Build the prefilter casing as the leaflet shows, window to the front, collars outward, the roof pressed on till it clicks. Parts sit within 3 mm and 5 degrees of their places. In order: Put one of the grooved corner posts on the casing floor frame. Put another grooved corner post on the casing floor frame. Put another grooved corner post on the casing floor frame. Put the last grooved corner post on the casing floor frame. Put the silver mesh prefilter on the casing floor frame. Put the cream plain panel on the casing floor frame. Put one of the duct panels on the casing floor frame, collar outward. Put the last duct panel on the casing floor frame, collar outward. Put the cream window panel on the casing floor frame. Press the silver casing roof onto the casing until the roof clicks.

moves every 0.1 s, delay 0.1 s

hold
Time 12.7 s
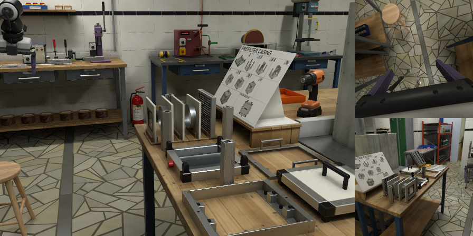C517 R350548565482594529596511525110e273514535

Re501505503
Re502514509
hold
hold
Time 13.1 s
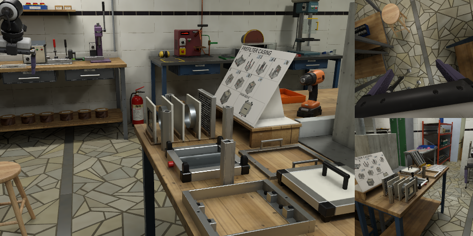C517 R350548565482594529596511525110e274517537

hold
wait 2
B501501500
B503503498
B506507495
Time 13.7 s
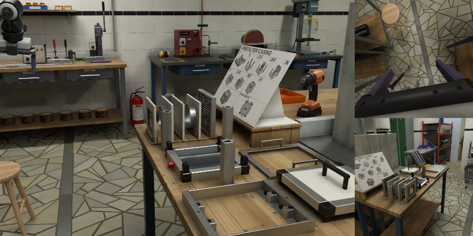C517 R350548566482594529596511525110e274518538

B510512492
B513516489
B517520486
B521524483
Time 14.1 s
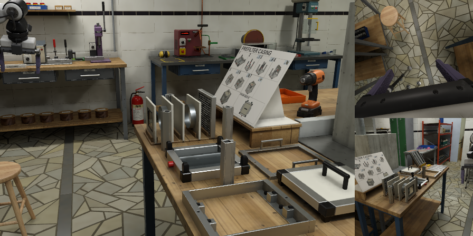C517 R353548571483594530597511523110e276517544

B524527481
B526530479
B529533477
B532536474
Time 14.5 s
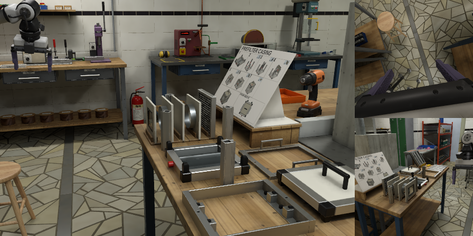C517 R362548584485594531598511516110e284517564

B534538473
B535540472
B537542471
B538543470
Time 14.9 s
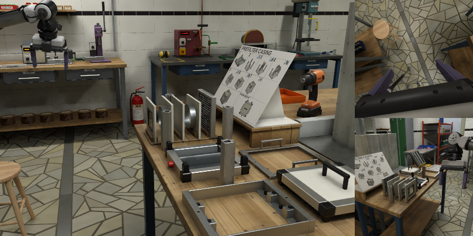C517 R373548597487594532599511509110e292517580

B538543469
B539543469
B539543469
B538543470
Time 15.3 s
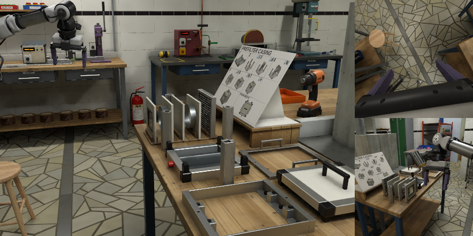C517 R390548615490594533599511499110e310517608

B537542470
B536541471
B534539473
B532537474
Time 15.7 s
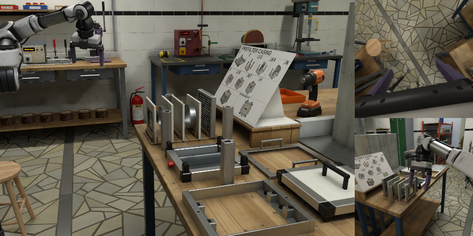C517 R404548626493594534599511491110e321517624

B530534476
B528531478
B525528480
B521525482
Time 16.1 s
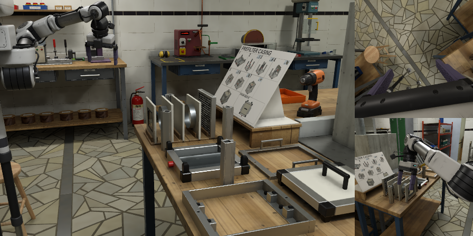C517 R417548636495594534598511484110e335517640

B518521485
B515517489
B511513491
B507509494
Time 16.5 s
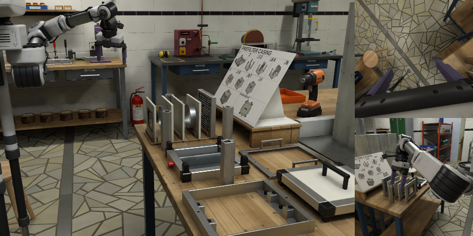C517 R426548642497594534597511480110e345517650

B504505497
hold
hold
hold
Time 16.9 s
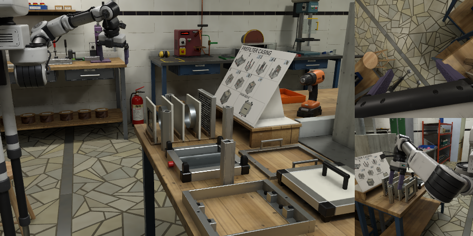C517 R427548643497594534597511479110e347517653

hold
hold
hold
R502500500500500499500
R506500499501499497500
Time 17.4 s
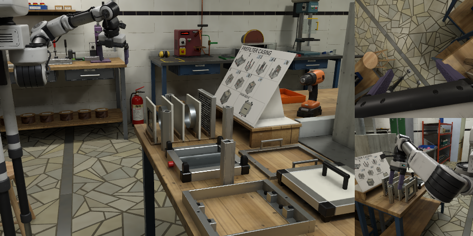C517 R427548643497594534597510479110e347518653

R512501497502499495500
R519501495503498493500
R526501493503498490500
R532501491503498487500
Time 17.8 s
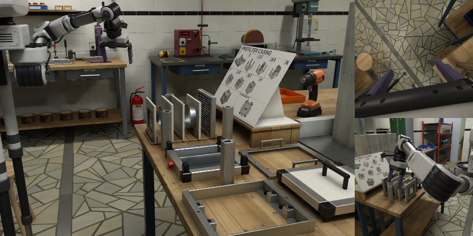C517 R434548641504593537598503482110e349518653

R537500488503498484500e516501502
R543499483502498481500e518500502
R548496477501498478500e522501502
R552494471500499475500e526504502
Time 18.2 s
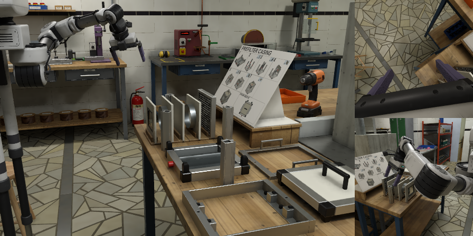C517 R453548634529586541596475485110e360518654

R555491463498501473500e528504501
R557487454494503471500e530503499
R557483443491505470500e533502498
R556478431488509468500e536503496
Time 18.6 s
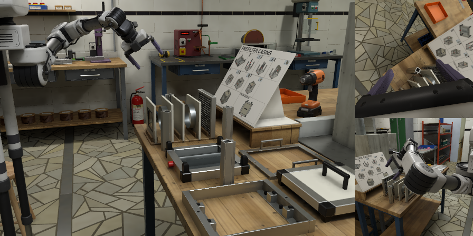C517 R474544618559573536580442485110e369519654

R554471420486514467500e537502494
R547465414487519468500e535500492
R536460415492524470500e529497491
R525457419498527471500e523494490
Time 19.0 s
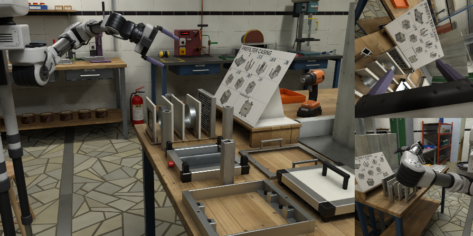C517 R495531584590542508543411485110e385519651

R514458422503530473500e518492490
R502464421508532475500e515490490
R490472419512534476500e515489488
R478483417514535478500e515489488
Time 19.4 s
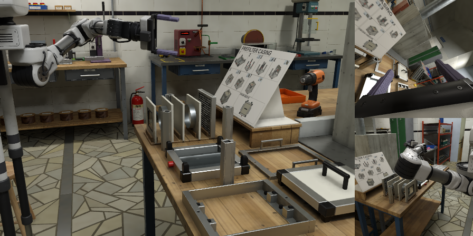C517 R498514546592505462491406467110e395513645

R467496419517537481500e515490487
R457509424520537483500e514491488
R451519435520536486500e513493489
R449525450519533490500e511498493
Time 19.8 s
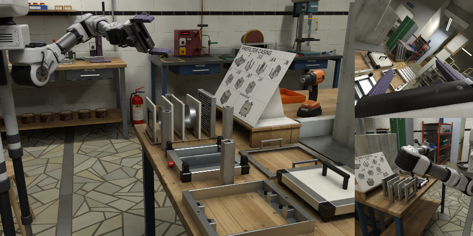C517 R481516514561502421450423460110e401508639

R451527465517529493500
R456526479516525495500e508511501
R462527490516521497500e506513503
R471530499517515498500e505515505
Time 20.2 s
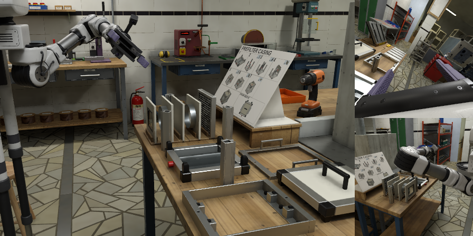C517 R464526504532517407432436464110e404510638

R479531505518511498500e506517505
R487532510519507498500e506517505
R495532515519504498500e506516504
R503531518519500497500e505514504
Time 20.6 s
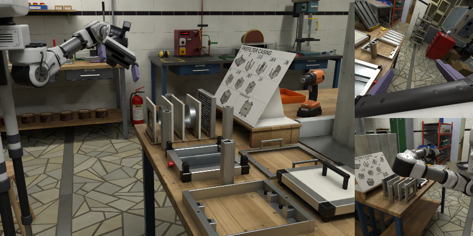C517 R457540506520541411425448459110e406517640

R510528521518496496500e505514503
R516524523517493495500e505513502
R520520526516490494500e504513502
R523515527514488494500e503511502
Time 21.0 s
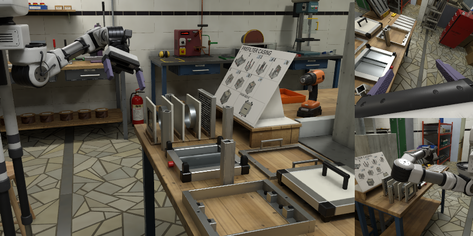C517 R463552518532562429427468440110e409525642

R525510527512487494500e503510501
R526506526511486493500e503509502
R525503526509486493500e503509501
R523500525507486493500e502508501
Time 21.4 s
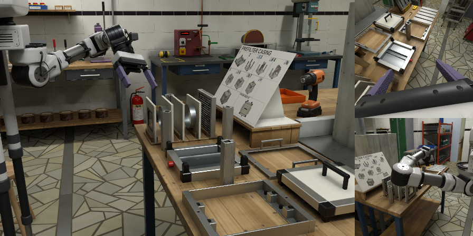C517 R473555528549568445437484424110e410528643

R521497523505486493500e502508501
R519495521504487493500e502506500
R517495519503488494500e502505500
R514495517503490495500e502505500
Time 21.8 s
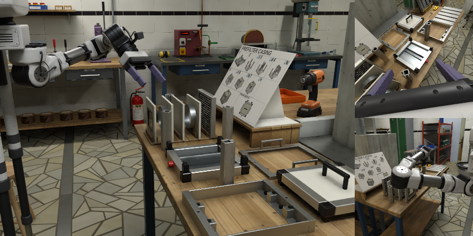C517 R481554538564566461452495412110e411532643

R511495514502492496500e502505500
R509495511501493496500e501504501
R506496508500495497500e501502499
R503498505500497498500e500502500
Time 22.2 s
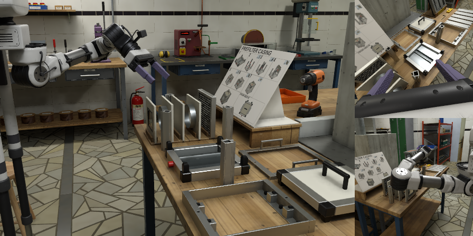C517 R486551543573562471463499407110e411534643

hold
hold
hold
R501508499501500500460
R502517499501500499460
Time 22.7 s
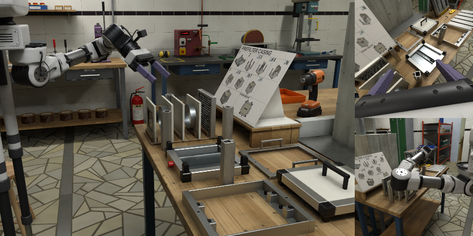C517 R486551544574561472464500407110e412535643

R501528499500500499460
R500535500
R499532500
R499523500500500500460
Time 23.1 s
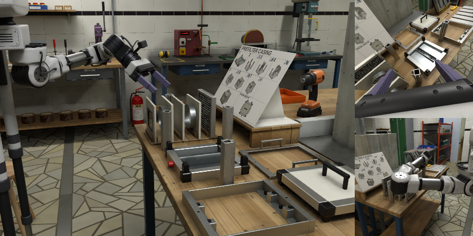C517 R487562544574561472464501407099e412541644

R499512500500500501470
hold
R500500500500500500500
hold
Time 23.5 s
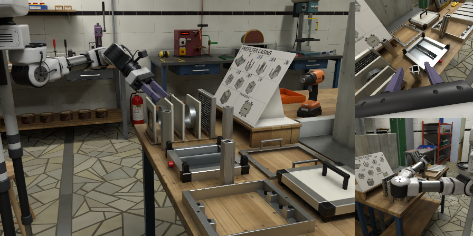C517 R487568544574561472464500407054e412544644

hold
R504507499
R508514498
R510520497
R511524497501501500500
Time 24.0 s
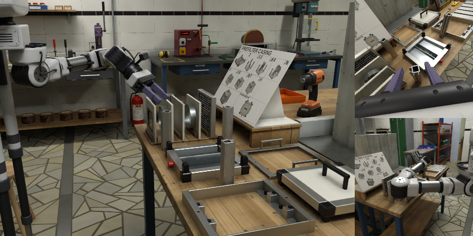C517 R488571544574561472464501407054e413546644

R513525497e507511495
R513524497
R510520497
R508516499
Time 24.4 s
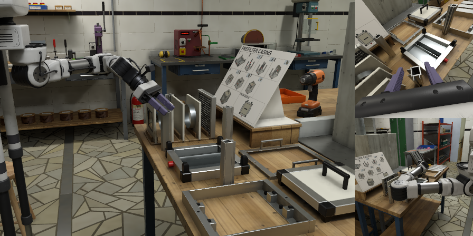C517 R494581542574561472463501407054e416552642

R504509500
hold
hold
R500500500500500500460
R500500500500500500460
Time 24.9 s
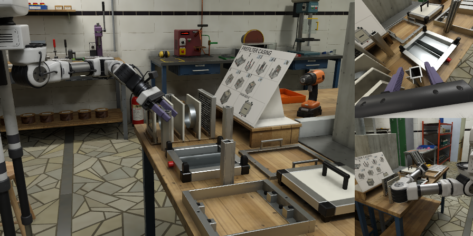C517 R496586542574561472463501407054e417555641

R500500500500500500460
hold
R500500500500500500460
R500500500500500500490
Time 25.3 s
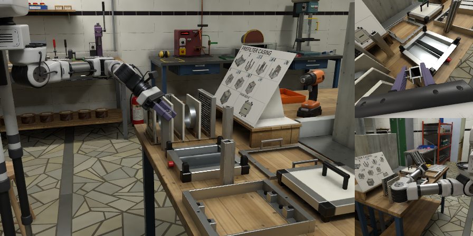C517 R496586542574561472463501407034e417555641

R500500500500500500490
R500500500500500500490
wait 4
R500491500
R501480500
R503467498500499500500
R507461495500498500500e509472492
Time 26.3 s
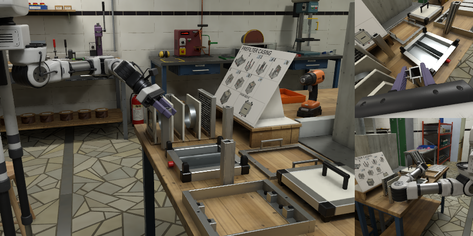C517 R496582542574561472463501407034e417552641

R518466486500494500500
R531477478500490500500
R538488472500489500500
R540494471501488499500
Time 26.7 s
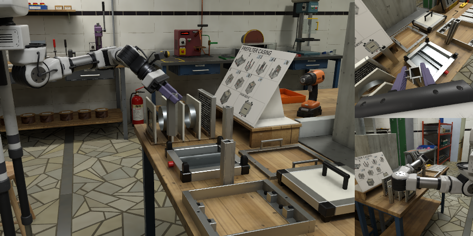C517 R506568535576562480473501404034e430541628

R540497471500487499500
R540498470500487500500
R541498470500487500500
R541497470500487499500
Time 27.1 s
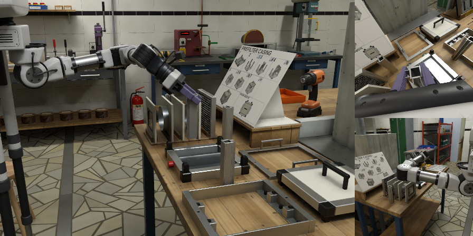C517 R520566524578562492489501401034e441539612

R540497470500488499500
R540497470501488499500
R540498470501487500500
R540498470500487500500
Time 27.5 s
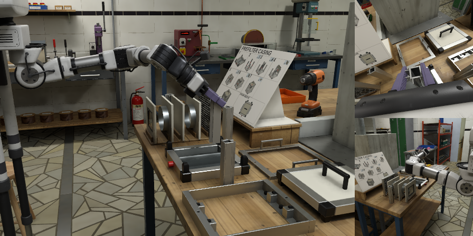C517 R540564509579561509510501401034e451538578

R537499473500489499500
R532502476500490499500
R521508484500493499500
R510514492
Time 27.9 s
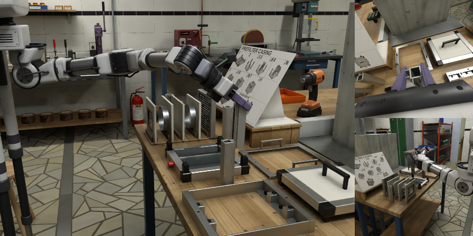C517 R553564499576562520525500403034e450539555

R504511500501499499500
R501504501
R500500500
hold
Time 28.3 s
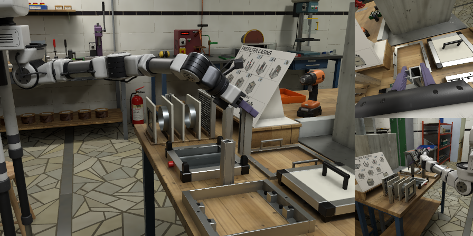C517 R556568497576561523528501404034e449541549

hold
R500503501
R499506501
R499509501500501499500
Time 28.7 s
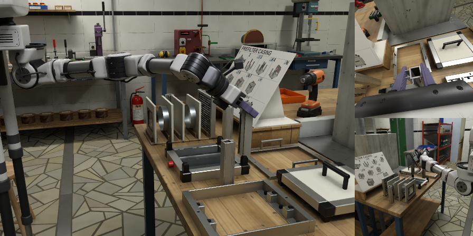C517 R556568497576561523528501404034e449542549

R499509500
R499511500499500500500
R500512500
R500513500
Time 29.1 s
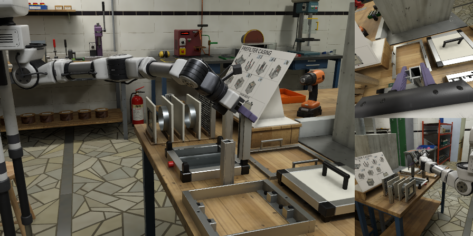C517 R555573497576561522527500404034e450544551

R500511500
R500507500
R500503500
hold
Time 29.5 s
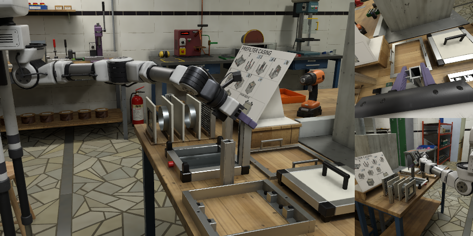C517 R556577497577561522527500404034e450546551

hold
R500501500500500500520
R500500500
hold
hold
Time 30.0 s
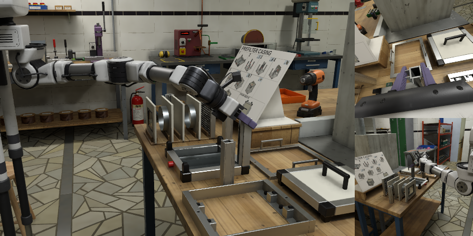C517 R556577497577560522527500404042e450546551

hold
hold
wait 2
R498490499
R494480498
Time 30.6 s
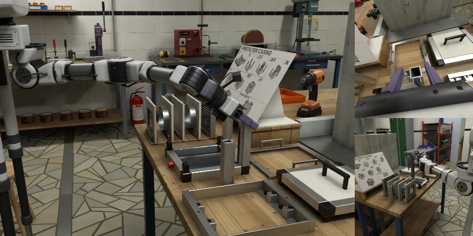C517 R555577497577560522527500404054e450546551

R488468494
R483464488
R476475475501499499500
R471492465501498499500
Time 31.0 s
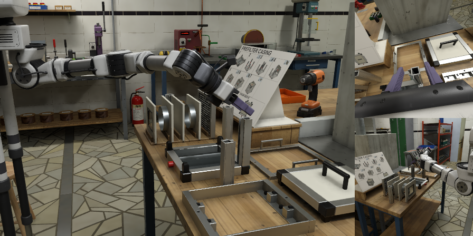C517 R550563494577560522527500404054e449540552

R471509460501497498500
R473518460
R475522462501498498500
R478521465501498498500
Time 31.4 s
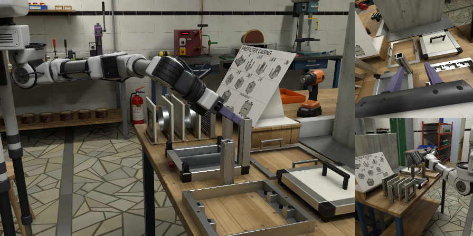C517 R537568477578558525530500405054e447540541

R483516473
R488510482500499499500
R494505492
hold
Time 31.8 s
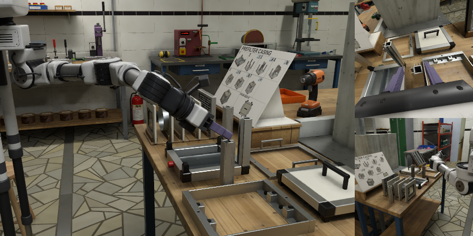C517 R531574466578556527532500405054e443544530

R500500500
hold
R501501500
R505508501
R510516503
R513522504
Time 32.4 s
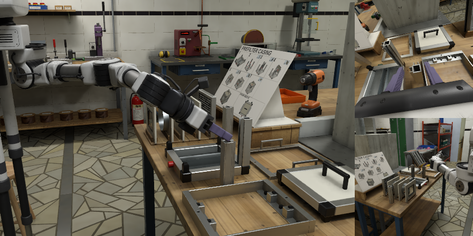C517 R532576466578556527533500405054e442546529

R515525504500501500500
R513522503
R511517503
R506510502
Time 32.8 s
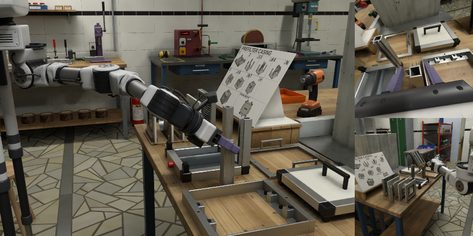C517 R537585468578556527532500405054e442550528

hold
hold
R500500500500500500460
R500500500500500500460
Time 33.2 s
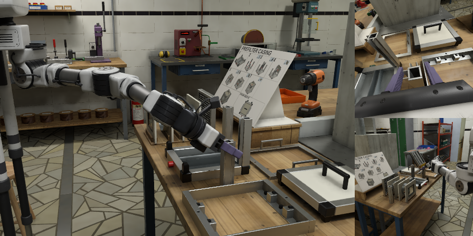C517 R539587468578556526532500405054e441551527

R500500500500500500460
R500500500500500500460
R500500500500500500465
hold
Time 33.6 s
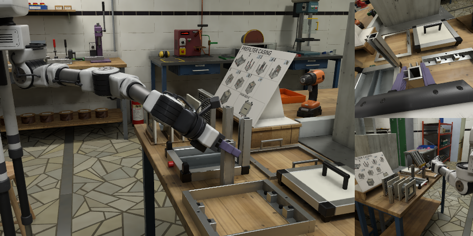C517 R539587468578556526532500405034e441551527

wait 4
R500491500
R500482500
R496471503
R489467506
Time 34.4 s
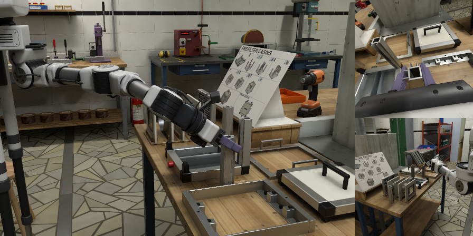C517 R539582468578556526532500405034e441550527

R477471514500501500500
R466479520500502500500
R461483524
R461485524500501501500
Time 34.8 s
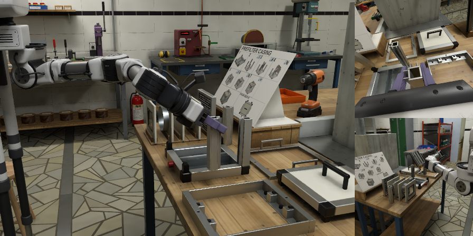C517 R526571476579556524529500404034e448541547

R463488523500501501500
R467493520e503487529
R478502513e500485517
R490510506e499491507
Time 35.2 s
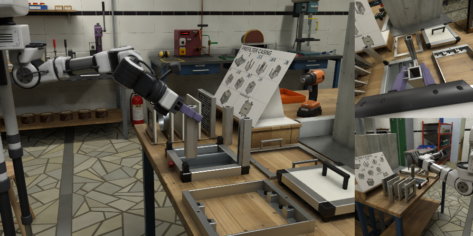C517 R513567484580556523528500404034e450537558

R497510502e500500502
hold
hold
hold
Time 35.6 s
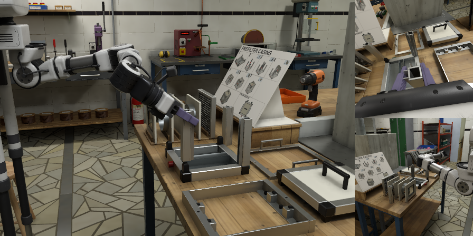C517 R512570485579556523528500404034e450535560

R499504499500501500500
R499508499500501499500
R499509500
R500509500
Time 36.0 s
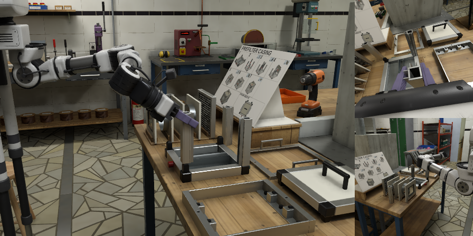C517 R512573484580556523527500404034e450536560

R500511500
R500512500
R500513500
R499512500
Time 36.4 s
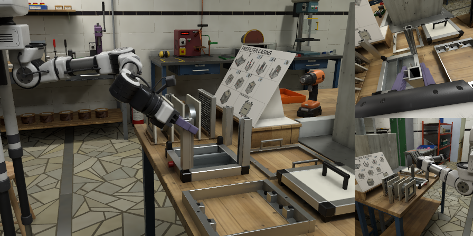C517 R512578484580556523527500404034e451539560

R499508500
hold
R500501500
hold
R500501500500500500520
hold
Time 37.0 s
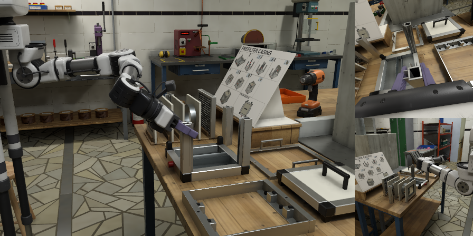C517 R512580484580555523527500404034e451540560

R500500500
hold
hold
hold
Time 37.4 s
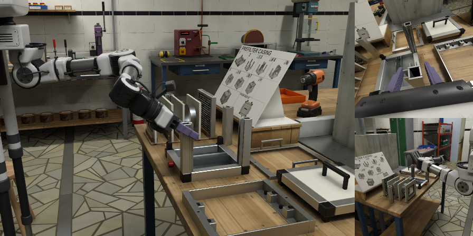C517 R512580484580555523527500404054e451540560

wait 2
R498491499
R495480499
R493467502
R494461508
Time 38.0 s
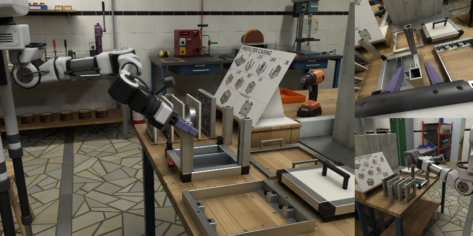C517 R511576484580555523527500404054e451538560

R502467522500499501500
R512480537500498501500
R520495546500497500500
R523505547500497500500
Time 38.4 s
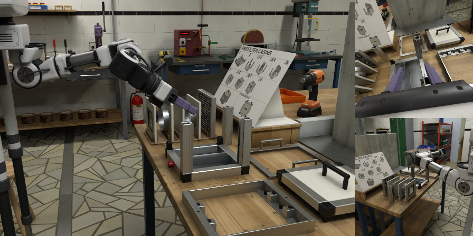C517 R512562496579556524529500404054e450531572

R524509546501497500500
R524509546500497500500
R524509547
R524509547500498500500
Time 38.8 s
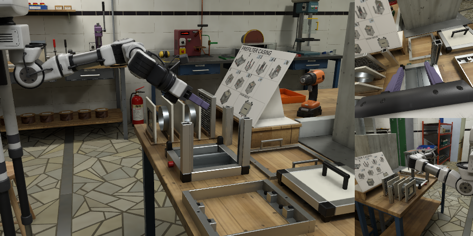C517 R521566513578556527533500406054e449532583

R523509547500497500500
R523509546500497500500
R524509547500498500500
R524509547500498500500
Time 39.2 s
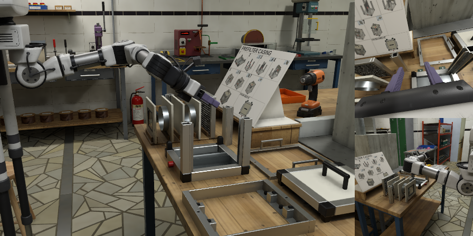C517 R532569533577556530536500407054e446534596

R523508544500497500500
R520508539
R515506531500498500500
R510504521
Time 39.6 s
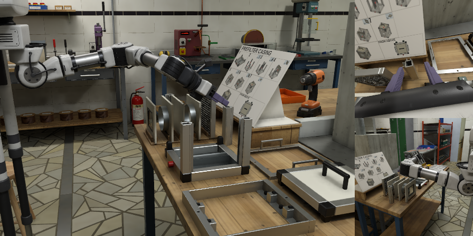C517 R541573552576556533539501408054e443537605

R505501510
R502500503
hold
hold
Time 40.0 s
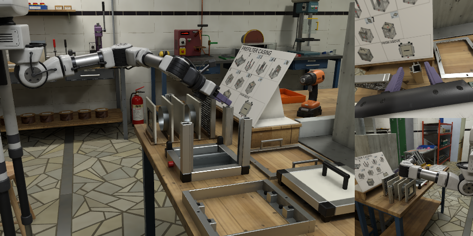C517 R544574558576556534540501409054e443538608

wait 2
R504508502
R509516504500501500500
R513523505
R514525505500501500500
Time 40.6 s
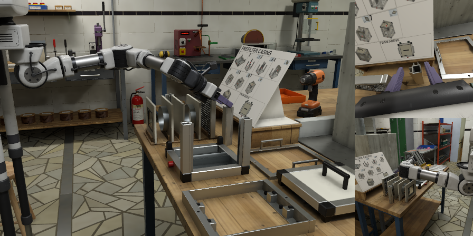C517 R546577559576556534540501408054e443540607

R512523505500501500500
R509518504
R505510502
R502503501
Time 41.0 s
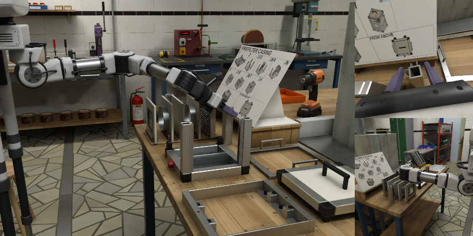C517 R551587561576556533539501408054e444545606

hold
R500500500500501500460
R500500500500500500460
R500500500500500500460
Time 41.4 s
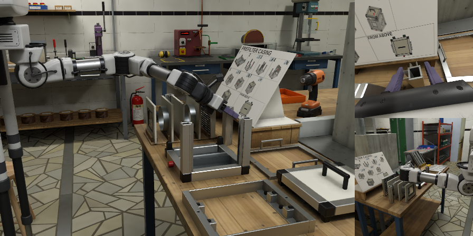C517 R552587561576556532538501408054e444546606

hold
R500500500500500500460
R500500500500500500490
R500500500500500500490
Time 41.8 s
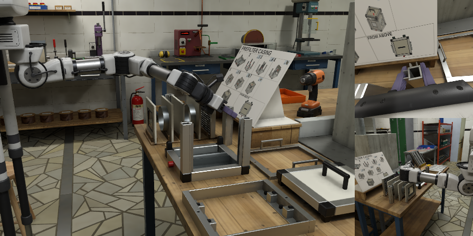C517 R552587561576556532538501408034e444546606

R500500500500500500490
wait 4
R500490500e500491499
R500479500
R499465498500502500500
R496459496500504500500
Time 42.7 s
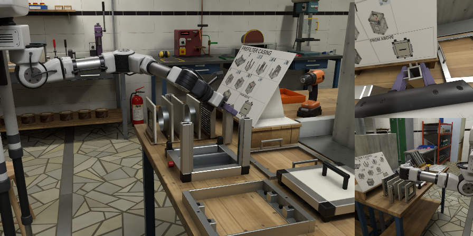C517 R552582561576556532538501408034e444541606

R490466492500510500500
R484480487500515500500
R482491485499518500500
R481496484499519500500
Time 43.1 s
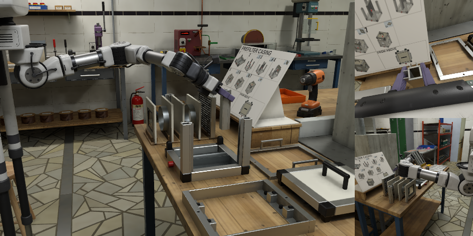C517 R547570556580556519522501403034e439536614

R481498484500519500500
R480498484500519500500
R479498484500519500500
R479497484499519500500e486498518
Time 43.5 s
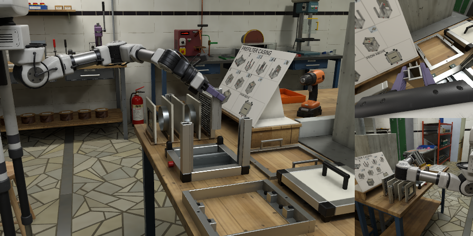C517 R538569550582556496494501400034e433537623

R479497484499518500500e486498517
R479498485500518500500e487499515
R479499485500519500500e488499513
R479499485500519500500
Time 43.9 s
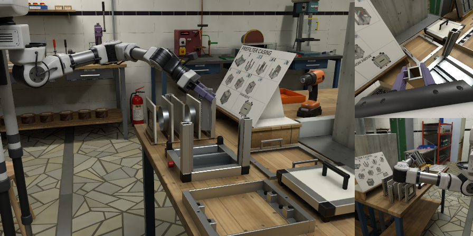C517 R529568543578557474468501405034e427536630

R479498485500519500500
R478498484500519500500
R478497485500518500500
R478497485500518500500
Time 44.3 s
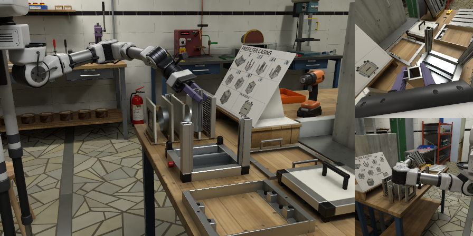C517 R522568537570557456446502416034e424535633

R478498486500518501500
R478498486500519501500
R478498486500519500500
R477498486500519499500
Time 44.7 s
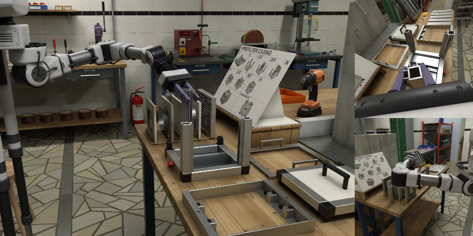C517 R512567531555558439425501434034e422537636

R477498486500519500500
R477498486500518500500
R478500487500518500500
R479503489500516500500
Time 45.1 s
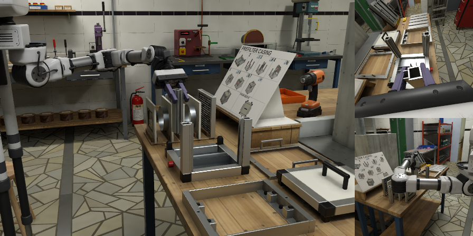C517 R501567524534558426409502459034e423549636

R486509492500511500500
R494514495500506500500
R498511498
hold
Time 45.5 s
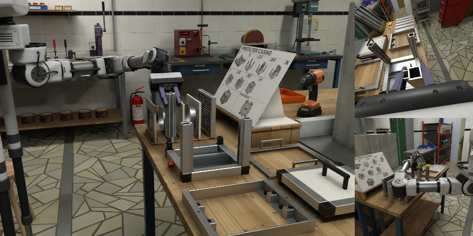C517 R496571521523558422404501473034e424554634

hold
hold
R500504501
R499508501
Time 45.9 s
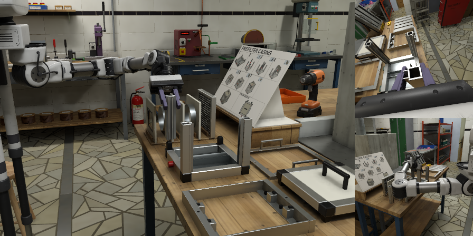C517 R496571521523558422404501473034e424554635

R499509501
R500509501
R500511500
R500513500
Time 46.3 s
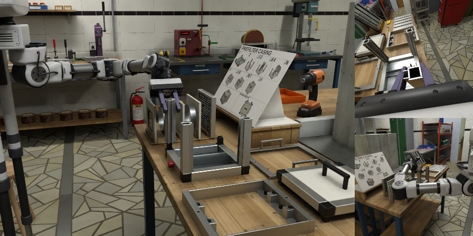C517 R496576522523558422404501473034e424557635

R500514500
R499512500
R499508500
hold
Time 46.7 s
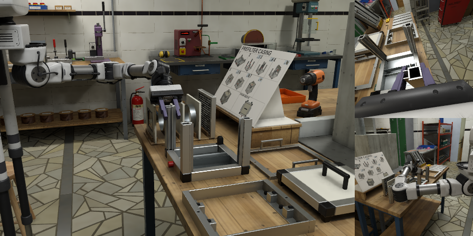C517 R496581522523558422404501473034e423560635

hold
R500500500500500500520
hold
hold
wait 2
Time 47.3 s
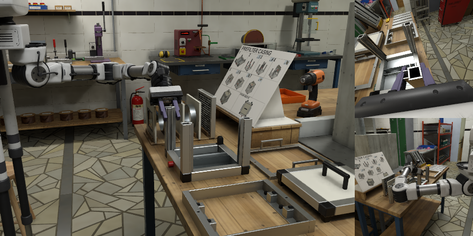C517 R496581522523558422404502473034e423560635

hold
hold
R500491503
R499481508
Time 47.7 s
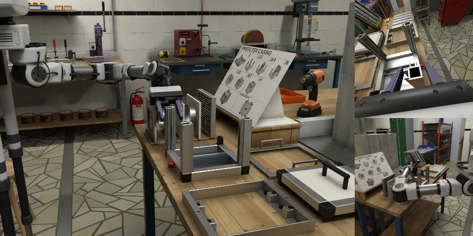C517 R496581522523558422404502473054e423560635

R497471515500499500500
R496465523
R496468533500498500500
R497475542500497500500
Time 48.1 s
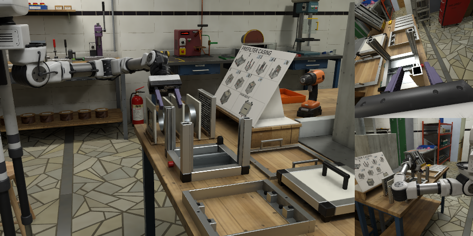C517 R494570528524557422404502472054e420555638

R497485547500496500500
R497493550500495500500
R497500551500495500500
R497503552500496500500
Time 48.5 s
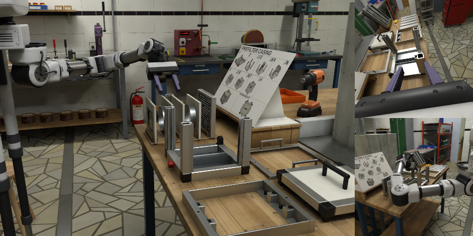C517 R493563547529558423406502466054e408554647

R498504552500495500500
R498504552500495501500
R498504551500495501500
R498504551500495500500
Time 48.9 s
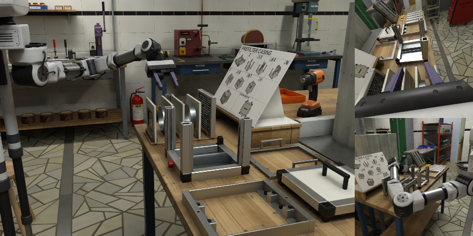C517 R492564573535558426409501459054e393560654

R498504552500495500500
R498504552500495500500
R498505552501495500500
R498506551501495500500
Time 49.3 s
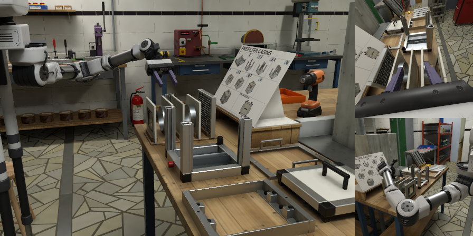C517 R491566592540557428412501453054e385562656

R498510545500496500500
R498516537500497501500
R499519523500498501500
R500517510
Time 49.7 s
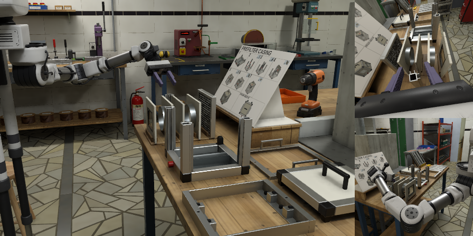C517 R490571613544558431415501447054e378567657

R500511502
hold
hold
hold
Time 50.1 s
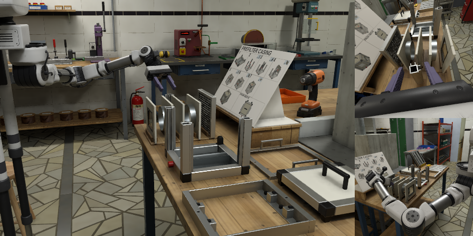C517 R490575614544558431415501447054e377568657

R503508495
R505516491
R507522487
R508525486
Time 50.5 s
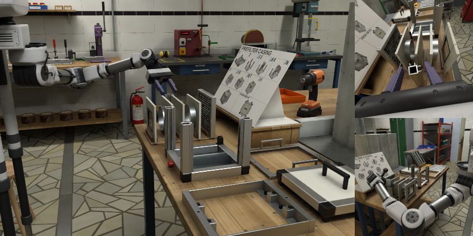C517 R491581611544558431415501447054e379571656

R507523488501499500500
R505518491e502504499
R503510495
hold
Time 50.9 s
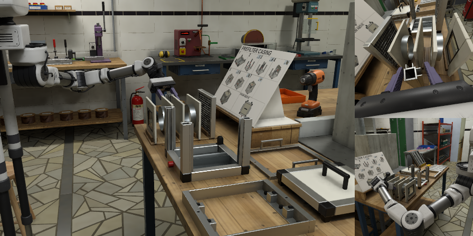C517 R494589607544558432416501446054e380574655

hold
R500500500500500500460
R500500500500500500460
R500500500500500500460
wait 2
R500500500500500500460
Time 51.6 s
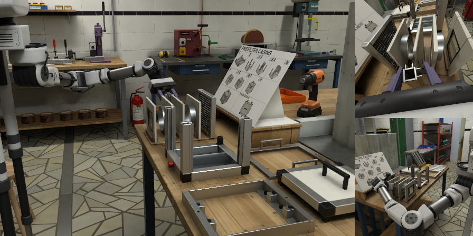C517 R494589607544558432416501446044e380574655

R500500500500500500490
R500500500500500500490
R500500500500500500490
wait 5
R500489500
R500477500
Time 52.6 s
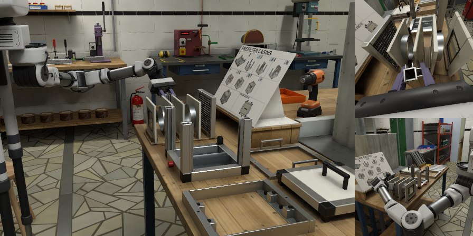C517 R494587607544558432416501446034e380573655

R500462500
R500451501
R500445501
R501443500
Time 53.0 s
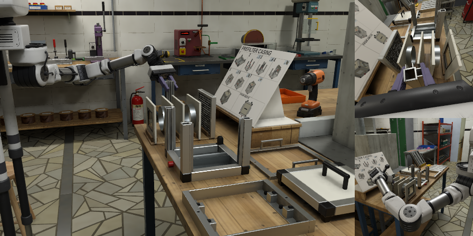C517 R494571607544559432416501446034e382566656

R501443499
R503444496
R509448487
R515455476500501499500
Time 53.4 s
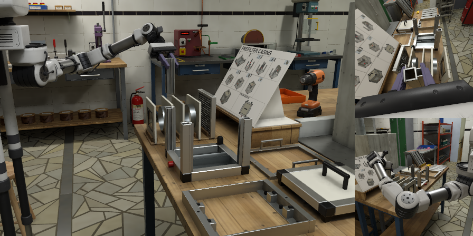C517 R496544604544558432416501446034e389549656

R523470465500502499500
R528484458
R530496453499502500500
R530501453500502500500e534490481
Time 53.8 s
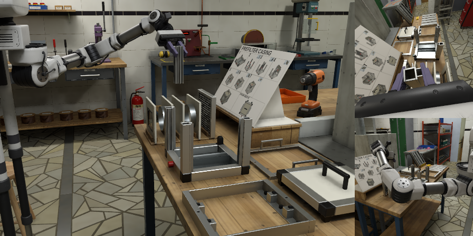C517 R505535590543558431414502448034e399542651

R530505452500503500500e536492478
R530505452500504500500e536493475
R530506452500505500500e538497471
R530506452500506500500e538499467
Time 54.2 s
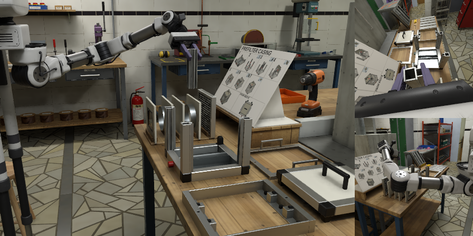C517 R518537569539558428412501453034e415538642

R530507452500507500500
R529508452500508499500
R528513454500508499500
R526522457500508500500
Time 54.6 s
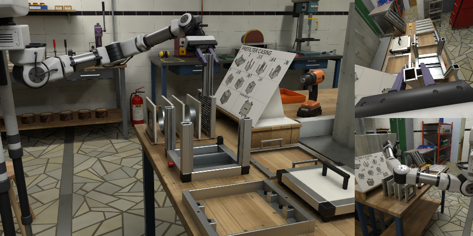C517 R530540548530558424407501464034e432538625

R521535465500507500500
R516546475500505500500
R509550487
R503549494
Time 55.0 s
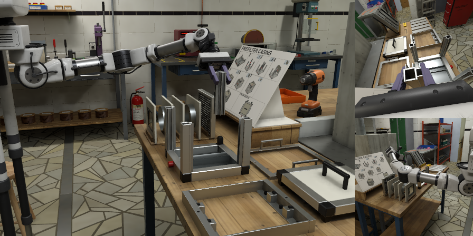C517 R539556535523558422404501473034e442544610

R500539498
R500526500
R500513500
hold
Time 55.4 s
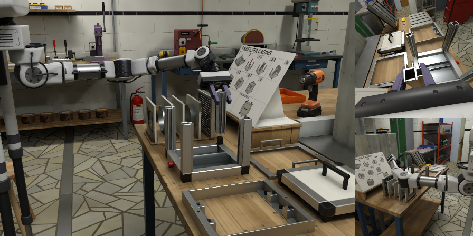C517 R539570534523558422404501472034e442553610

hold
R499499501500501500500
hold
R500500500
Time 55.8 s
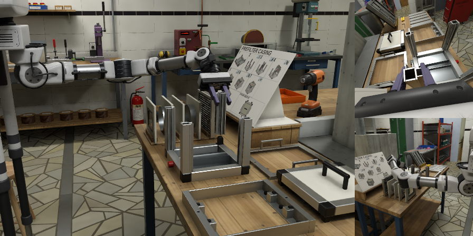C517 R539571534523558422404501473034e442554610

hold
R500504499
R499507500
R499509500
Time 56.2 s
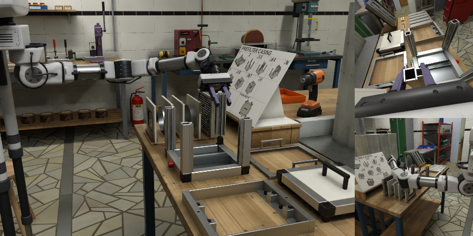C517 R539572534523558422404501473034e442554610

R500509500
R500511500
R500512500
R500513500
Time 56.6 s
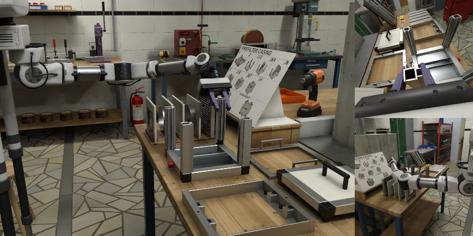C517 R539577534523558422404501473034e442558611

R500512500
R500508500
hold
hold
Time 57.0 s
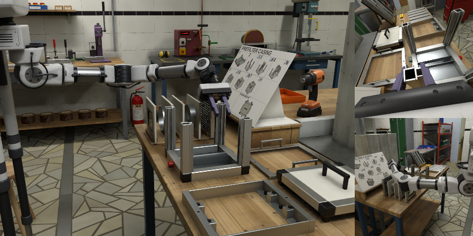C517 R539580534523558422404501473034e442559611

R500501500500500500520
R500500500
hold
hold
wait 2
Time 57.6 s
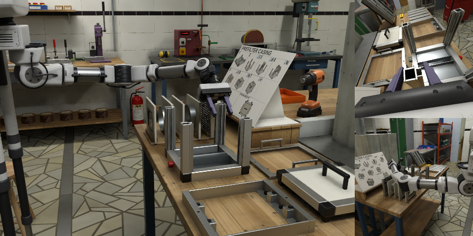C517 R539580534523558422404501473054e442559611

hold
R499490504
R498479508
R496468518501500500500
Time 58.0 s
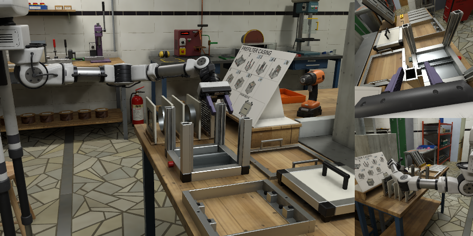C517 R539578535523558422404501473054e441559611

R494464528501500500490
R493469539501500500500
R491480547502500501500
R491493553502500501500
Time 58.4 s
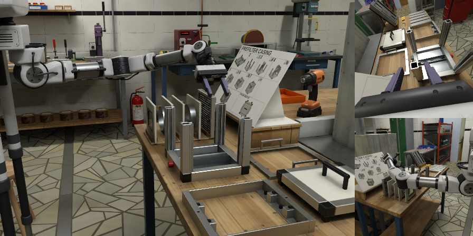C517 R535564551523560423404502473047e437551619

R491503555502500501500
R491508555502500501500
R492508554502500501500
R492508552503500501500
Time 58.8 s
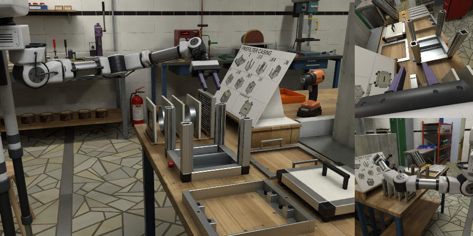C517 R532566572522562425404501472044e432551626

R492508548
R494507537502500500500
R496505525
R498502512
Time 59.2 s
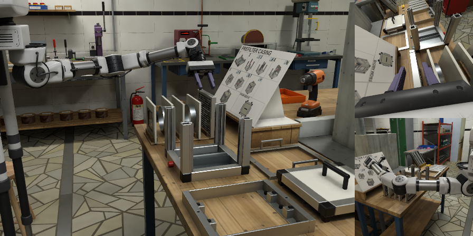C517 R529569590522564426404501472044e428552631

hold
R500500500
hold
R500502499
R501509495
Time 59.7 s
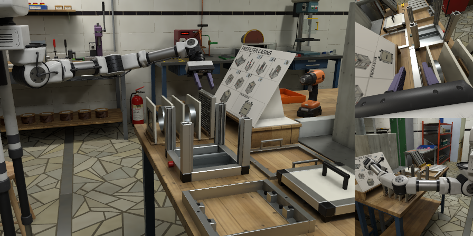C517 R529569592522564427404502472044e428552631

R502517491501501501500
R503520488
R502519489
R501512494
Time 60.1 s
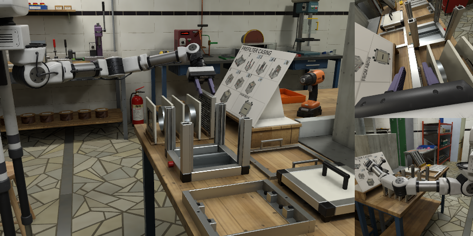C517 R530576588521565427404501473044e428554630

hold
R500500500
R500500500500500500460
R500500500500500500460
R500500500500500500460
hold
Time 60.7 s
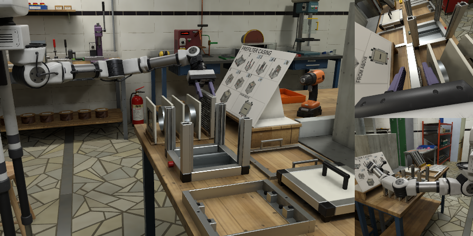C517 R530578587521565427404501473044e429556630

R500500500500500500463
hold
hold
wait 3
R500490500
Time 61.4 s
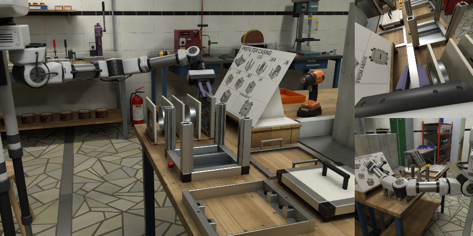C517 R530578587521565427404501473020e428556630

R500478500
R500462499500499500500
R500452498e501472497
R500446495500497500500e501468497
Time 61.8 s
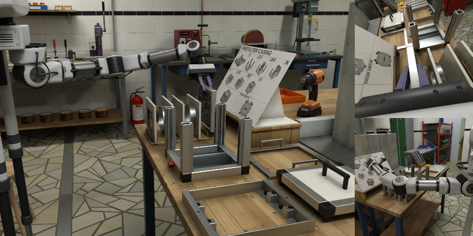C517 R530567587521565427404501472020e429548629

R501446491500495500500
R500447485499492500500
R500449480499488499500
R499456475499485499500
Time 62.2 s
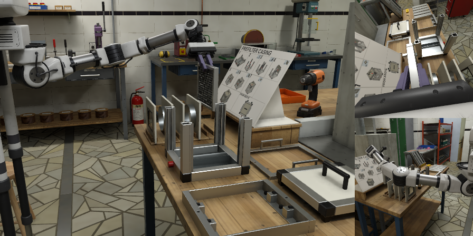C517 R530546583526565429406501466020e429539628

R498464470499483499500
R498475468499481499500
R498483467499481499500
R498489468499481500500
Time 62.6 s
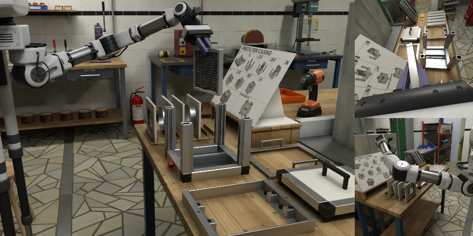C517 R529530569547564439420502440020e422526632

R498492468499481500500
R497494468499481499500e493473494
R497494468499481499500e499480490
R497494469499481500500e505485486
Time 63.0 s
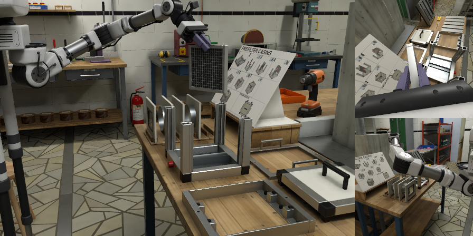C517 R528527555563562453440502420020e419515630

R497493468499481500500e510487482
R497493468500481499500e514489478
R497494469500481499500e518493474
R497495469500480499500e522498470
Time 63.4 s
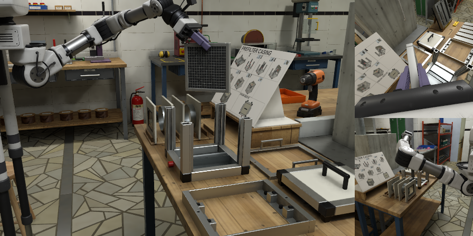C517 R527525543573561470461502408020e423511623

R497497469499480499500e525502466
R496502469499481499500e526505463
R496507469500481499500e528511459
R495516469500481499500e531522456
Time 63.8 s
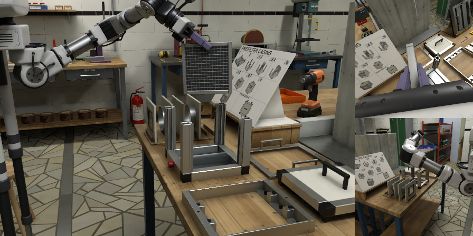C517 R526524528580560494492501400020e436513605

R495526469500481499500e527523456
R496538473500483499500e520519461
R496546478500486499500
R496551484500490500500
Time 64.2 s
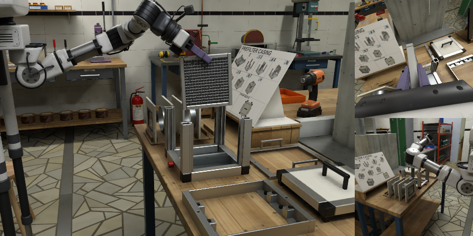C517 R524537516580558515518501402020e445522588

R496553489500493500500e508517486
R498552494500496500500e506516492
R499549497
R499538499
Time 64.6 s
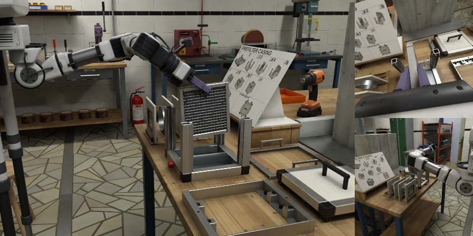C517 R523559512579558523528500404020e448530584

R499525499500500501500
R499512500
hold
hold
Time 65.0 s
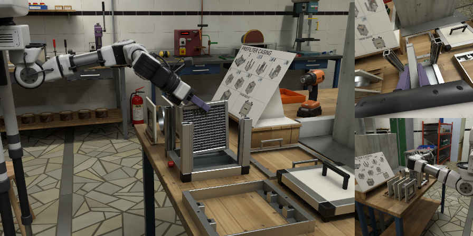C517 R523568511578558523528501404020e449533584

hold
R500500500
R500502500
R500504500
R500505500
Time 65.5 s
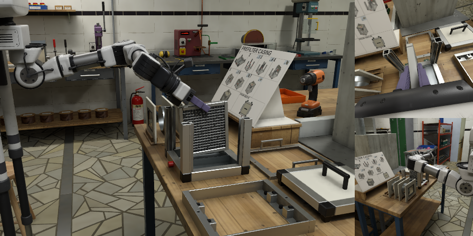C517 R523569511578558523528501404020e449534584

R500505500
R498505499
R497504499
R498504499
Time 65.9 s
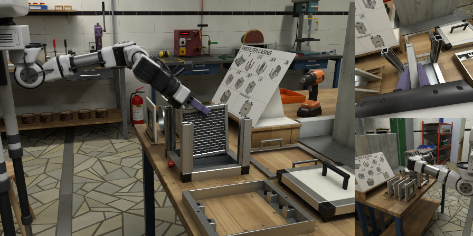C517 R523571511578558523527501404020e449535584

R499505500
R500505500
R500503500
hold
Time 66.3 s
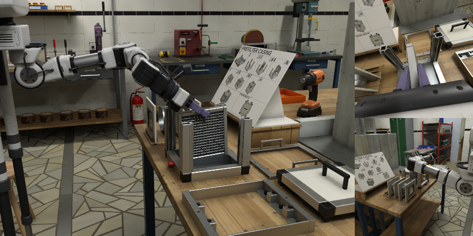C517 R522573511578558523528501404020e450536584

hold
R500500500
R503503501499500502500
R507507502499500504500
R507509502499500505500
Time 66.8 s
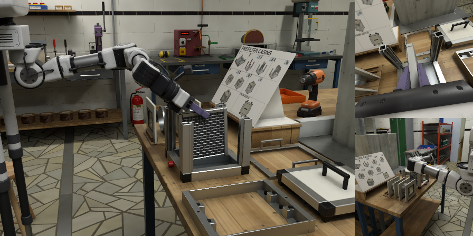C517 R523575512577560522528500404020e450537584

R505508502499500504500
R502505501
hold
hold
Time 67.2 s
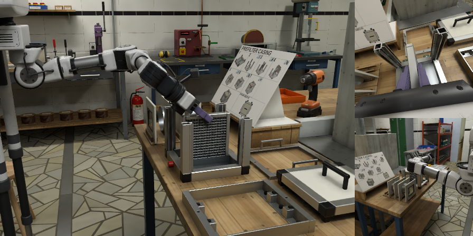C517 R525577512574564522528501404020e450538584

R500501500
R500502500
R500504500
R500500500
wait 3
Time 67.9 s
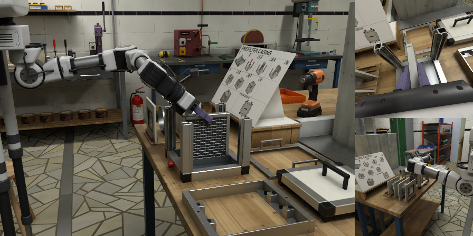C517 R525577512574563522528501404020e450538584

hold
hold
R500500500500500500524
hold
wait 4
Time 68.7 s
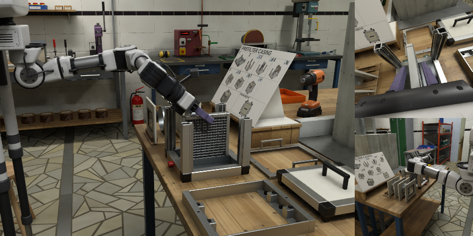C517 R525578512574563522528501404044e450538584

hold
hold
R496490499
R492480500500502500486
R487473508500506500500
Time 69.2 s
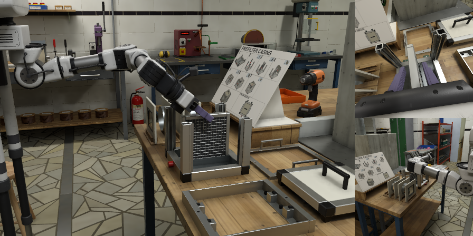C517 R524573512575563521526500404044e449536585

R484473518500511500500
R487482526500516500500
R490495531500518501500
R491502533500519501500
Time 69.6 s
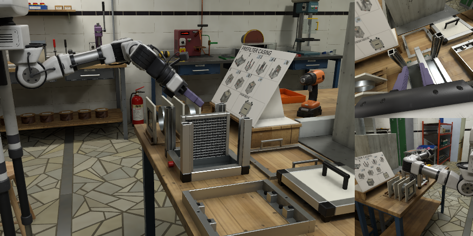C517 R518566522577564505506501400030e443533604

R491504533500519500500
R491504534499519500500
R491504534499519500500
R491503533500520500500
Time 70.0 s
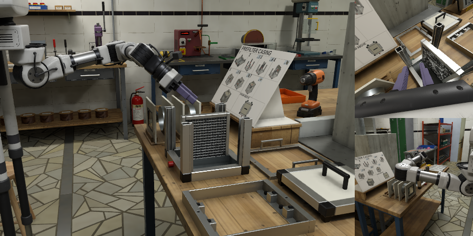C517 R514568536575564484478501403030e430537627

R491503533500520500500
R491503533500519501500
R491503534500519500500
R490503534499519500500
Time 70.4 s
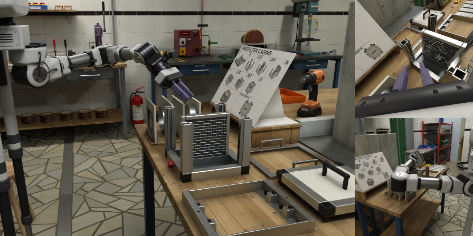C517 R510570551567564463451502413030e415543642

R490503535500519500500
R490504534500519500500
R490504534500519500500
R490504534500520500500
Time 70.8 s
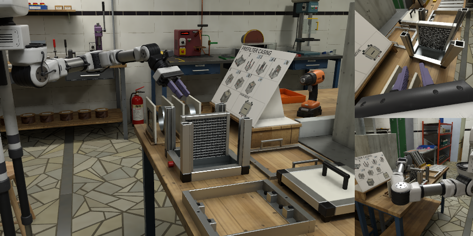C517 R506571566554564446429501430030e403551650

R489504535500520500500
R489504535500520500500
R489503534500520499500
R489504533501519500500
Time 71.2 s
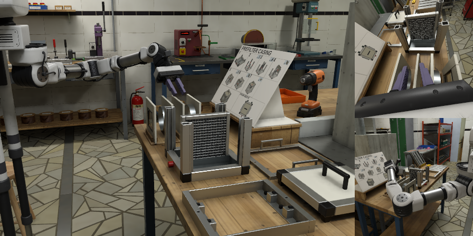C517 R501573581537564432412501453030e398562651

R489505531501517500500
R492503524501513500500
R495502516501509500500
R498501508
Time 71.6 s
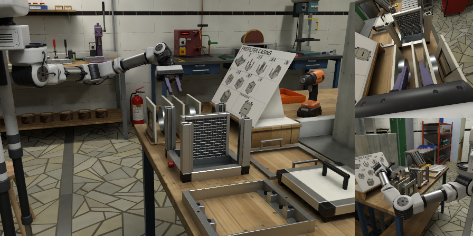C517 R497574591524564427405501470030e399564651

hold
hold
hold
R500505497500501501500
R501511494
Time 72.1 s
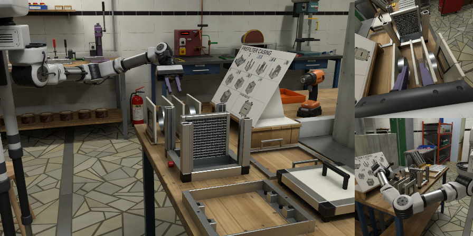C517 R497574592522565427404501472030e400564651

R502516491
R503518490501500500500
R502516492
R502511494
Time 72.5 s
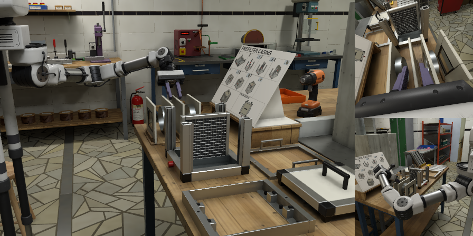C517 R498581588521565427404501473030e401567649

R501506497
hold
hold
R500500500500500500470
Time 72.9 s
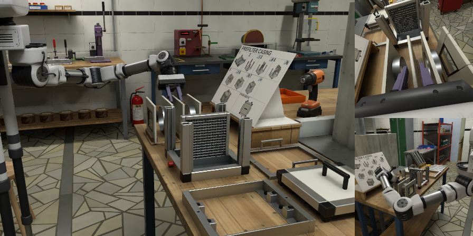C517 R498583587521566427404501473030e401568649

hold
hold
hold
hold
hold
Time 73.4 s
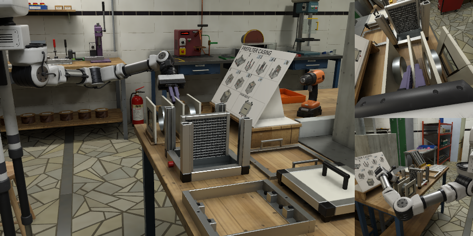C517 R498583587521566427404501473008e401568649

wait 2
R500490500
R500479500
R500464500
R502454499
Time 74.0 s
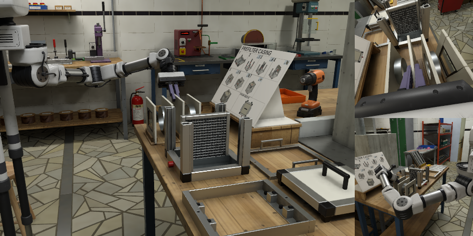C517 R498579587521566428404501473008e401566649

R504449494
R507448489
R512450484499500499500
R516454478498500499500
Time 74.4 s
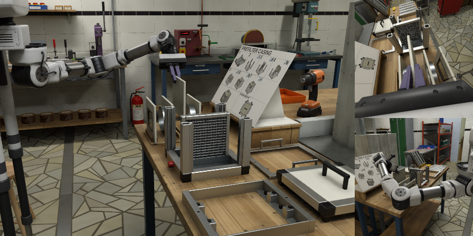C517 R500559585521566428404501473008e406554648

R521460472
R524466466
R527474462498499499500
R529481459
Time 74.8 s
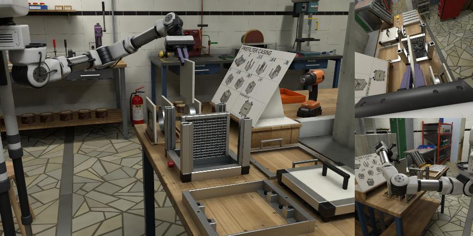C517 R508541573521565426404501474008e418542640

R531487458498500499500
R532491456498500499500
R531495456
R531496456499499499500
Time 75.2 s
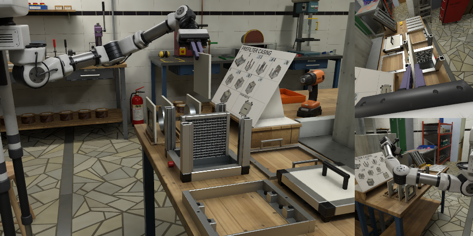C517 R521534555521562425404501474008e431537626

R532495456498499499500
R532496456
R530498458499500499500
R527502463499500499500
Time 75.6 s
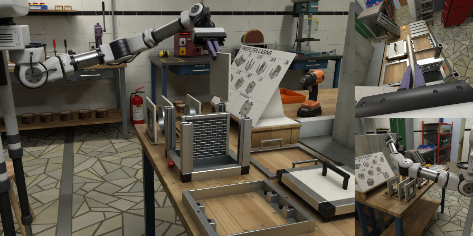C517 R536532533522560423404501473008e445532600

R518508476499499499500
R509514489
R503511498
hold
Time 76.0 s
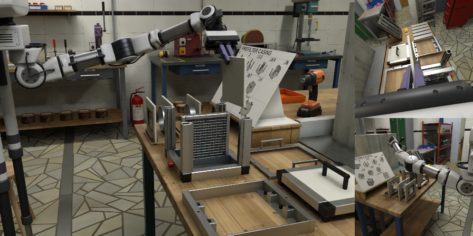C517 R542536524523560423404502473008e447533592

hold
hold
R500502501499501500500
R500504501498501501500
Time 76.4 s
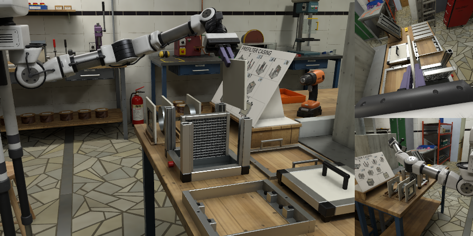C517 R542536524523560423404502473008e447533592

R499505501
R499505500
R500505500
R500505501
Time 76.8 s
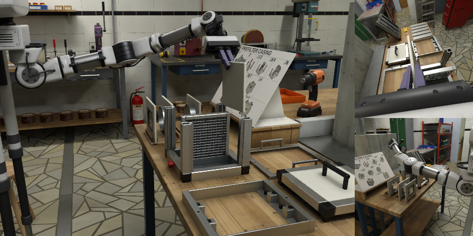C517 R542539524522559422404500473008e447535593

R499505503
R499505503
R499504502
R500505500
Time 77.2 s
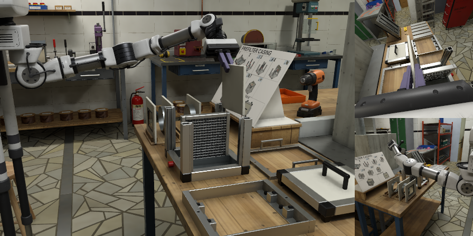C517 R542541525522559422404500473008e447537595

R500505500
hold
hold
R499499500500500500500
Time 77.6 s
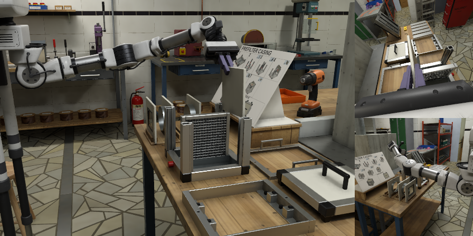C517 R542543525522559422404500473008e447538596

hold
hold
R501506497502500501500
R502513494504500501500
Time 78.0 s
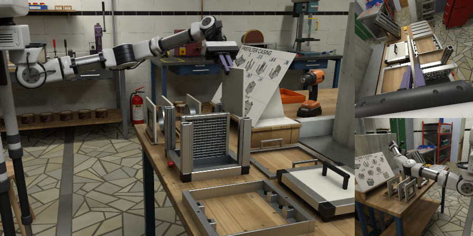C517 R542543525522559422404501473008e447538596

R502520493505500501500
R501525496504500501500
R500530498
R500534500
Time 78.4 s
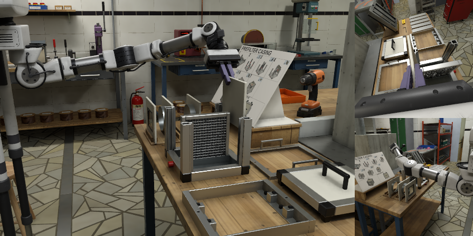C517 R543554523521564426404501473008e448541594

R500537501
R499537500
R499535500
R500531501
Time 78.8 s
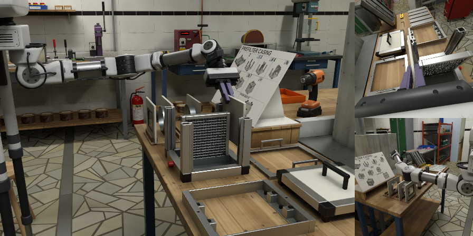C517 R543570523521564426404501473008e447550598

R500524500
R500515500
R499506500
hold
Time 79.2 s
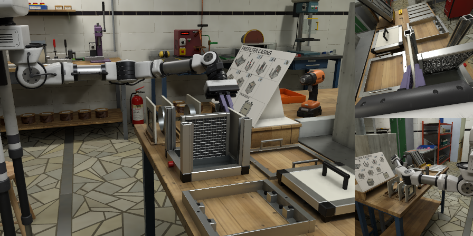C517 R543577523521564426404501473008e447554598

hold
hold
R500500500500500500500
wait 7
R500500500500500500522
R500501500
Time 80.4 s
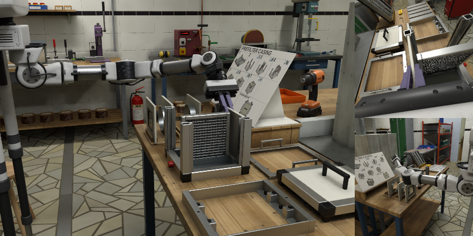C517 R543577523521564427404501473008e447554598

R500502500500500501500
hold
R500501500
hold
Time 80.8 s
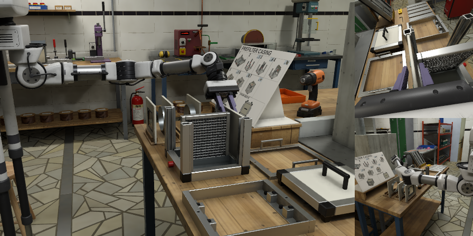C517 R543577523521565427404501473030e447554598

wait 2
R499490503
R497480507
R492469515
R486465523
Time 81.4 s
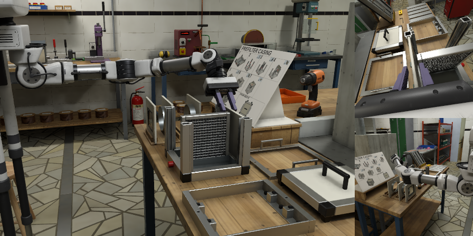C517 R542572525521565427404501473030e446551601

R477471531
R470481536
R465494538
R462504538
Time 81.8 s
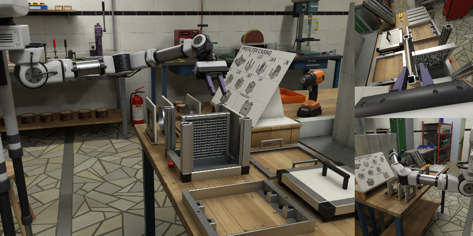C517 R533562537521565427404501473030e440548614

R461510537
R461512537
R461512537
R461512537
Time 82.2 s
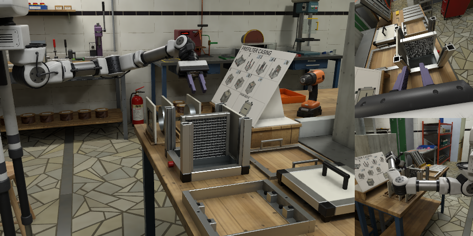C517 R517565553522565427404501473030e426553633

R461512537500500500500
R462512537
R464512535
R467511532
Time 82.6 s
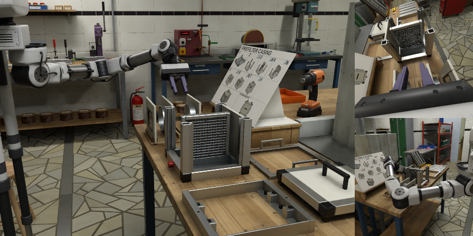C517 R501570569522565427404502472030e409560646

R474508525
R482506517
R491503508500501500500
hold
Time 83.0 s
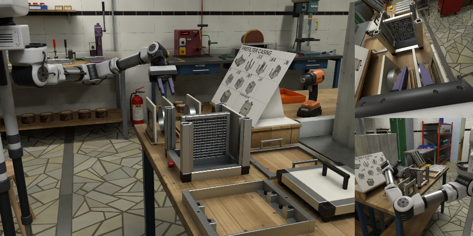C517 R490573580522565427404501472030e396564652

hold
hold
R501509496
R502518491
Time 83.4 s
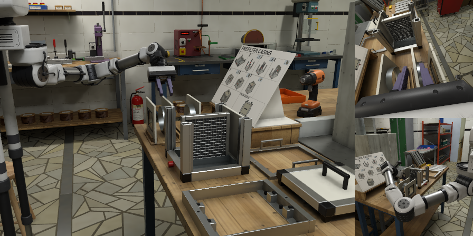C517 R489574580522565427404501473030e396565652

R503522489
R503519490
R502512494
hold
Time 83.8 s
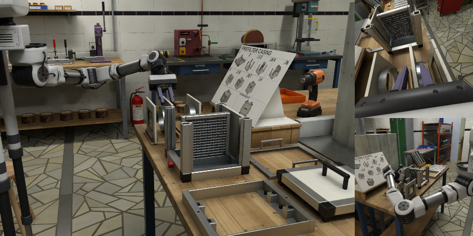C517 R490582576521565427404501473030e397569651

hold
R500500500500500500470
hold
hold
hold
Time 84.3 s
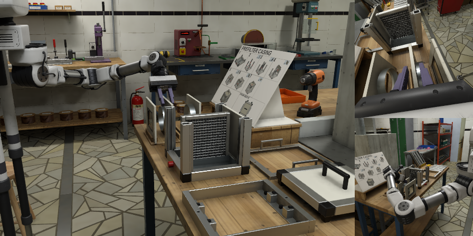C517 R490583576521565427404501473014e397569651

hold
hold
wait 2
R500490500
R500479500
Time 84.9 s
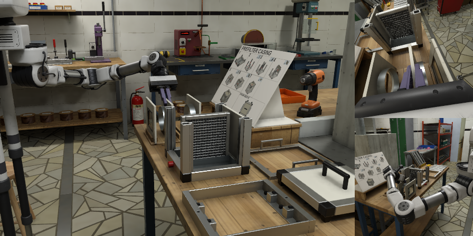C517 R490583576521565427404501473008e397569651

R500466500
R500456501
R500449501
R500447501500500500500
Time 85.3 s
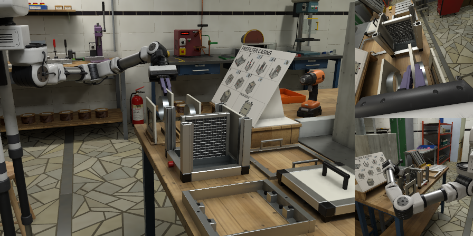C517 R490569576521565427404501473008e399562651

R500447500
R500447501
R500449500500500500500
R500454500
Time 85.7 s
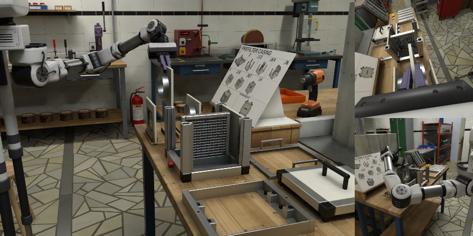C517 R490544576521565427404501473008e404546649

R500465500
R501476500
R501487501
hold
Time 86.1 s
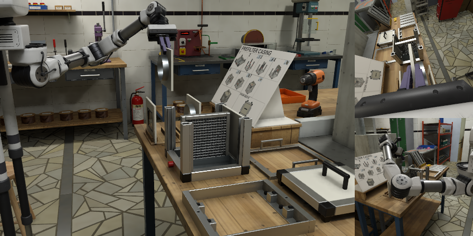C517 R490531576521565427404501473008e406540648

R500500500
hold
hold
B500498500
B499493500
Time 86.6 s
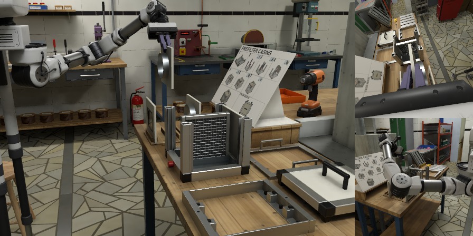C517 R490530576521565427404501473008e406539647

B498488500
B497483500
B496479500
B496474500
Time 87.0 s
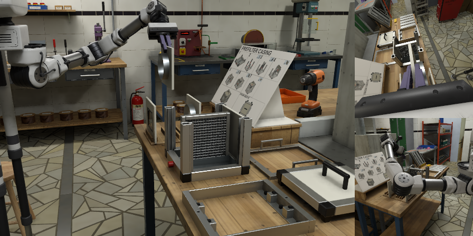C517 R491530571521565427404501473008e406539643

B495471500
B494467500
B494464500
B494461500
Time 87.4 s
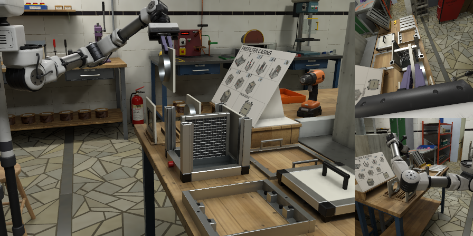C517 R492530557521565427404501473008e408539627

B493460499
B493458499
B493457500
B493456500
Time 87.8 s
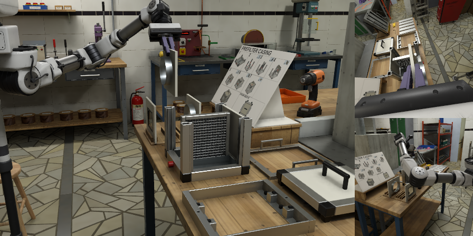C517 R494530539521565427404501473008e410539609

B493456500
B493457500
B493458500
B493460500
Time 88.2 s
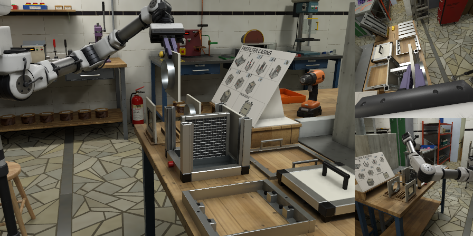C517 R496530522521565427404501473008e412539594

B493462500
B494465500
B495468500
B496472500
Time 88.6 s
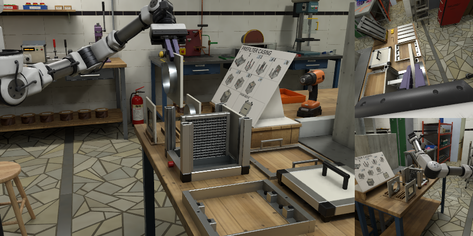C517 R498530506521565427404501473008e414539578

B496476500
B496480500
B497485500
B498490500
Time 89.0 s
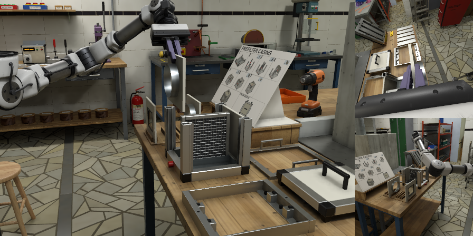C517 R499530494521565427404501473008e415539565

B499494499
hold
hold
hold
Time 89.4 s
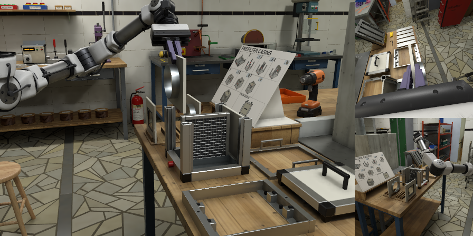C517 R499530492521565427404501473008e415539564

hold
hold
hold
R500489500
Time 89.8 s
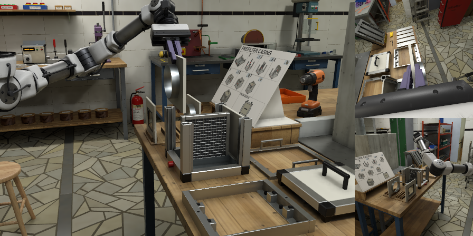C517 R499530492521565427404501473008e415539564

R501479501500499500500
R504475500500495500500
R508478498499489500500
R511489497499485499500
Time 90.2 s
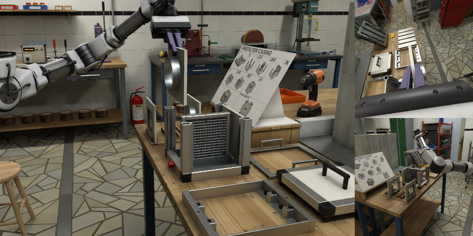C517 R500523492523565428405501470008e416535562

R513500497499482499500
R514506498499481499500
R513506498499481500500
R513506498499481500500
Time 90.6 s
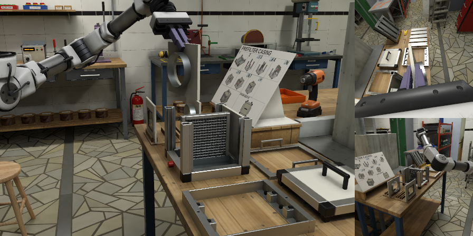C517 R506522490544564436417502445008e410529564

R513506498499480499500
R513507498499480499500
R513507498499481499500
R513507499499481499500e493477494
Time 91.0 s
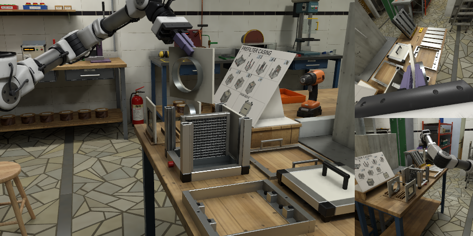C517 R512525489561562451436501423008e405521564

R512507499500481499500e500486494
R512507499500481499500e508495494
R512506498499481499500e514501494
R512506499499480500500e519504493
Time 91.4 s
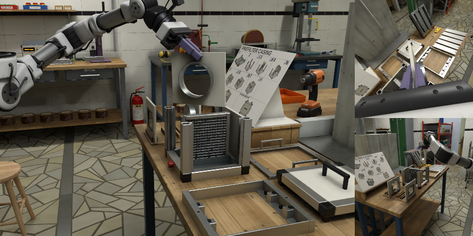C517 R518528489573561469460502408008e408518561

R512506499500480499500e522506491
R511507499500481499500e521503489
R511507499500481499500e523503487
R511507499500480499500e523497484
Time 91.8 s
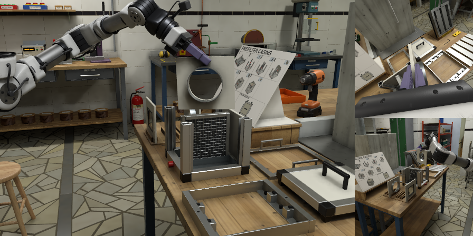C517 R523531489580559491488501401008e417519557

R511507499500480499500e524498482
R510506499500482499500e525502482
R509506500500483499500e523501482
R506505500500487500500
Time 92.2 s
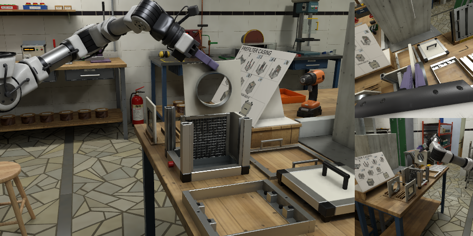C517 R527533488581558511513501401008e425519551

R504503499500491500500
R502500500500495499500
hold
hold
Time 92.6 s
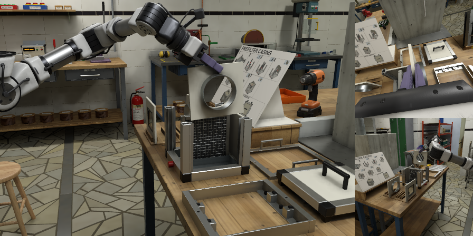C517 R529535488579557523528501404008e430518546

R499500500
hold
R500502500500500501500
R501504501
R501505501501501501500
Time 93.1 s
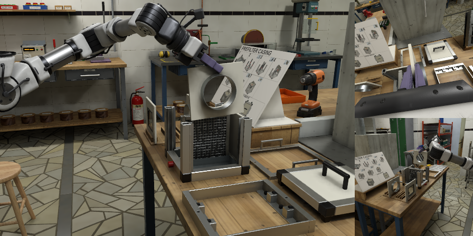C517 R529535488578558523528501404008e430518546

R500505501
R499505500500500500500
R499505500
R498505499
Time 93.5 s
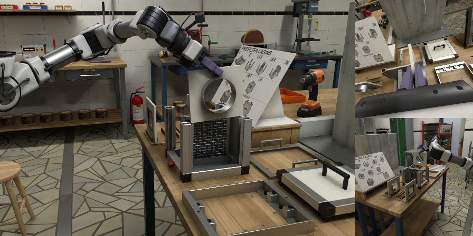C517 R529538489578558523527501404008e430519547

R497505499
R498505499
R499505500
R500504500
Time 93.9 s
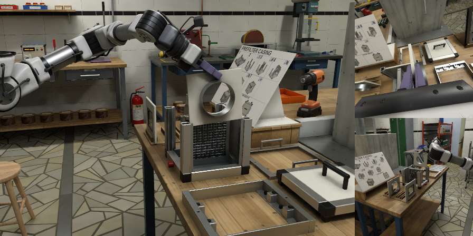C517 R528540488578558523527501404008e430520547

R500502500
hold
hold
R502507501499500503500
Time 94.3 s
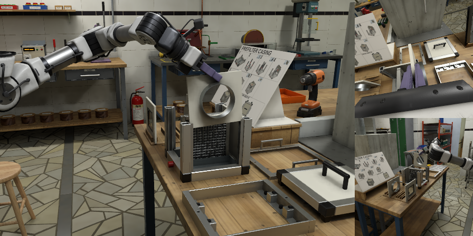C517 R528541488578558523527501404008e430520547

R505514502499500505500
R507521502499500505500
R505525501499500503500
R502530501
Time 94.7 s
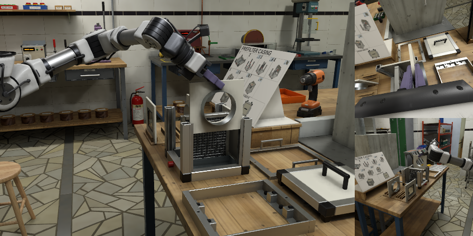C517 R531548489574563522527501404008e431523547

R500535500500500501500
R500537500
R500538500
R499536500
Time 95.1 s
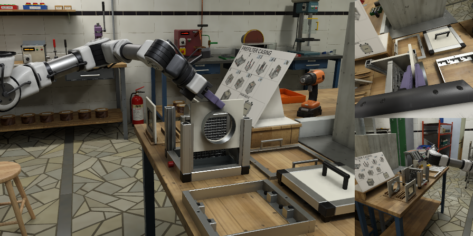C517 R531563489574564522527502404008e433530548

R499533500
R499524500
R499516500
R499507500
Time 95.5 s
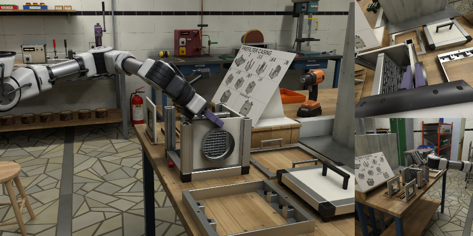C517 R531575489574564522527502404008e434537549

R500502500
hold
hold
R500501500500500501522
R500500500
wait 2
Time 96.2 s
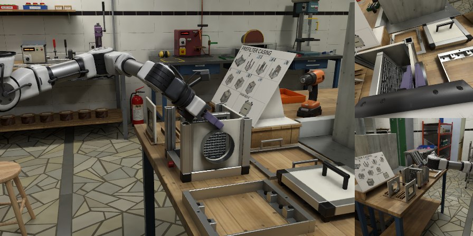C517 R531576489574563522527502404008e434537549

hold
R500499500
hold
hold
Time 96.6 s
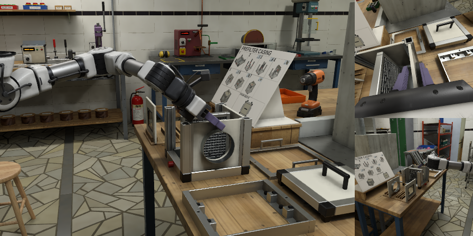C517 R531576489574564522527502404030e434537549

hold
R497491500
R492480501500498500500
R488473511500493500500
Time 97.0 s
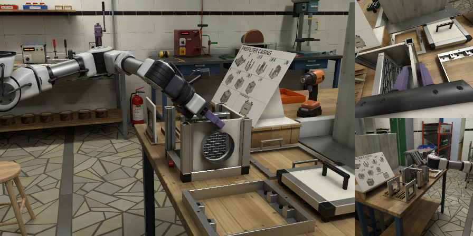C517 R530573489574564522527502404030e434536549

R487472523500488500500
R490483534500484500500e490486505
R494496540500482500500e492492505
R497503543500481500500e495499504
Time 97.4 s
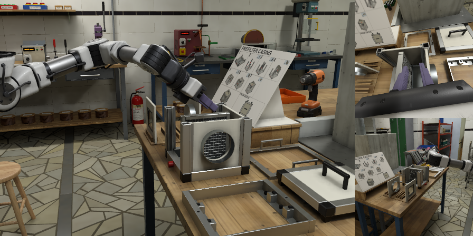C517 R525565502567564538548501412030e430530551

R497504542500481500500e496501504
R496504541500481500500e497499502
R495504542500480500500
R495504542500480500500
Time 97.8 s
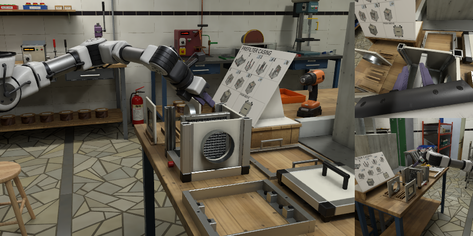C517 R524566518556564552568501427030e428530552

R496504542500481500500
R496504541500481500500
R495504541501481500500
R495504540501481500500
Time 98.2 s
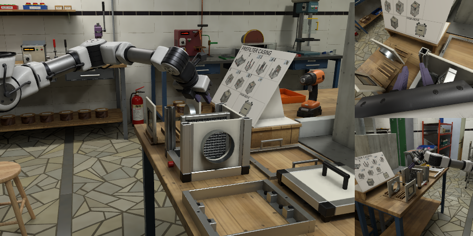C517 R522568536539564566586500449030e428531553

R495504540500481500500
R494504540500481500500e503501498
R494504540500481500500e504493495
R495504539501481500500e505492493
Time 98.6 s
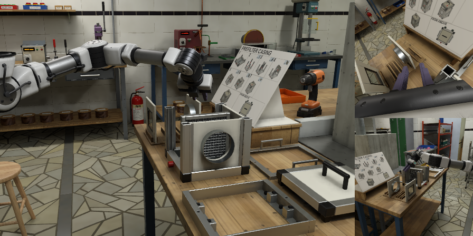C517 R519569554519564574597500475030e428532553

R495503539501481500500e507501494
R495503538500481500500
R494504539500481500500
R495504537501482500500
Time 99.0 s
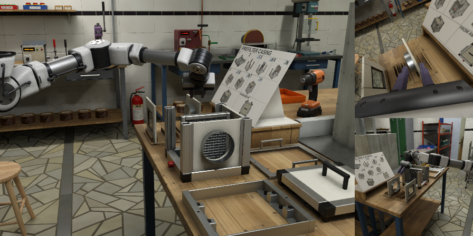C517 R517571570497564577600500504030e431531550

R495504534501483500500
R497503526500487500500
R498501517500492500500
R499500508501496500500
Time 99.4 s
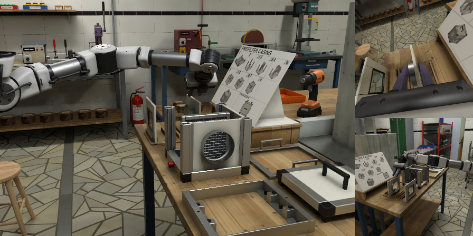C517 R515572584479564574596500527030e437535545

hold
hold
hold
R500505502
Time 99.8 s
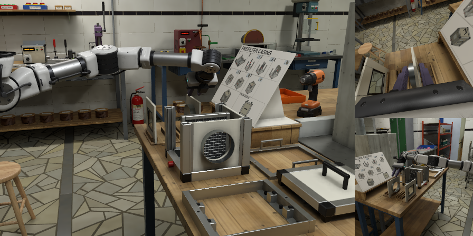C517 R515572584478564574596500528030e437536545

R499510505
R498516509
R498518510500501500500
R498516509
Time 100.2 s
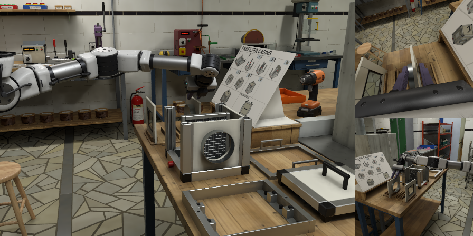C517 R514578588479563574596500528030e437538546

R499511506
R499506503
hold
R500500500
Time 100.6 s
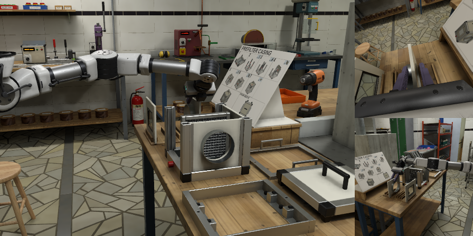C517 R514581589479563574596500527030e436540547

R500500500500500500470
hold
hold
hold
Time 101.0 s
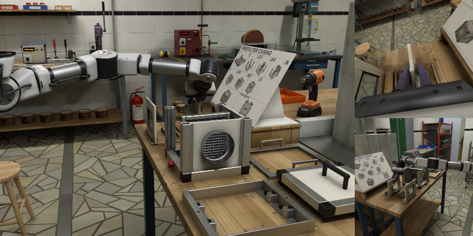C517 R514581589479563574596500527015e436540547

hold
hold
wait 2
R501490500
R501478500500501500500
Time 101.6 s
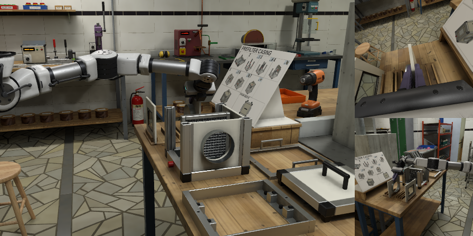C517 R514580589479563574596500527008e436539547

R503467496500505500500
R506465491500510499500
R509470487501515499500
R510478485501518500500
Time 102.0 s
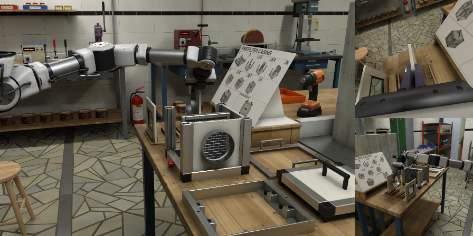C517 R516567586490563577599499514008e433531549

R511482483501519500500
R511482483501519500500
R510482482501520500500
R510482481500520500500
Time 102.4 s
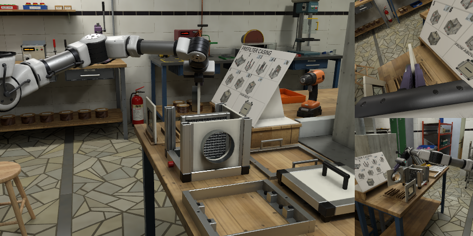C517 R520560580509562578599500489008e428527552

R508482480500519500500
R506482479501519500500
R504482478501520499500
R502482477501520499500
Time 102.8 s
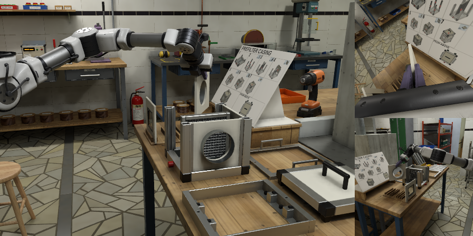C517 R524552571531561573592500460008e421522555

R500482476501519500500e481497510
R499482474501519500500e484507512
R497482474500519499500e483508513
R495482473500519499500
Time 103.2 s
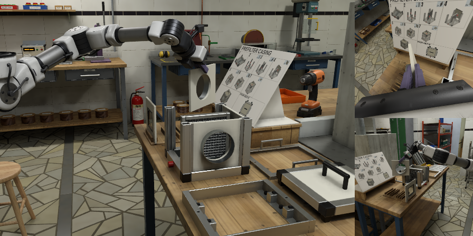C517 R523544559554560560574500433008e411521561

R492482472501520499500
R491482470501520499500
R491482470500519499500
R491482470500519500500
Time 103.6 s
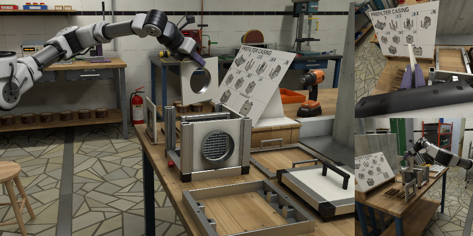C517 R520537547568559545555501416008e404521564

R490484471500519500500
R490487473500517499500
R494499481500512499500
R497510490500507500500
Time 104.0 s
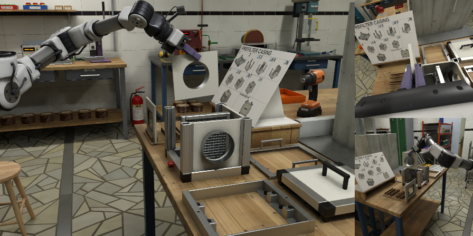C517 R516532536577558526531501405008e398522567

R499511496500503500500
hold
hold
hold
hold
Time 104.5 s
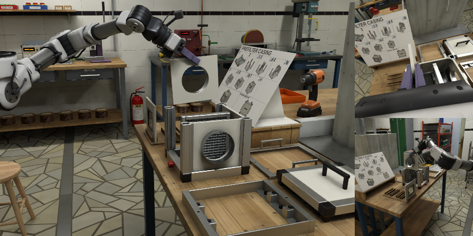C517 R516535534578558523528501404008e397524568

R500501500501500500500
R500503500
R500505500
R500506500
R500506500
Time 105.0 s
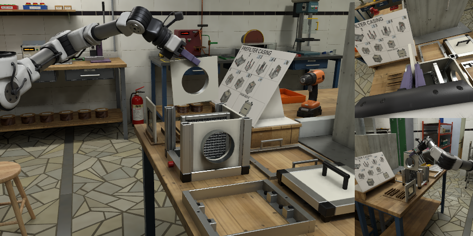C517 R516537534578558523528502404008e397525569

R499505500
R498505499
R497505499
R498505500
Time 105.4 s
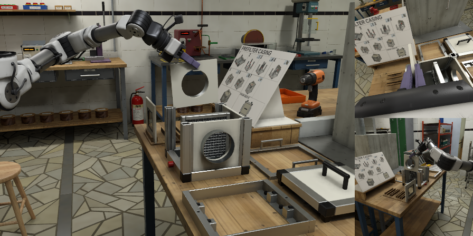C517 R516539534578558524528502404008e396526569

R499505500
R500504500
hold
hold
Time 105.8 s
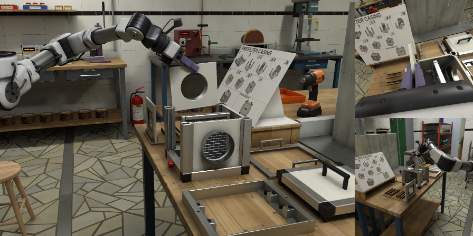C517 R515541534578558524528502404008e396527569

hold
R503506500500499502500
R506514501499499504500
R506521502498500504500
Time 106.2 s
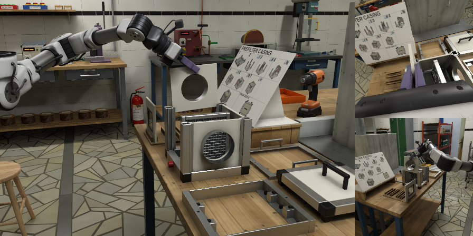C517 R516544534576560524528502404008e398527569

R504525502499500504500
R502530501
R501535499
R500538500
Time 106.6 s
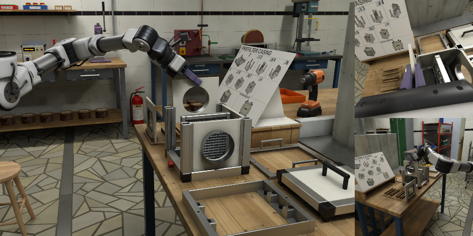C517 R518557535574563524528503404008e399533570

R499538500499500500500
R499536500
R500532499e500516502
R500524499e500510501
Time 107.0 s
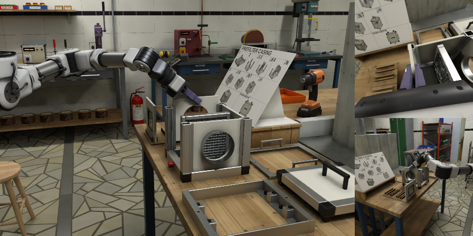C517 R518571535574563523528502404008e399540571

R499516499
R499507500
hold
hold
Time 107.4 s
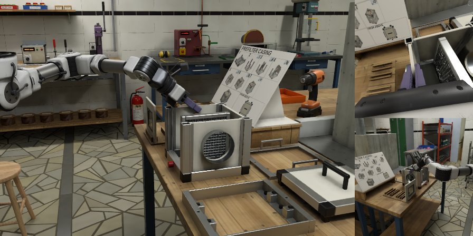C517 R518576535574563523528502404008e399543571

R501500500500500500522
hold
R500499500
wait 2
R500500500
hold
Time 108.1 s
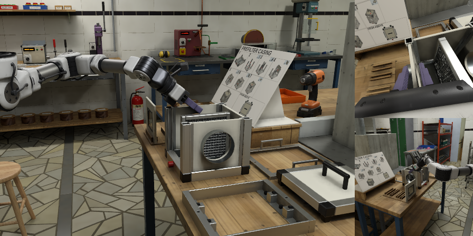C517 R518576535574563523528502404030e399543571

hold
R497490499
R493478499500501500500
R486465501500504500500
R481460505500508500500
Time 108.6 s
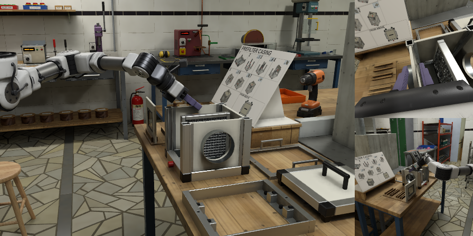C517 R516570535574563522527502404030e396539572

R479468512500513500500
R479483517500518500500
R481496520499520500500
R483503521499520500500
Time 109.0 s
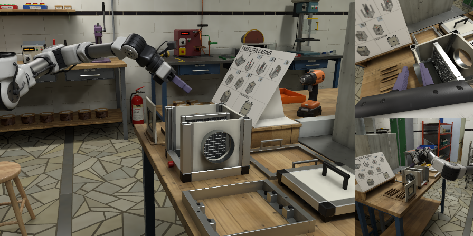C517 R508559539577563509510503401030e383538574

R484506521500520500500
R483507521500520500500
R483508521500520500500
R483508522500520500500
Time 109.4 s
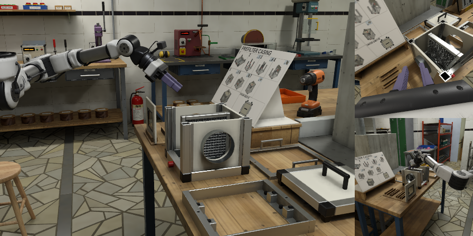C517 R500561548576564486480502402030e371548576

R483508521500520500500
R482508521501520500500
R482508521501520500500
R482508522500519500500
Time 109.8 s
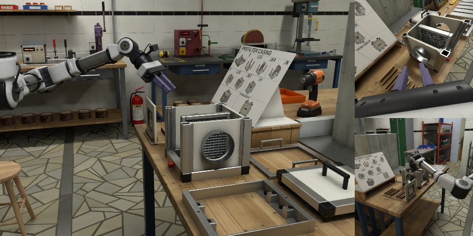C517 R493565557568564465453502412030e368559576

R482508522500519500500
R481508522501520501500
R481508522501520501500
R481508523500520500500
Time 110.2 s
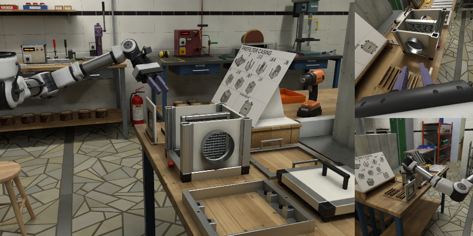C517 R483568568553564445427501432030e372563575

R480508523500520500500
R481508523501519501500
R482508522501519501500
R482508521501518501500
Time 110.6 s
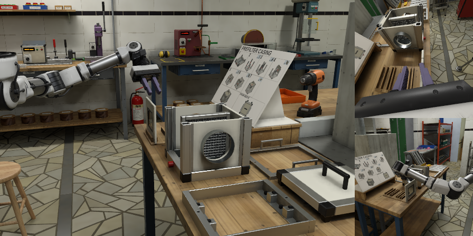C517 R476571576537564433412501452030e378562575

R486506516501514501500
R491504511501509501500e512489499
R496502506e506491500
Re501496500
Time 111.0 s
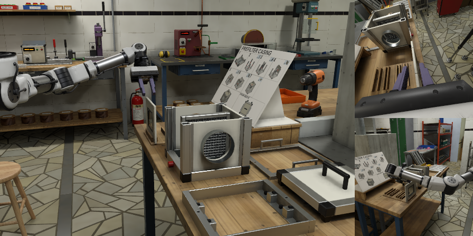C517 R470574583522565427404501472030e386558575

hold
R500501500500500500500
R500501499
R501505497e496500500
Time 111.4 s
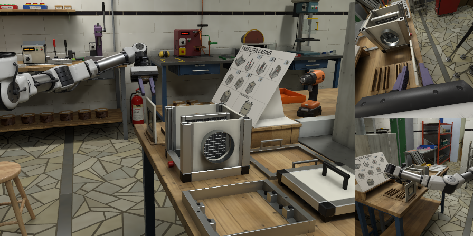C517 R470574584521565427404501473030e386557575

R501510495e494500501
R501515493e492502501
R503518491e493506500
R503516492
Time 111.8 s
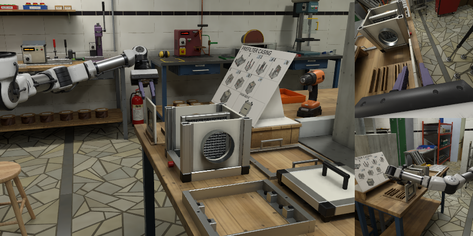C517 R470579582521565427404501473030e384558575

R501512495
R500507498
hold
hold
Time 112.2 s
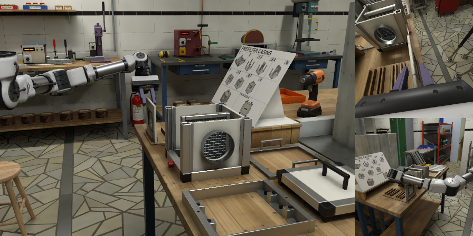C517 R471583580521565427404501473030e383560575

R500500500500501500470
hold
hold
hold
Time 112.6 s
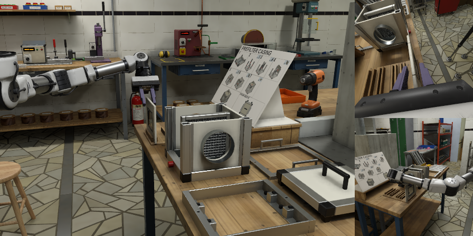C517 R471583580521565427404501473028e383560575

hold
hold
hold
hold
R500490500
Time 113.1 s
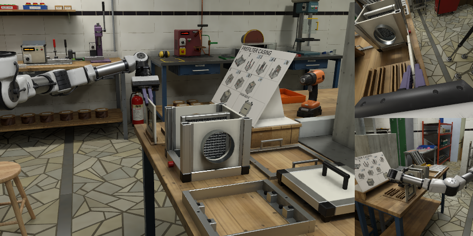C517 R471583580521565427404501473008e383560575

R500478500
R500463500
R500453500
R500447500
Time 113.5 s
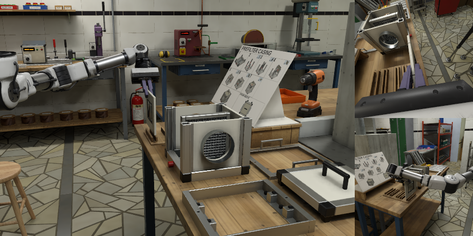C517 R471572580521565427404501473008e384556575

R501445499
R503446495
R505448487
R510457474
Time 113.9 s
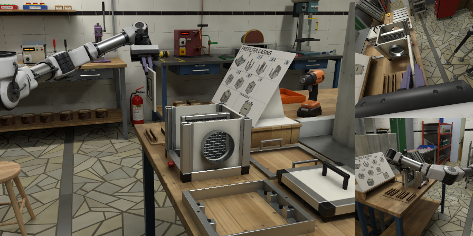C517 R472546577521565427404501473008e389541574

R514467462e500485497
R517480454e500491499
R518489450499500499500
R519493448498500499500
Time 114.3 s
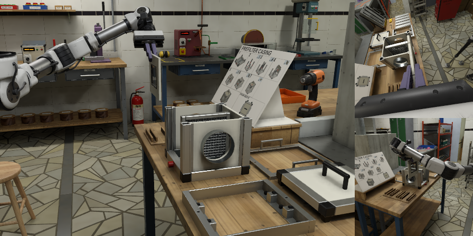C517 R479536558521565427404501473008e390537573

R520495448
R520495448498500500500
R519495448497499499500e511499498
R519495448497499499500e513497496
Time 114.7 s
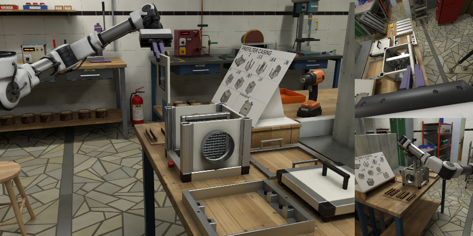C517 R486534539521563426404501473008e392537573

R519496448497500499500e515498495
R519498450497500499500
R517500455497500499500
R511508470
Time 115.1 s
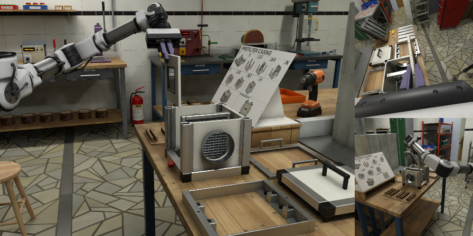C517 R495533515522560423404501473008e400536570

R506513486
R502510496
R500504500
hold
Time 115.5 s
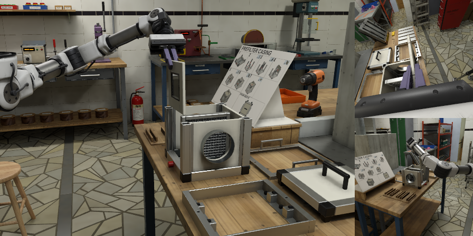C517 R496537511522559423404501473008e402538570

hold
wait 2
R500501500
R500503500499499499500
R500504500
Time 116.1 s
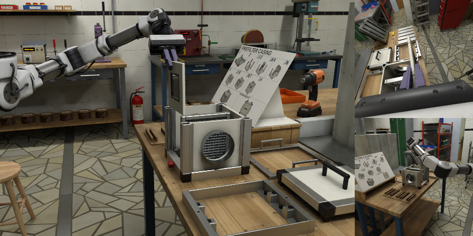C517 R496538511523559423404501472008e401539570

R500504500
R500505500
R500505500
R499505501
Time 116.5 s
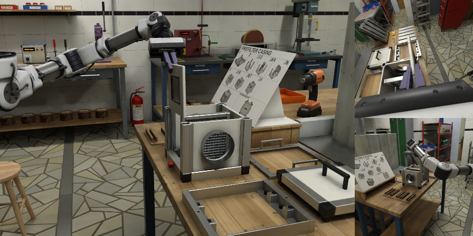C517 R496540511523559423404502472008e400541571

R499504503
R499505503
R500505501
R500505500
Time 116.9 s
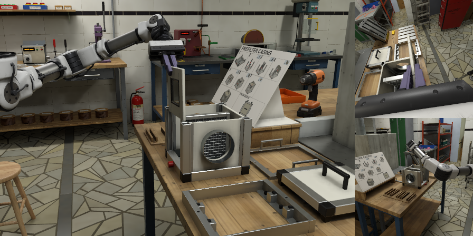C517 R496542512523559423404502472008e400542571

R500503500
hold
hold
R501507497503500500500
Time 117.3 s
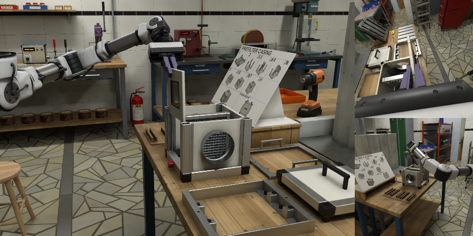C517 R496543512523559422404502472008e400543571

R502514494505500501500
R502520494504500501500
R501525496503500501500
R501531498
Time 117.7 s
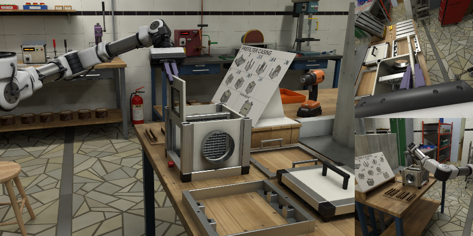C517 R497550510523563426404502472008e400543571

R500535499e497513502
R500537500
R500536500
R500534500
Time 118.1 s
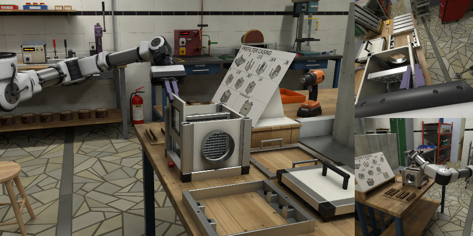C517 R497565510522564427404502472008e399549572

R500532500
R500524500
R500515499
R500507499
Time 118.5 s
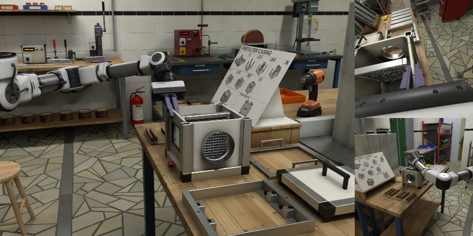C517 R497578510522564427404502472008e397557572

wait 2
R500501500500500500522
R500500500
R500499500
hold
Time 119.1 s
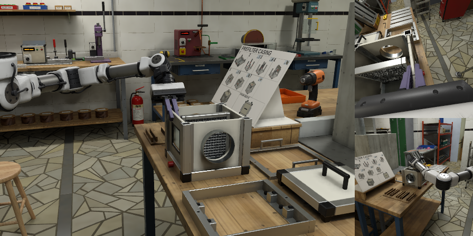C517 R497578510522564427404502472008e397557572

hold
hold
hold
hold
R499491503500500500510
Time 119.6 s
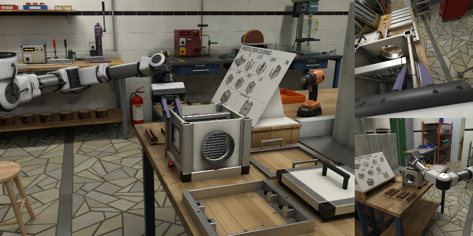C517 R497578510522564427404502472030e397557572

R498481506
R497470510
R497465511
R498469510
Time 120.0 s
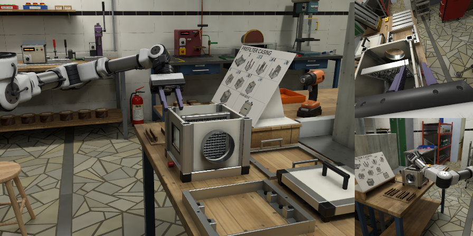C517 R496568513522564427404502472040e397553572

R498478507
R499488503
R500497501
hold
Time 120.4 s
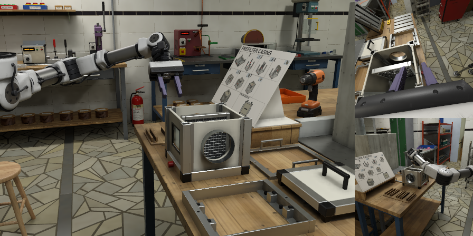C517 R495560515522564427404502472040e397548572

hold
B501500500
B507498500
B517495500
B530492500
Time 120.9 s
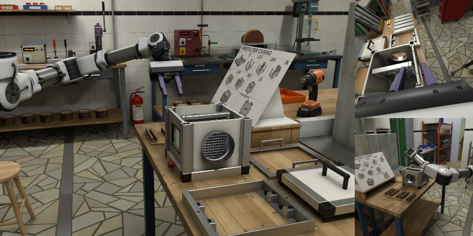C517 R497560515523564427404502472040e400548572

B542488500
B551485500
B557484501
B561483501
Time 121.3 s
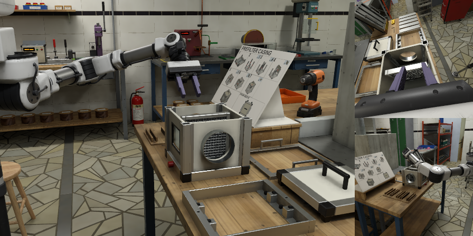C517 R513560515523564427404502472040e415549572

B562483500
B560483500
B555484500
B548486500
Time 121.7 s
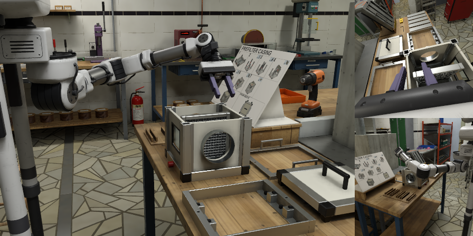C517 R544560515522564427404502472040e448548572

B538489500
B527493500
B515496500
hold
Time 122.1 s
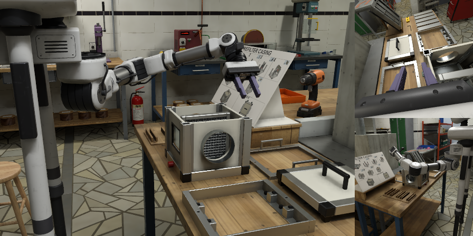C517 R560561515522564427404502472040e461548572

hold
hold
hold
hold
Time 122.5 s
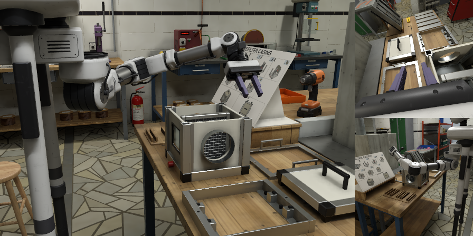C517 R559560515523564427404502472040e461548572

hold
hold
R501500499
R505503494499501500500
R513507484497502501500e515498495
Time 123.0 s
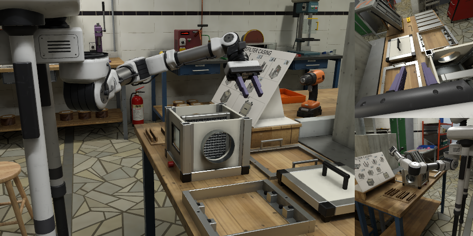C517 R560560515522564427404502472040e461549572

R522512473496503502500e525492491
R530515463495503502500e532491487
R535519454494503502500e539491482
R538525448495502502500e544494477
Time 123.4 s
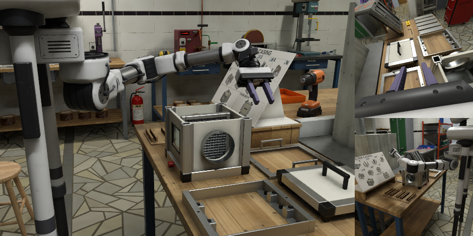C517 R570566502517560422403498477040e476546566

R541528445496501501500e546493472
R541529444e547491467
R540529447499499500500e543489464
R537527451500497499500e538489464
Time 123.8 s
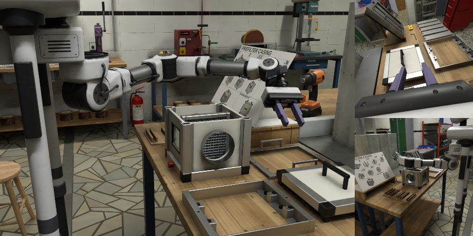C517 R585576482514556418402495479040e491543556

R533524457502497497500e531490466
R528520464503497496500e527490468
R523515472503497497500e520492473
R517510481502497497500e514495481
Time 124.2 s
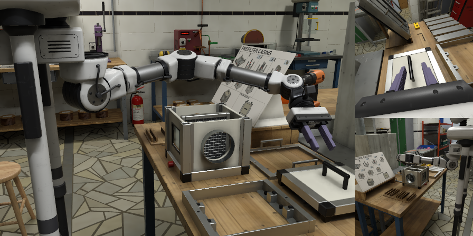C517 R601587461519557420403499476040e507539538

R510505489e506497490
R504502496
hold
hold
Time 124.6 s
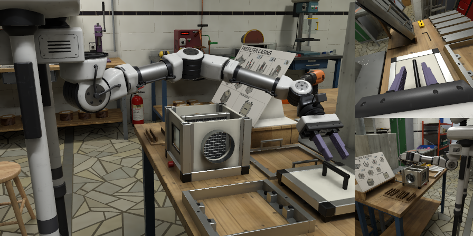C517 R604589457522558421403501474040e509538536

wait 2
R500507497
R501515493
R502523489501500500500
R503525489501500499500
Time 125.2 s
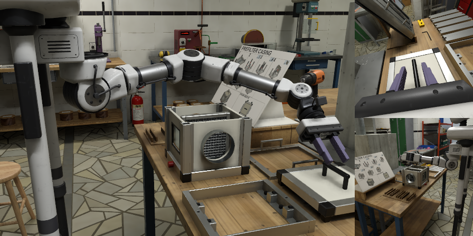C517 R605593455522558421403501474040e511541534

R502522490
R502517492
R501510495
hold
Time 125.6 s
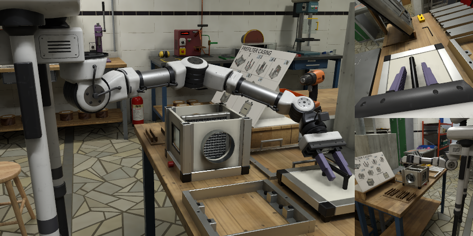C517 R606601451522558422403502474040e513546532

R500500500
R500500500500500500460
hold
R500500500
hold
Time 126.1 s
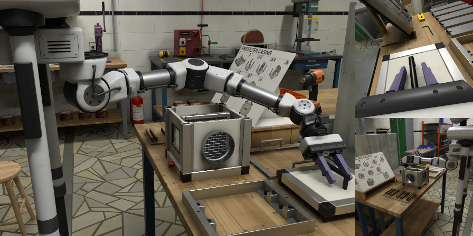C517 R606602451522558422403502474037e513546532

hold
hold
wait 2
R500490500
R500478500
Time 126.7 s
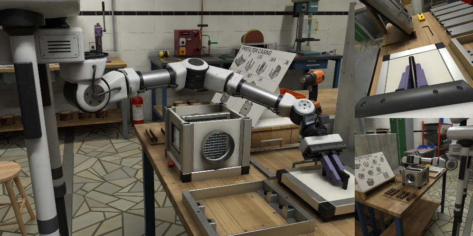C517 R606602451522558422403502474013e512546532

R499461501e497474501
R497450502e494467502
R495445505
R491446507
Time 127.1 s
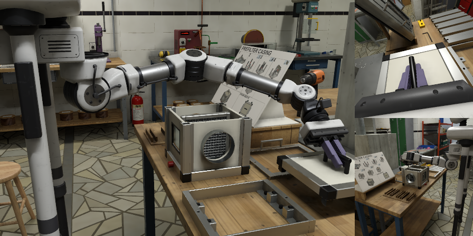C517 R605585451522558422403502474013e510533533

R486447510
R480449513
R474454517
R469460521e470479524
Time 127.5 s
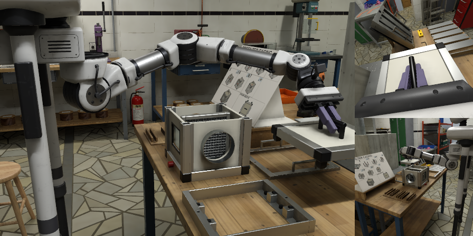C517 R598564456522558422404502474013e501521540

R463467524e467493531
R459473527e465503535
R457479529e460502534
R455486530e458504532
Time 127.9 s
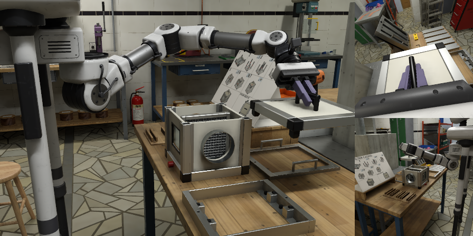C517 R582551466523558422404502474013e485518553

R454492530e457510531
R454496530
R453498530499500501500
R453500531
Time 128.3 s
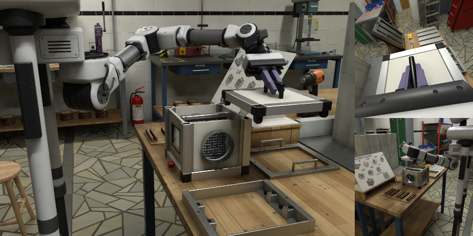C517 R565549478523559422404502474013e471521563

R453501531500500500500
R453501530
R453500530e446507510
R454500530e446509507
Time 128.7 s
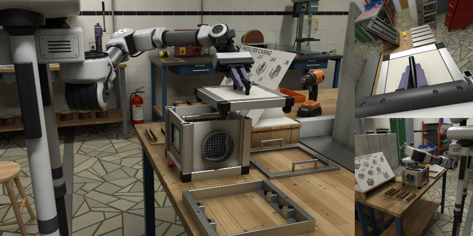C517 R542550492523559422404501473013e443524572

R456502529e449511504
R461505526e454514502
R474510518e469513501
R487515509e484511501
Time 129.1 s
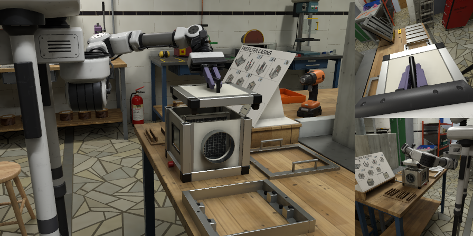C517 R526551502523559422404501473013e427528573

R496511503
hold
hold
hold
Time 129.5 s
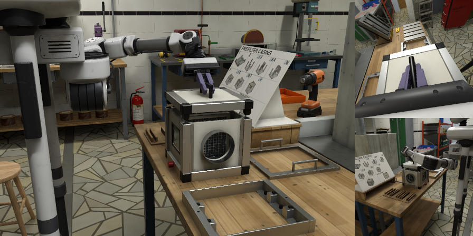C517 R523555505522559422404501473013e423531573

R500503500500499500500
R500507500
R499508501
R499508501
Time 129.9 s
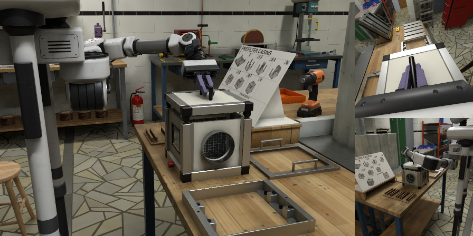C517 R523558505523559422404501473013e423532573

R500508500
R500508500
R499508501
R499508501
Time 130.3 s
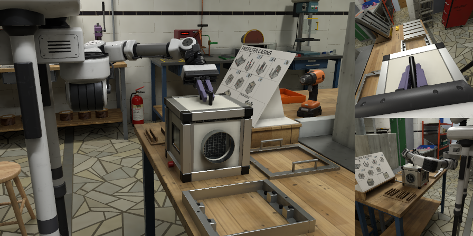C517 R523562505523559422404501473013e423534574

R500507500
R500507501
R500507501
R500507501
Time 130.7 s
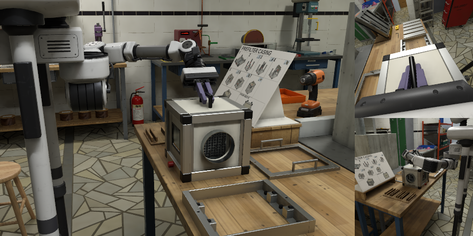C517 R523563505523559422404501473013e423534574

hold
hold
R500504500500500500527
R500501500
R500500501
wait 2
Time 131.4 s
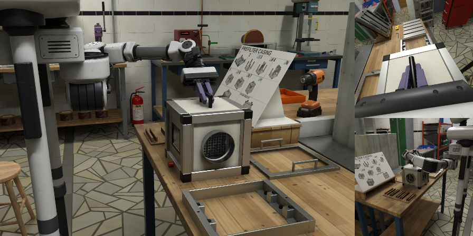C517 R523563505523559422404502473014e422535574

hold
hold
hold
R499490503
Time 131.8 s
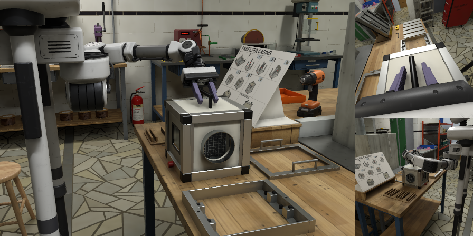C517 R523563505523559422404501473040e422535574

R498480508e495491498
R495469516e492486496
R494462522
R493460527
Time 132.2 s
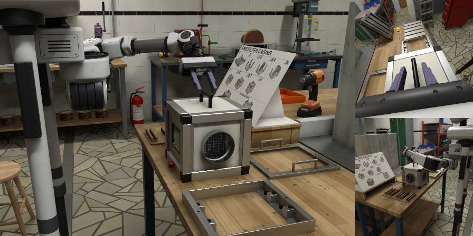C517 R522553510523559422404502472040e421531573

R492464529
R493473524
R495483516e496493497
R498492508e498495498
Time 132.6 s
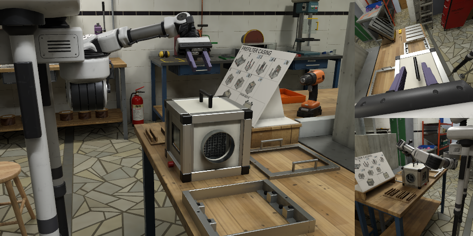C517 R518538521523559422404502472040e417527571

hold
hold
hold
hold
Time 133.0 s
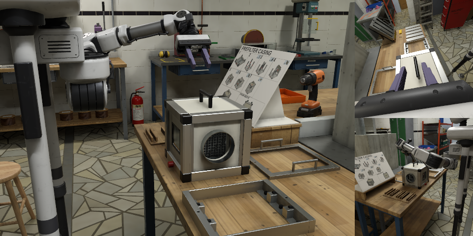C517 R518538522523558422404501473040e417527571

hold
hold
hold
hold
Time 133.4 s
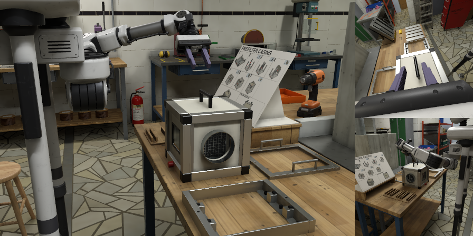C517 R518538522523558422404501473040e417527571

hold
hold
hold
hold
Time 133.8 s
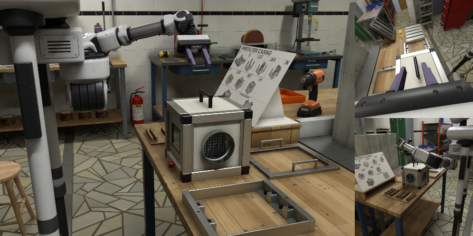C517 R518538522523558422404501473040e417527571

done
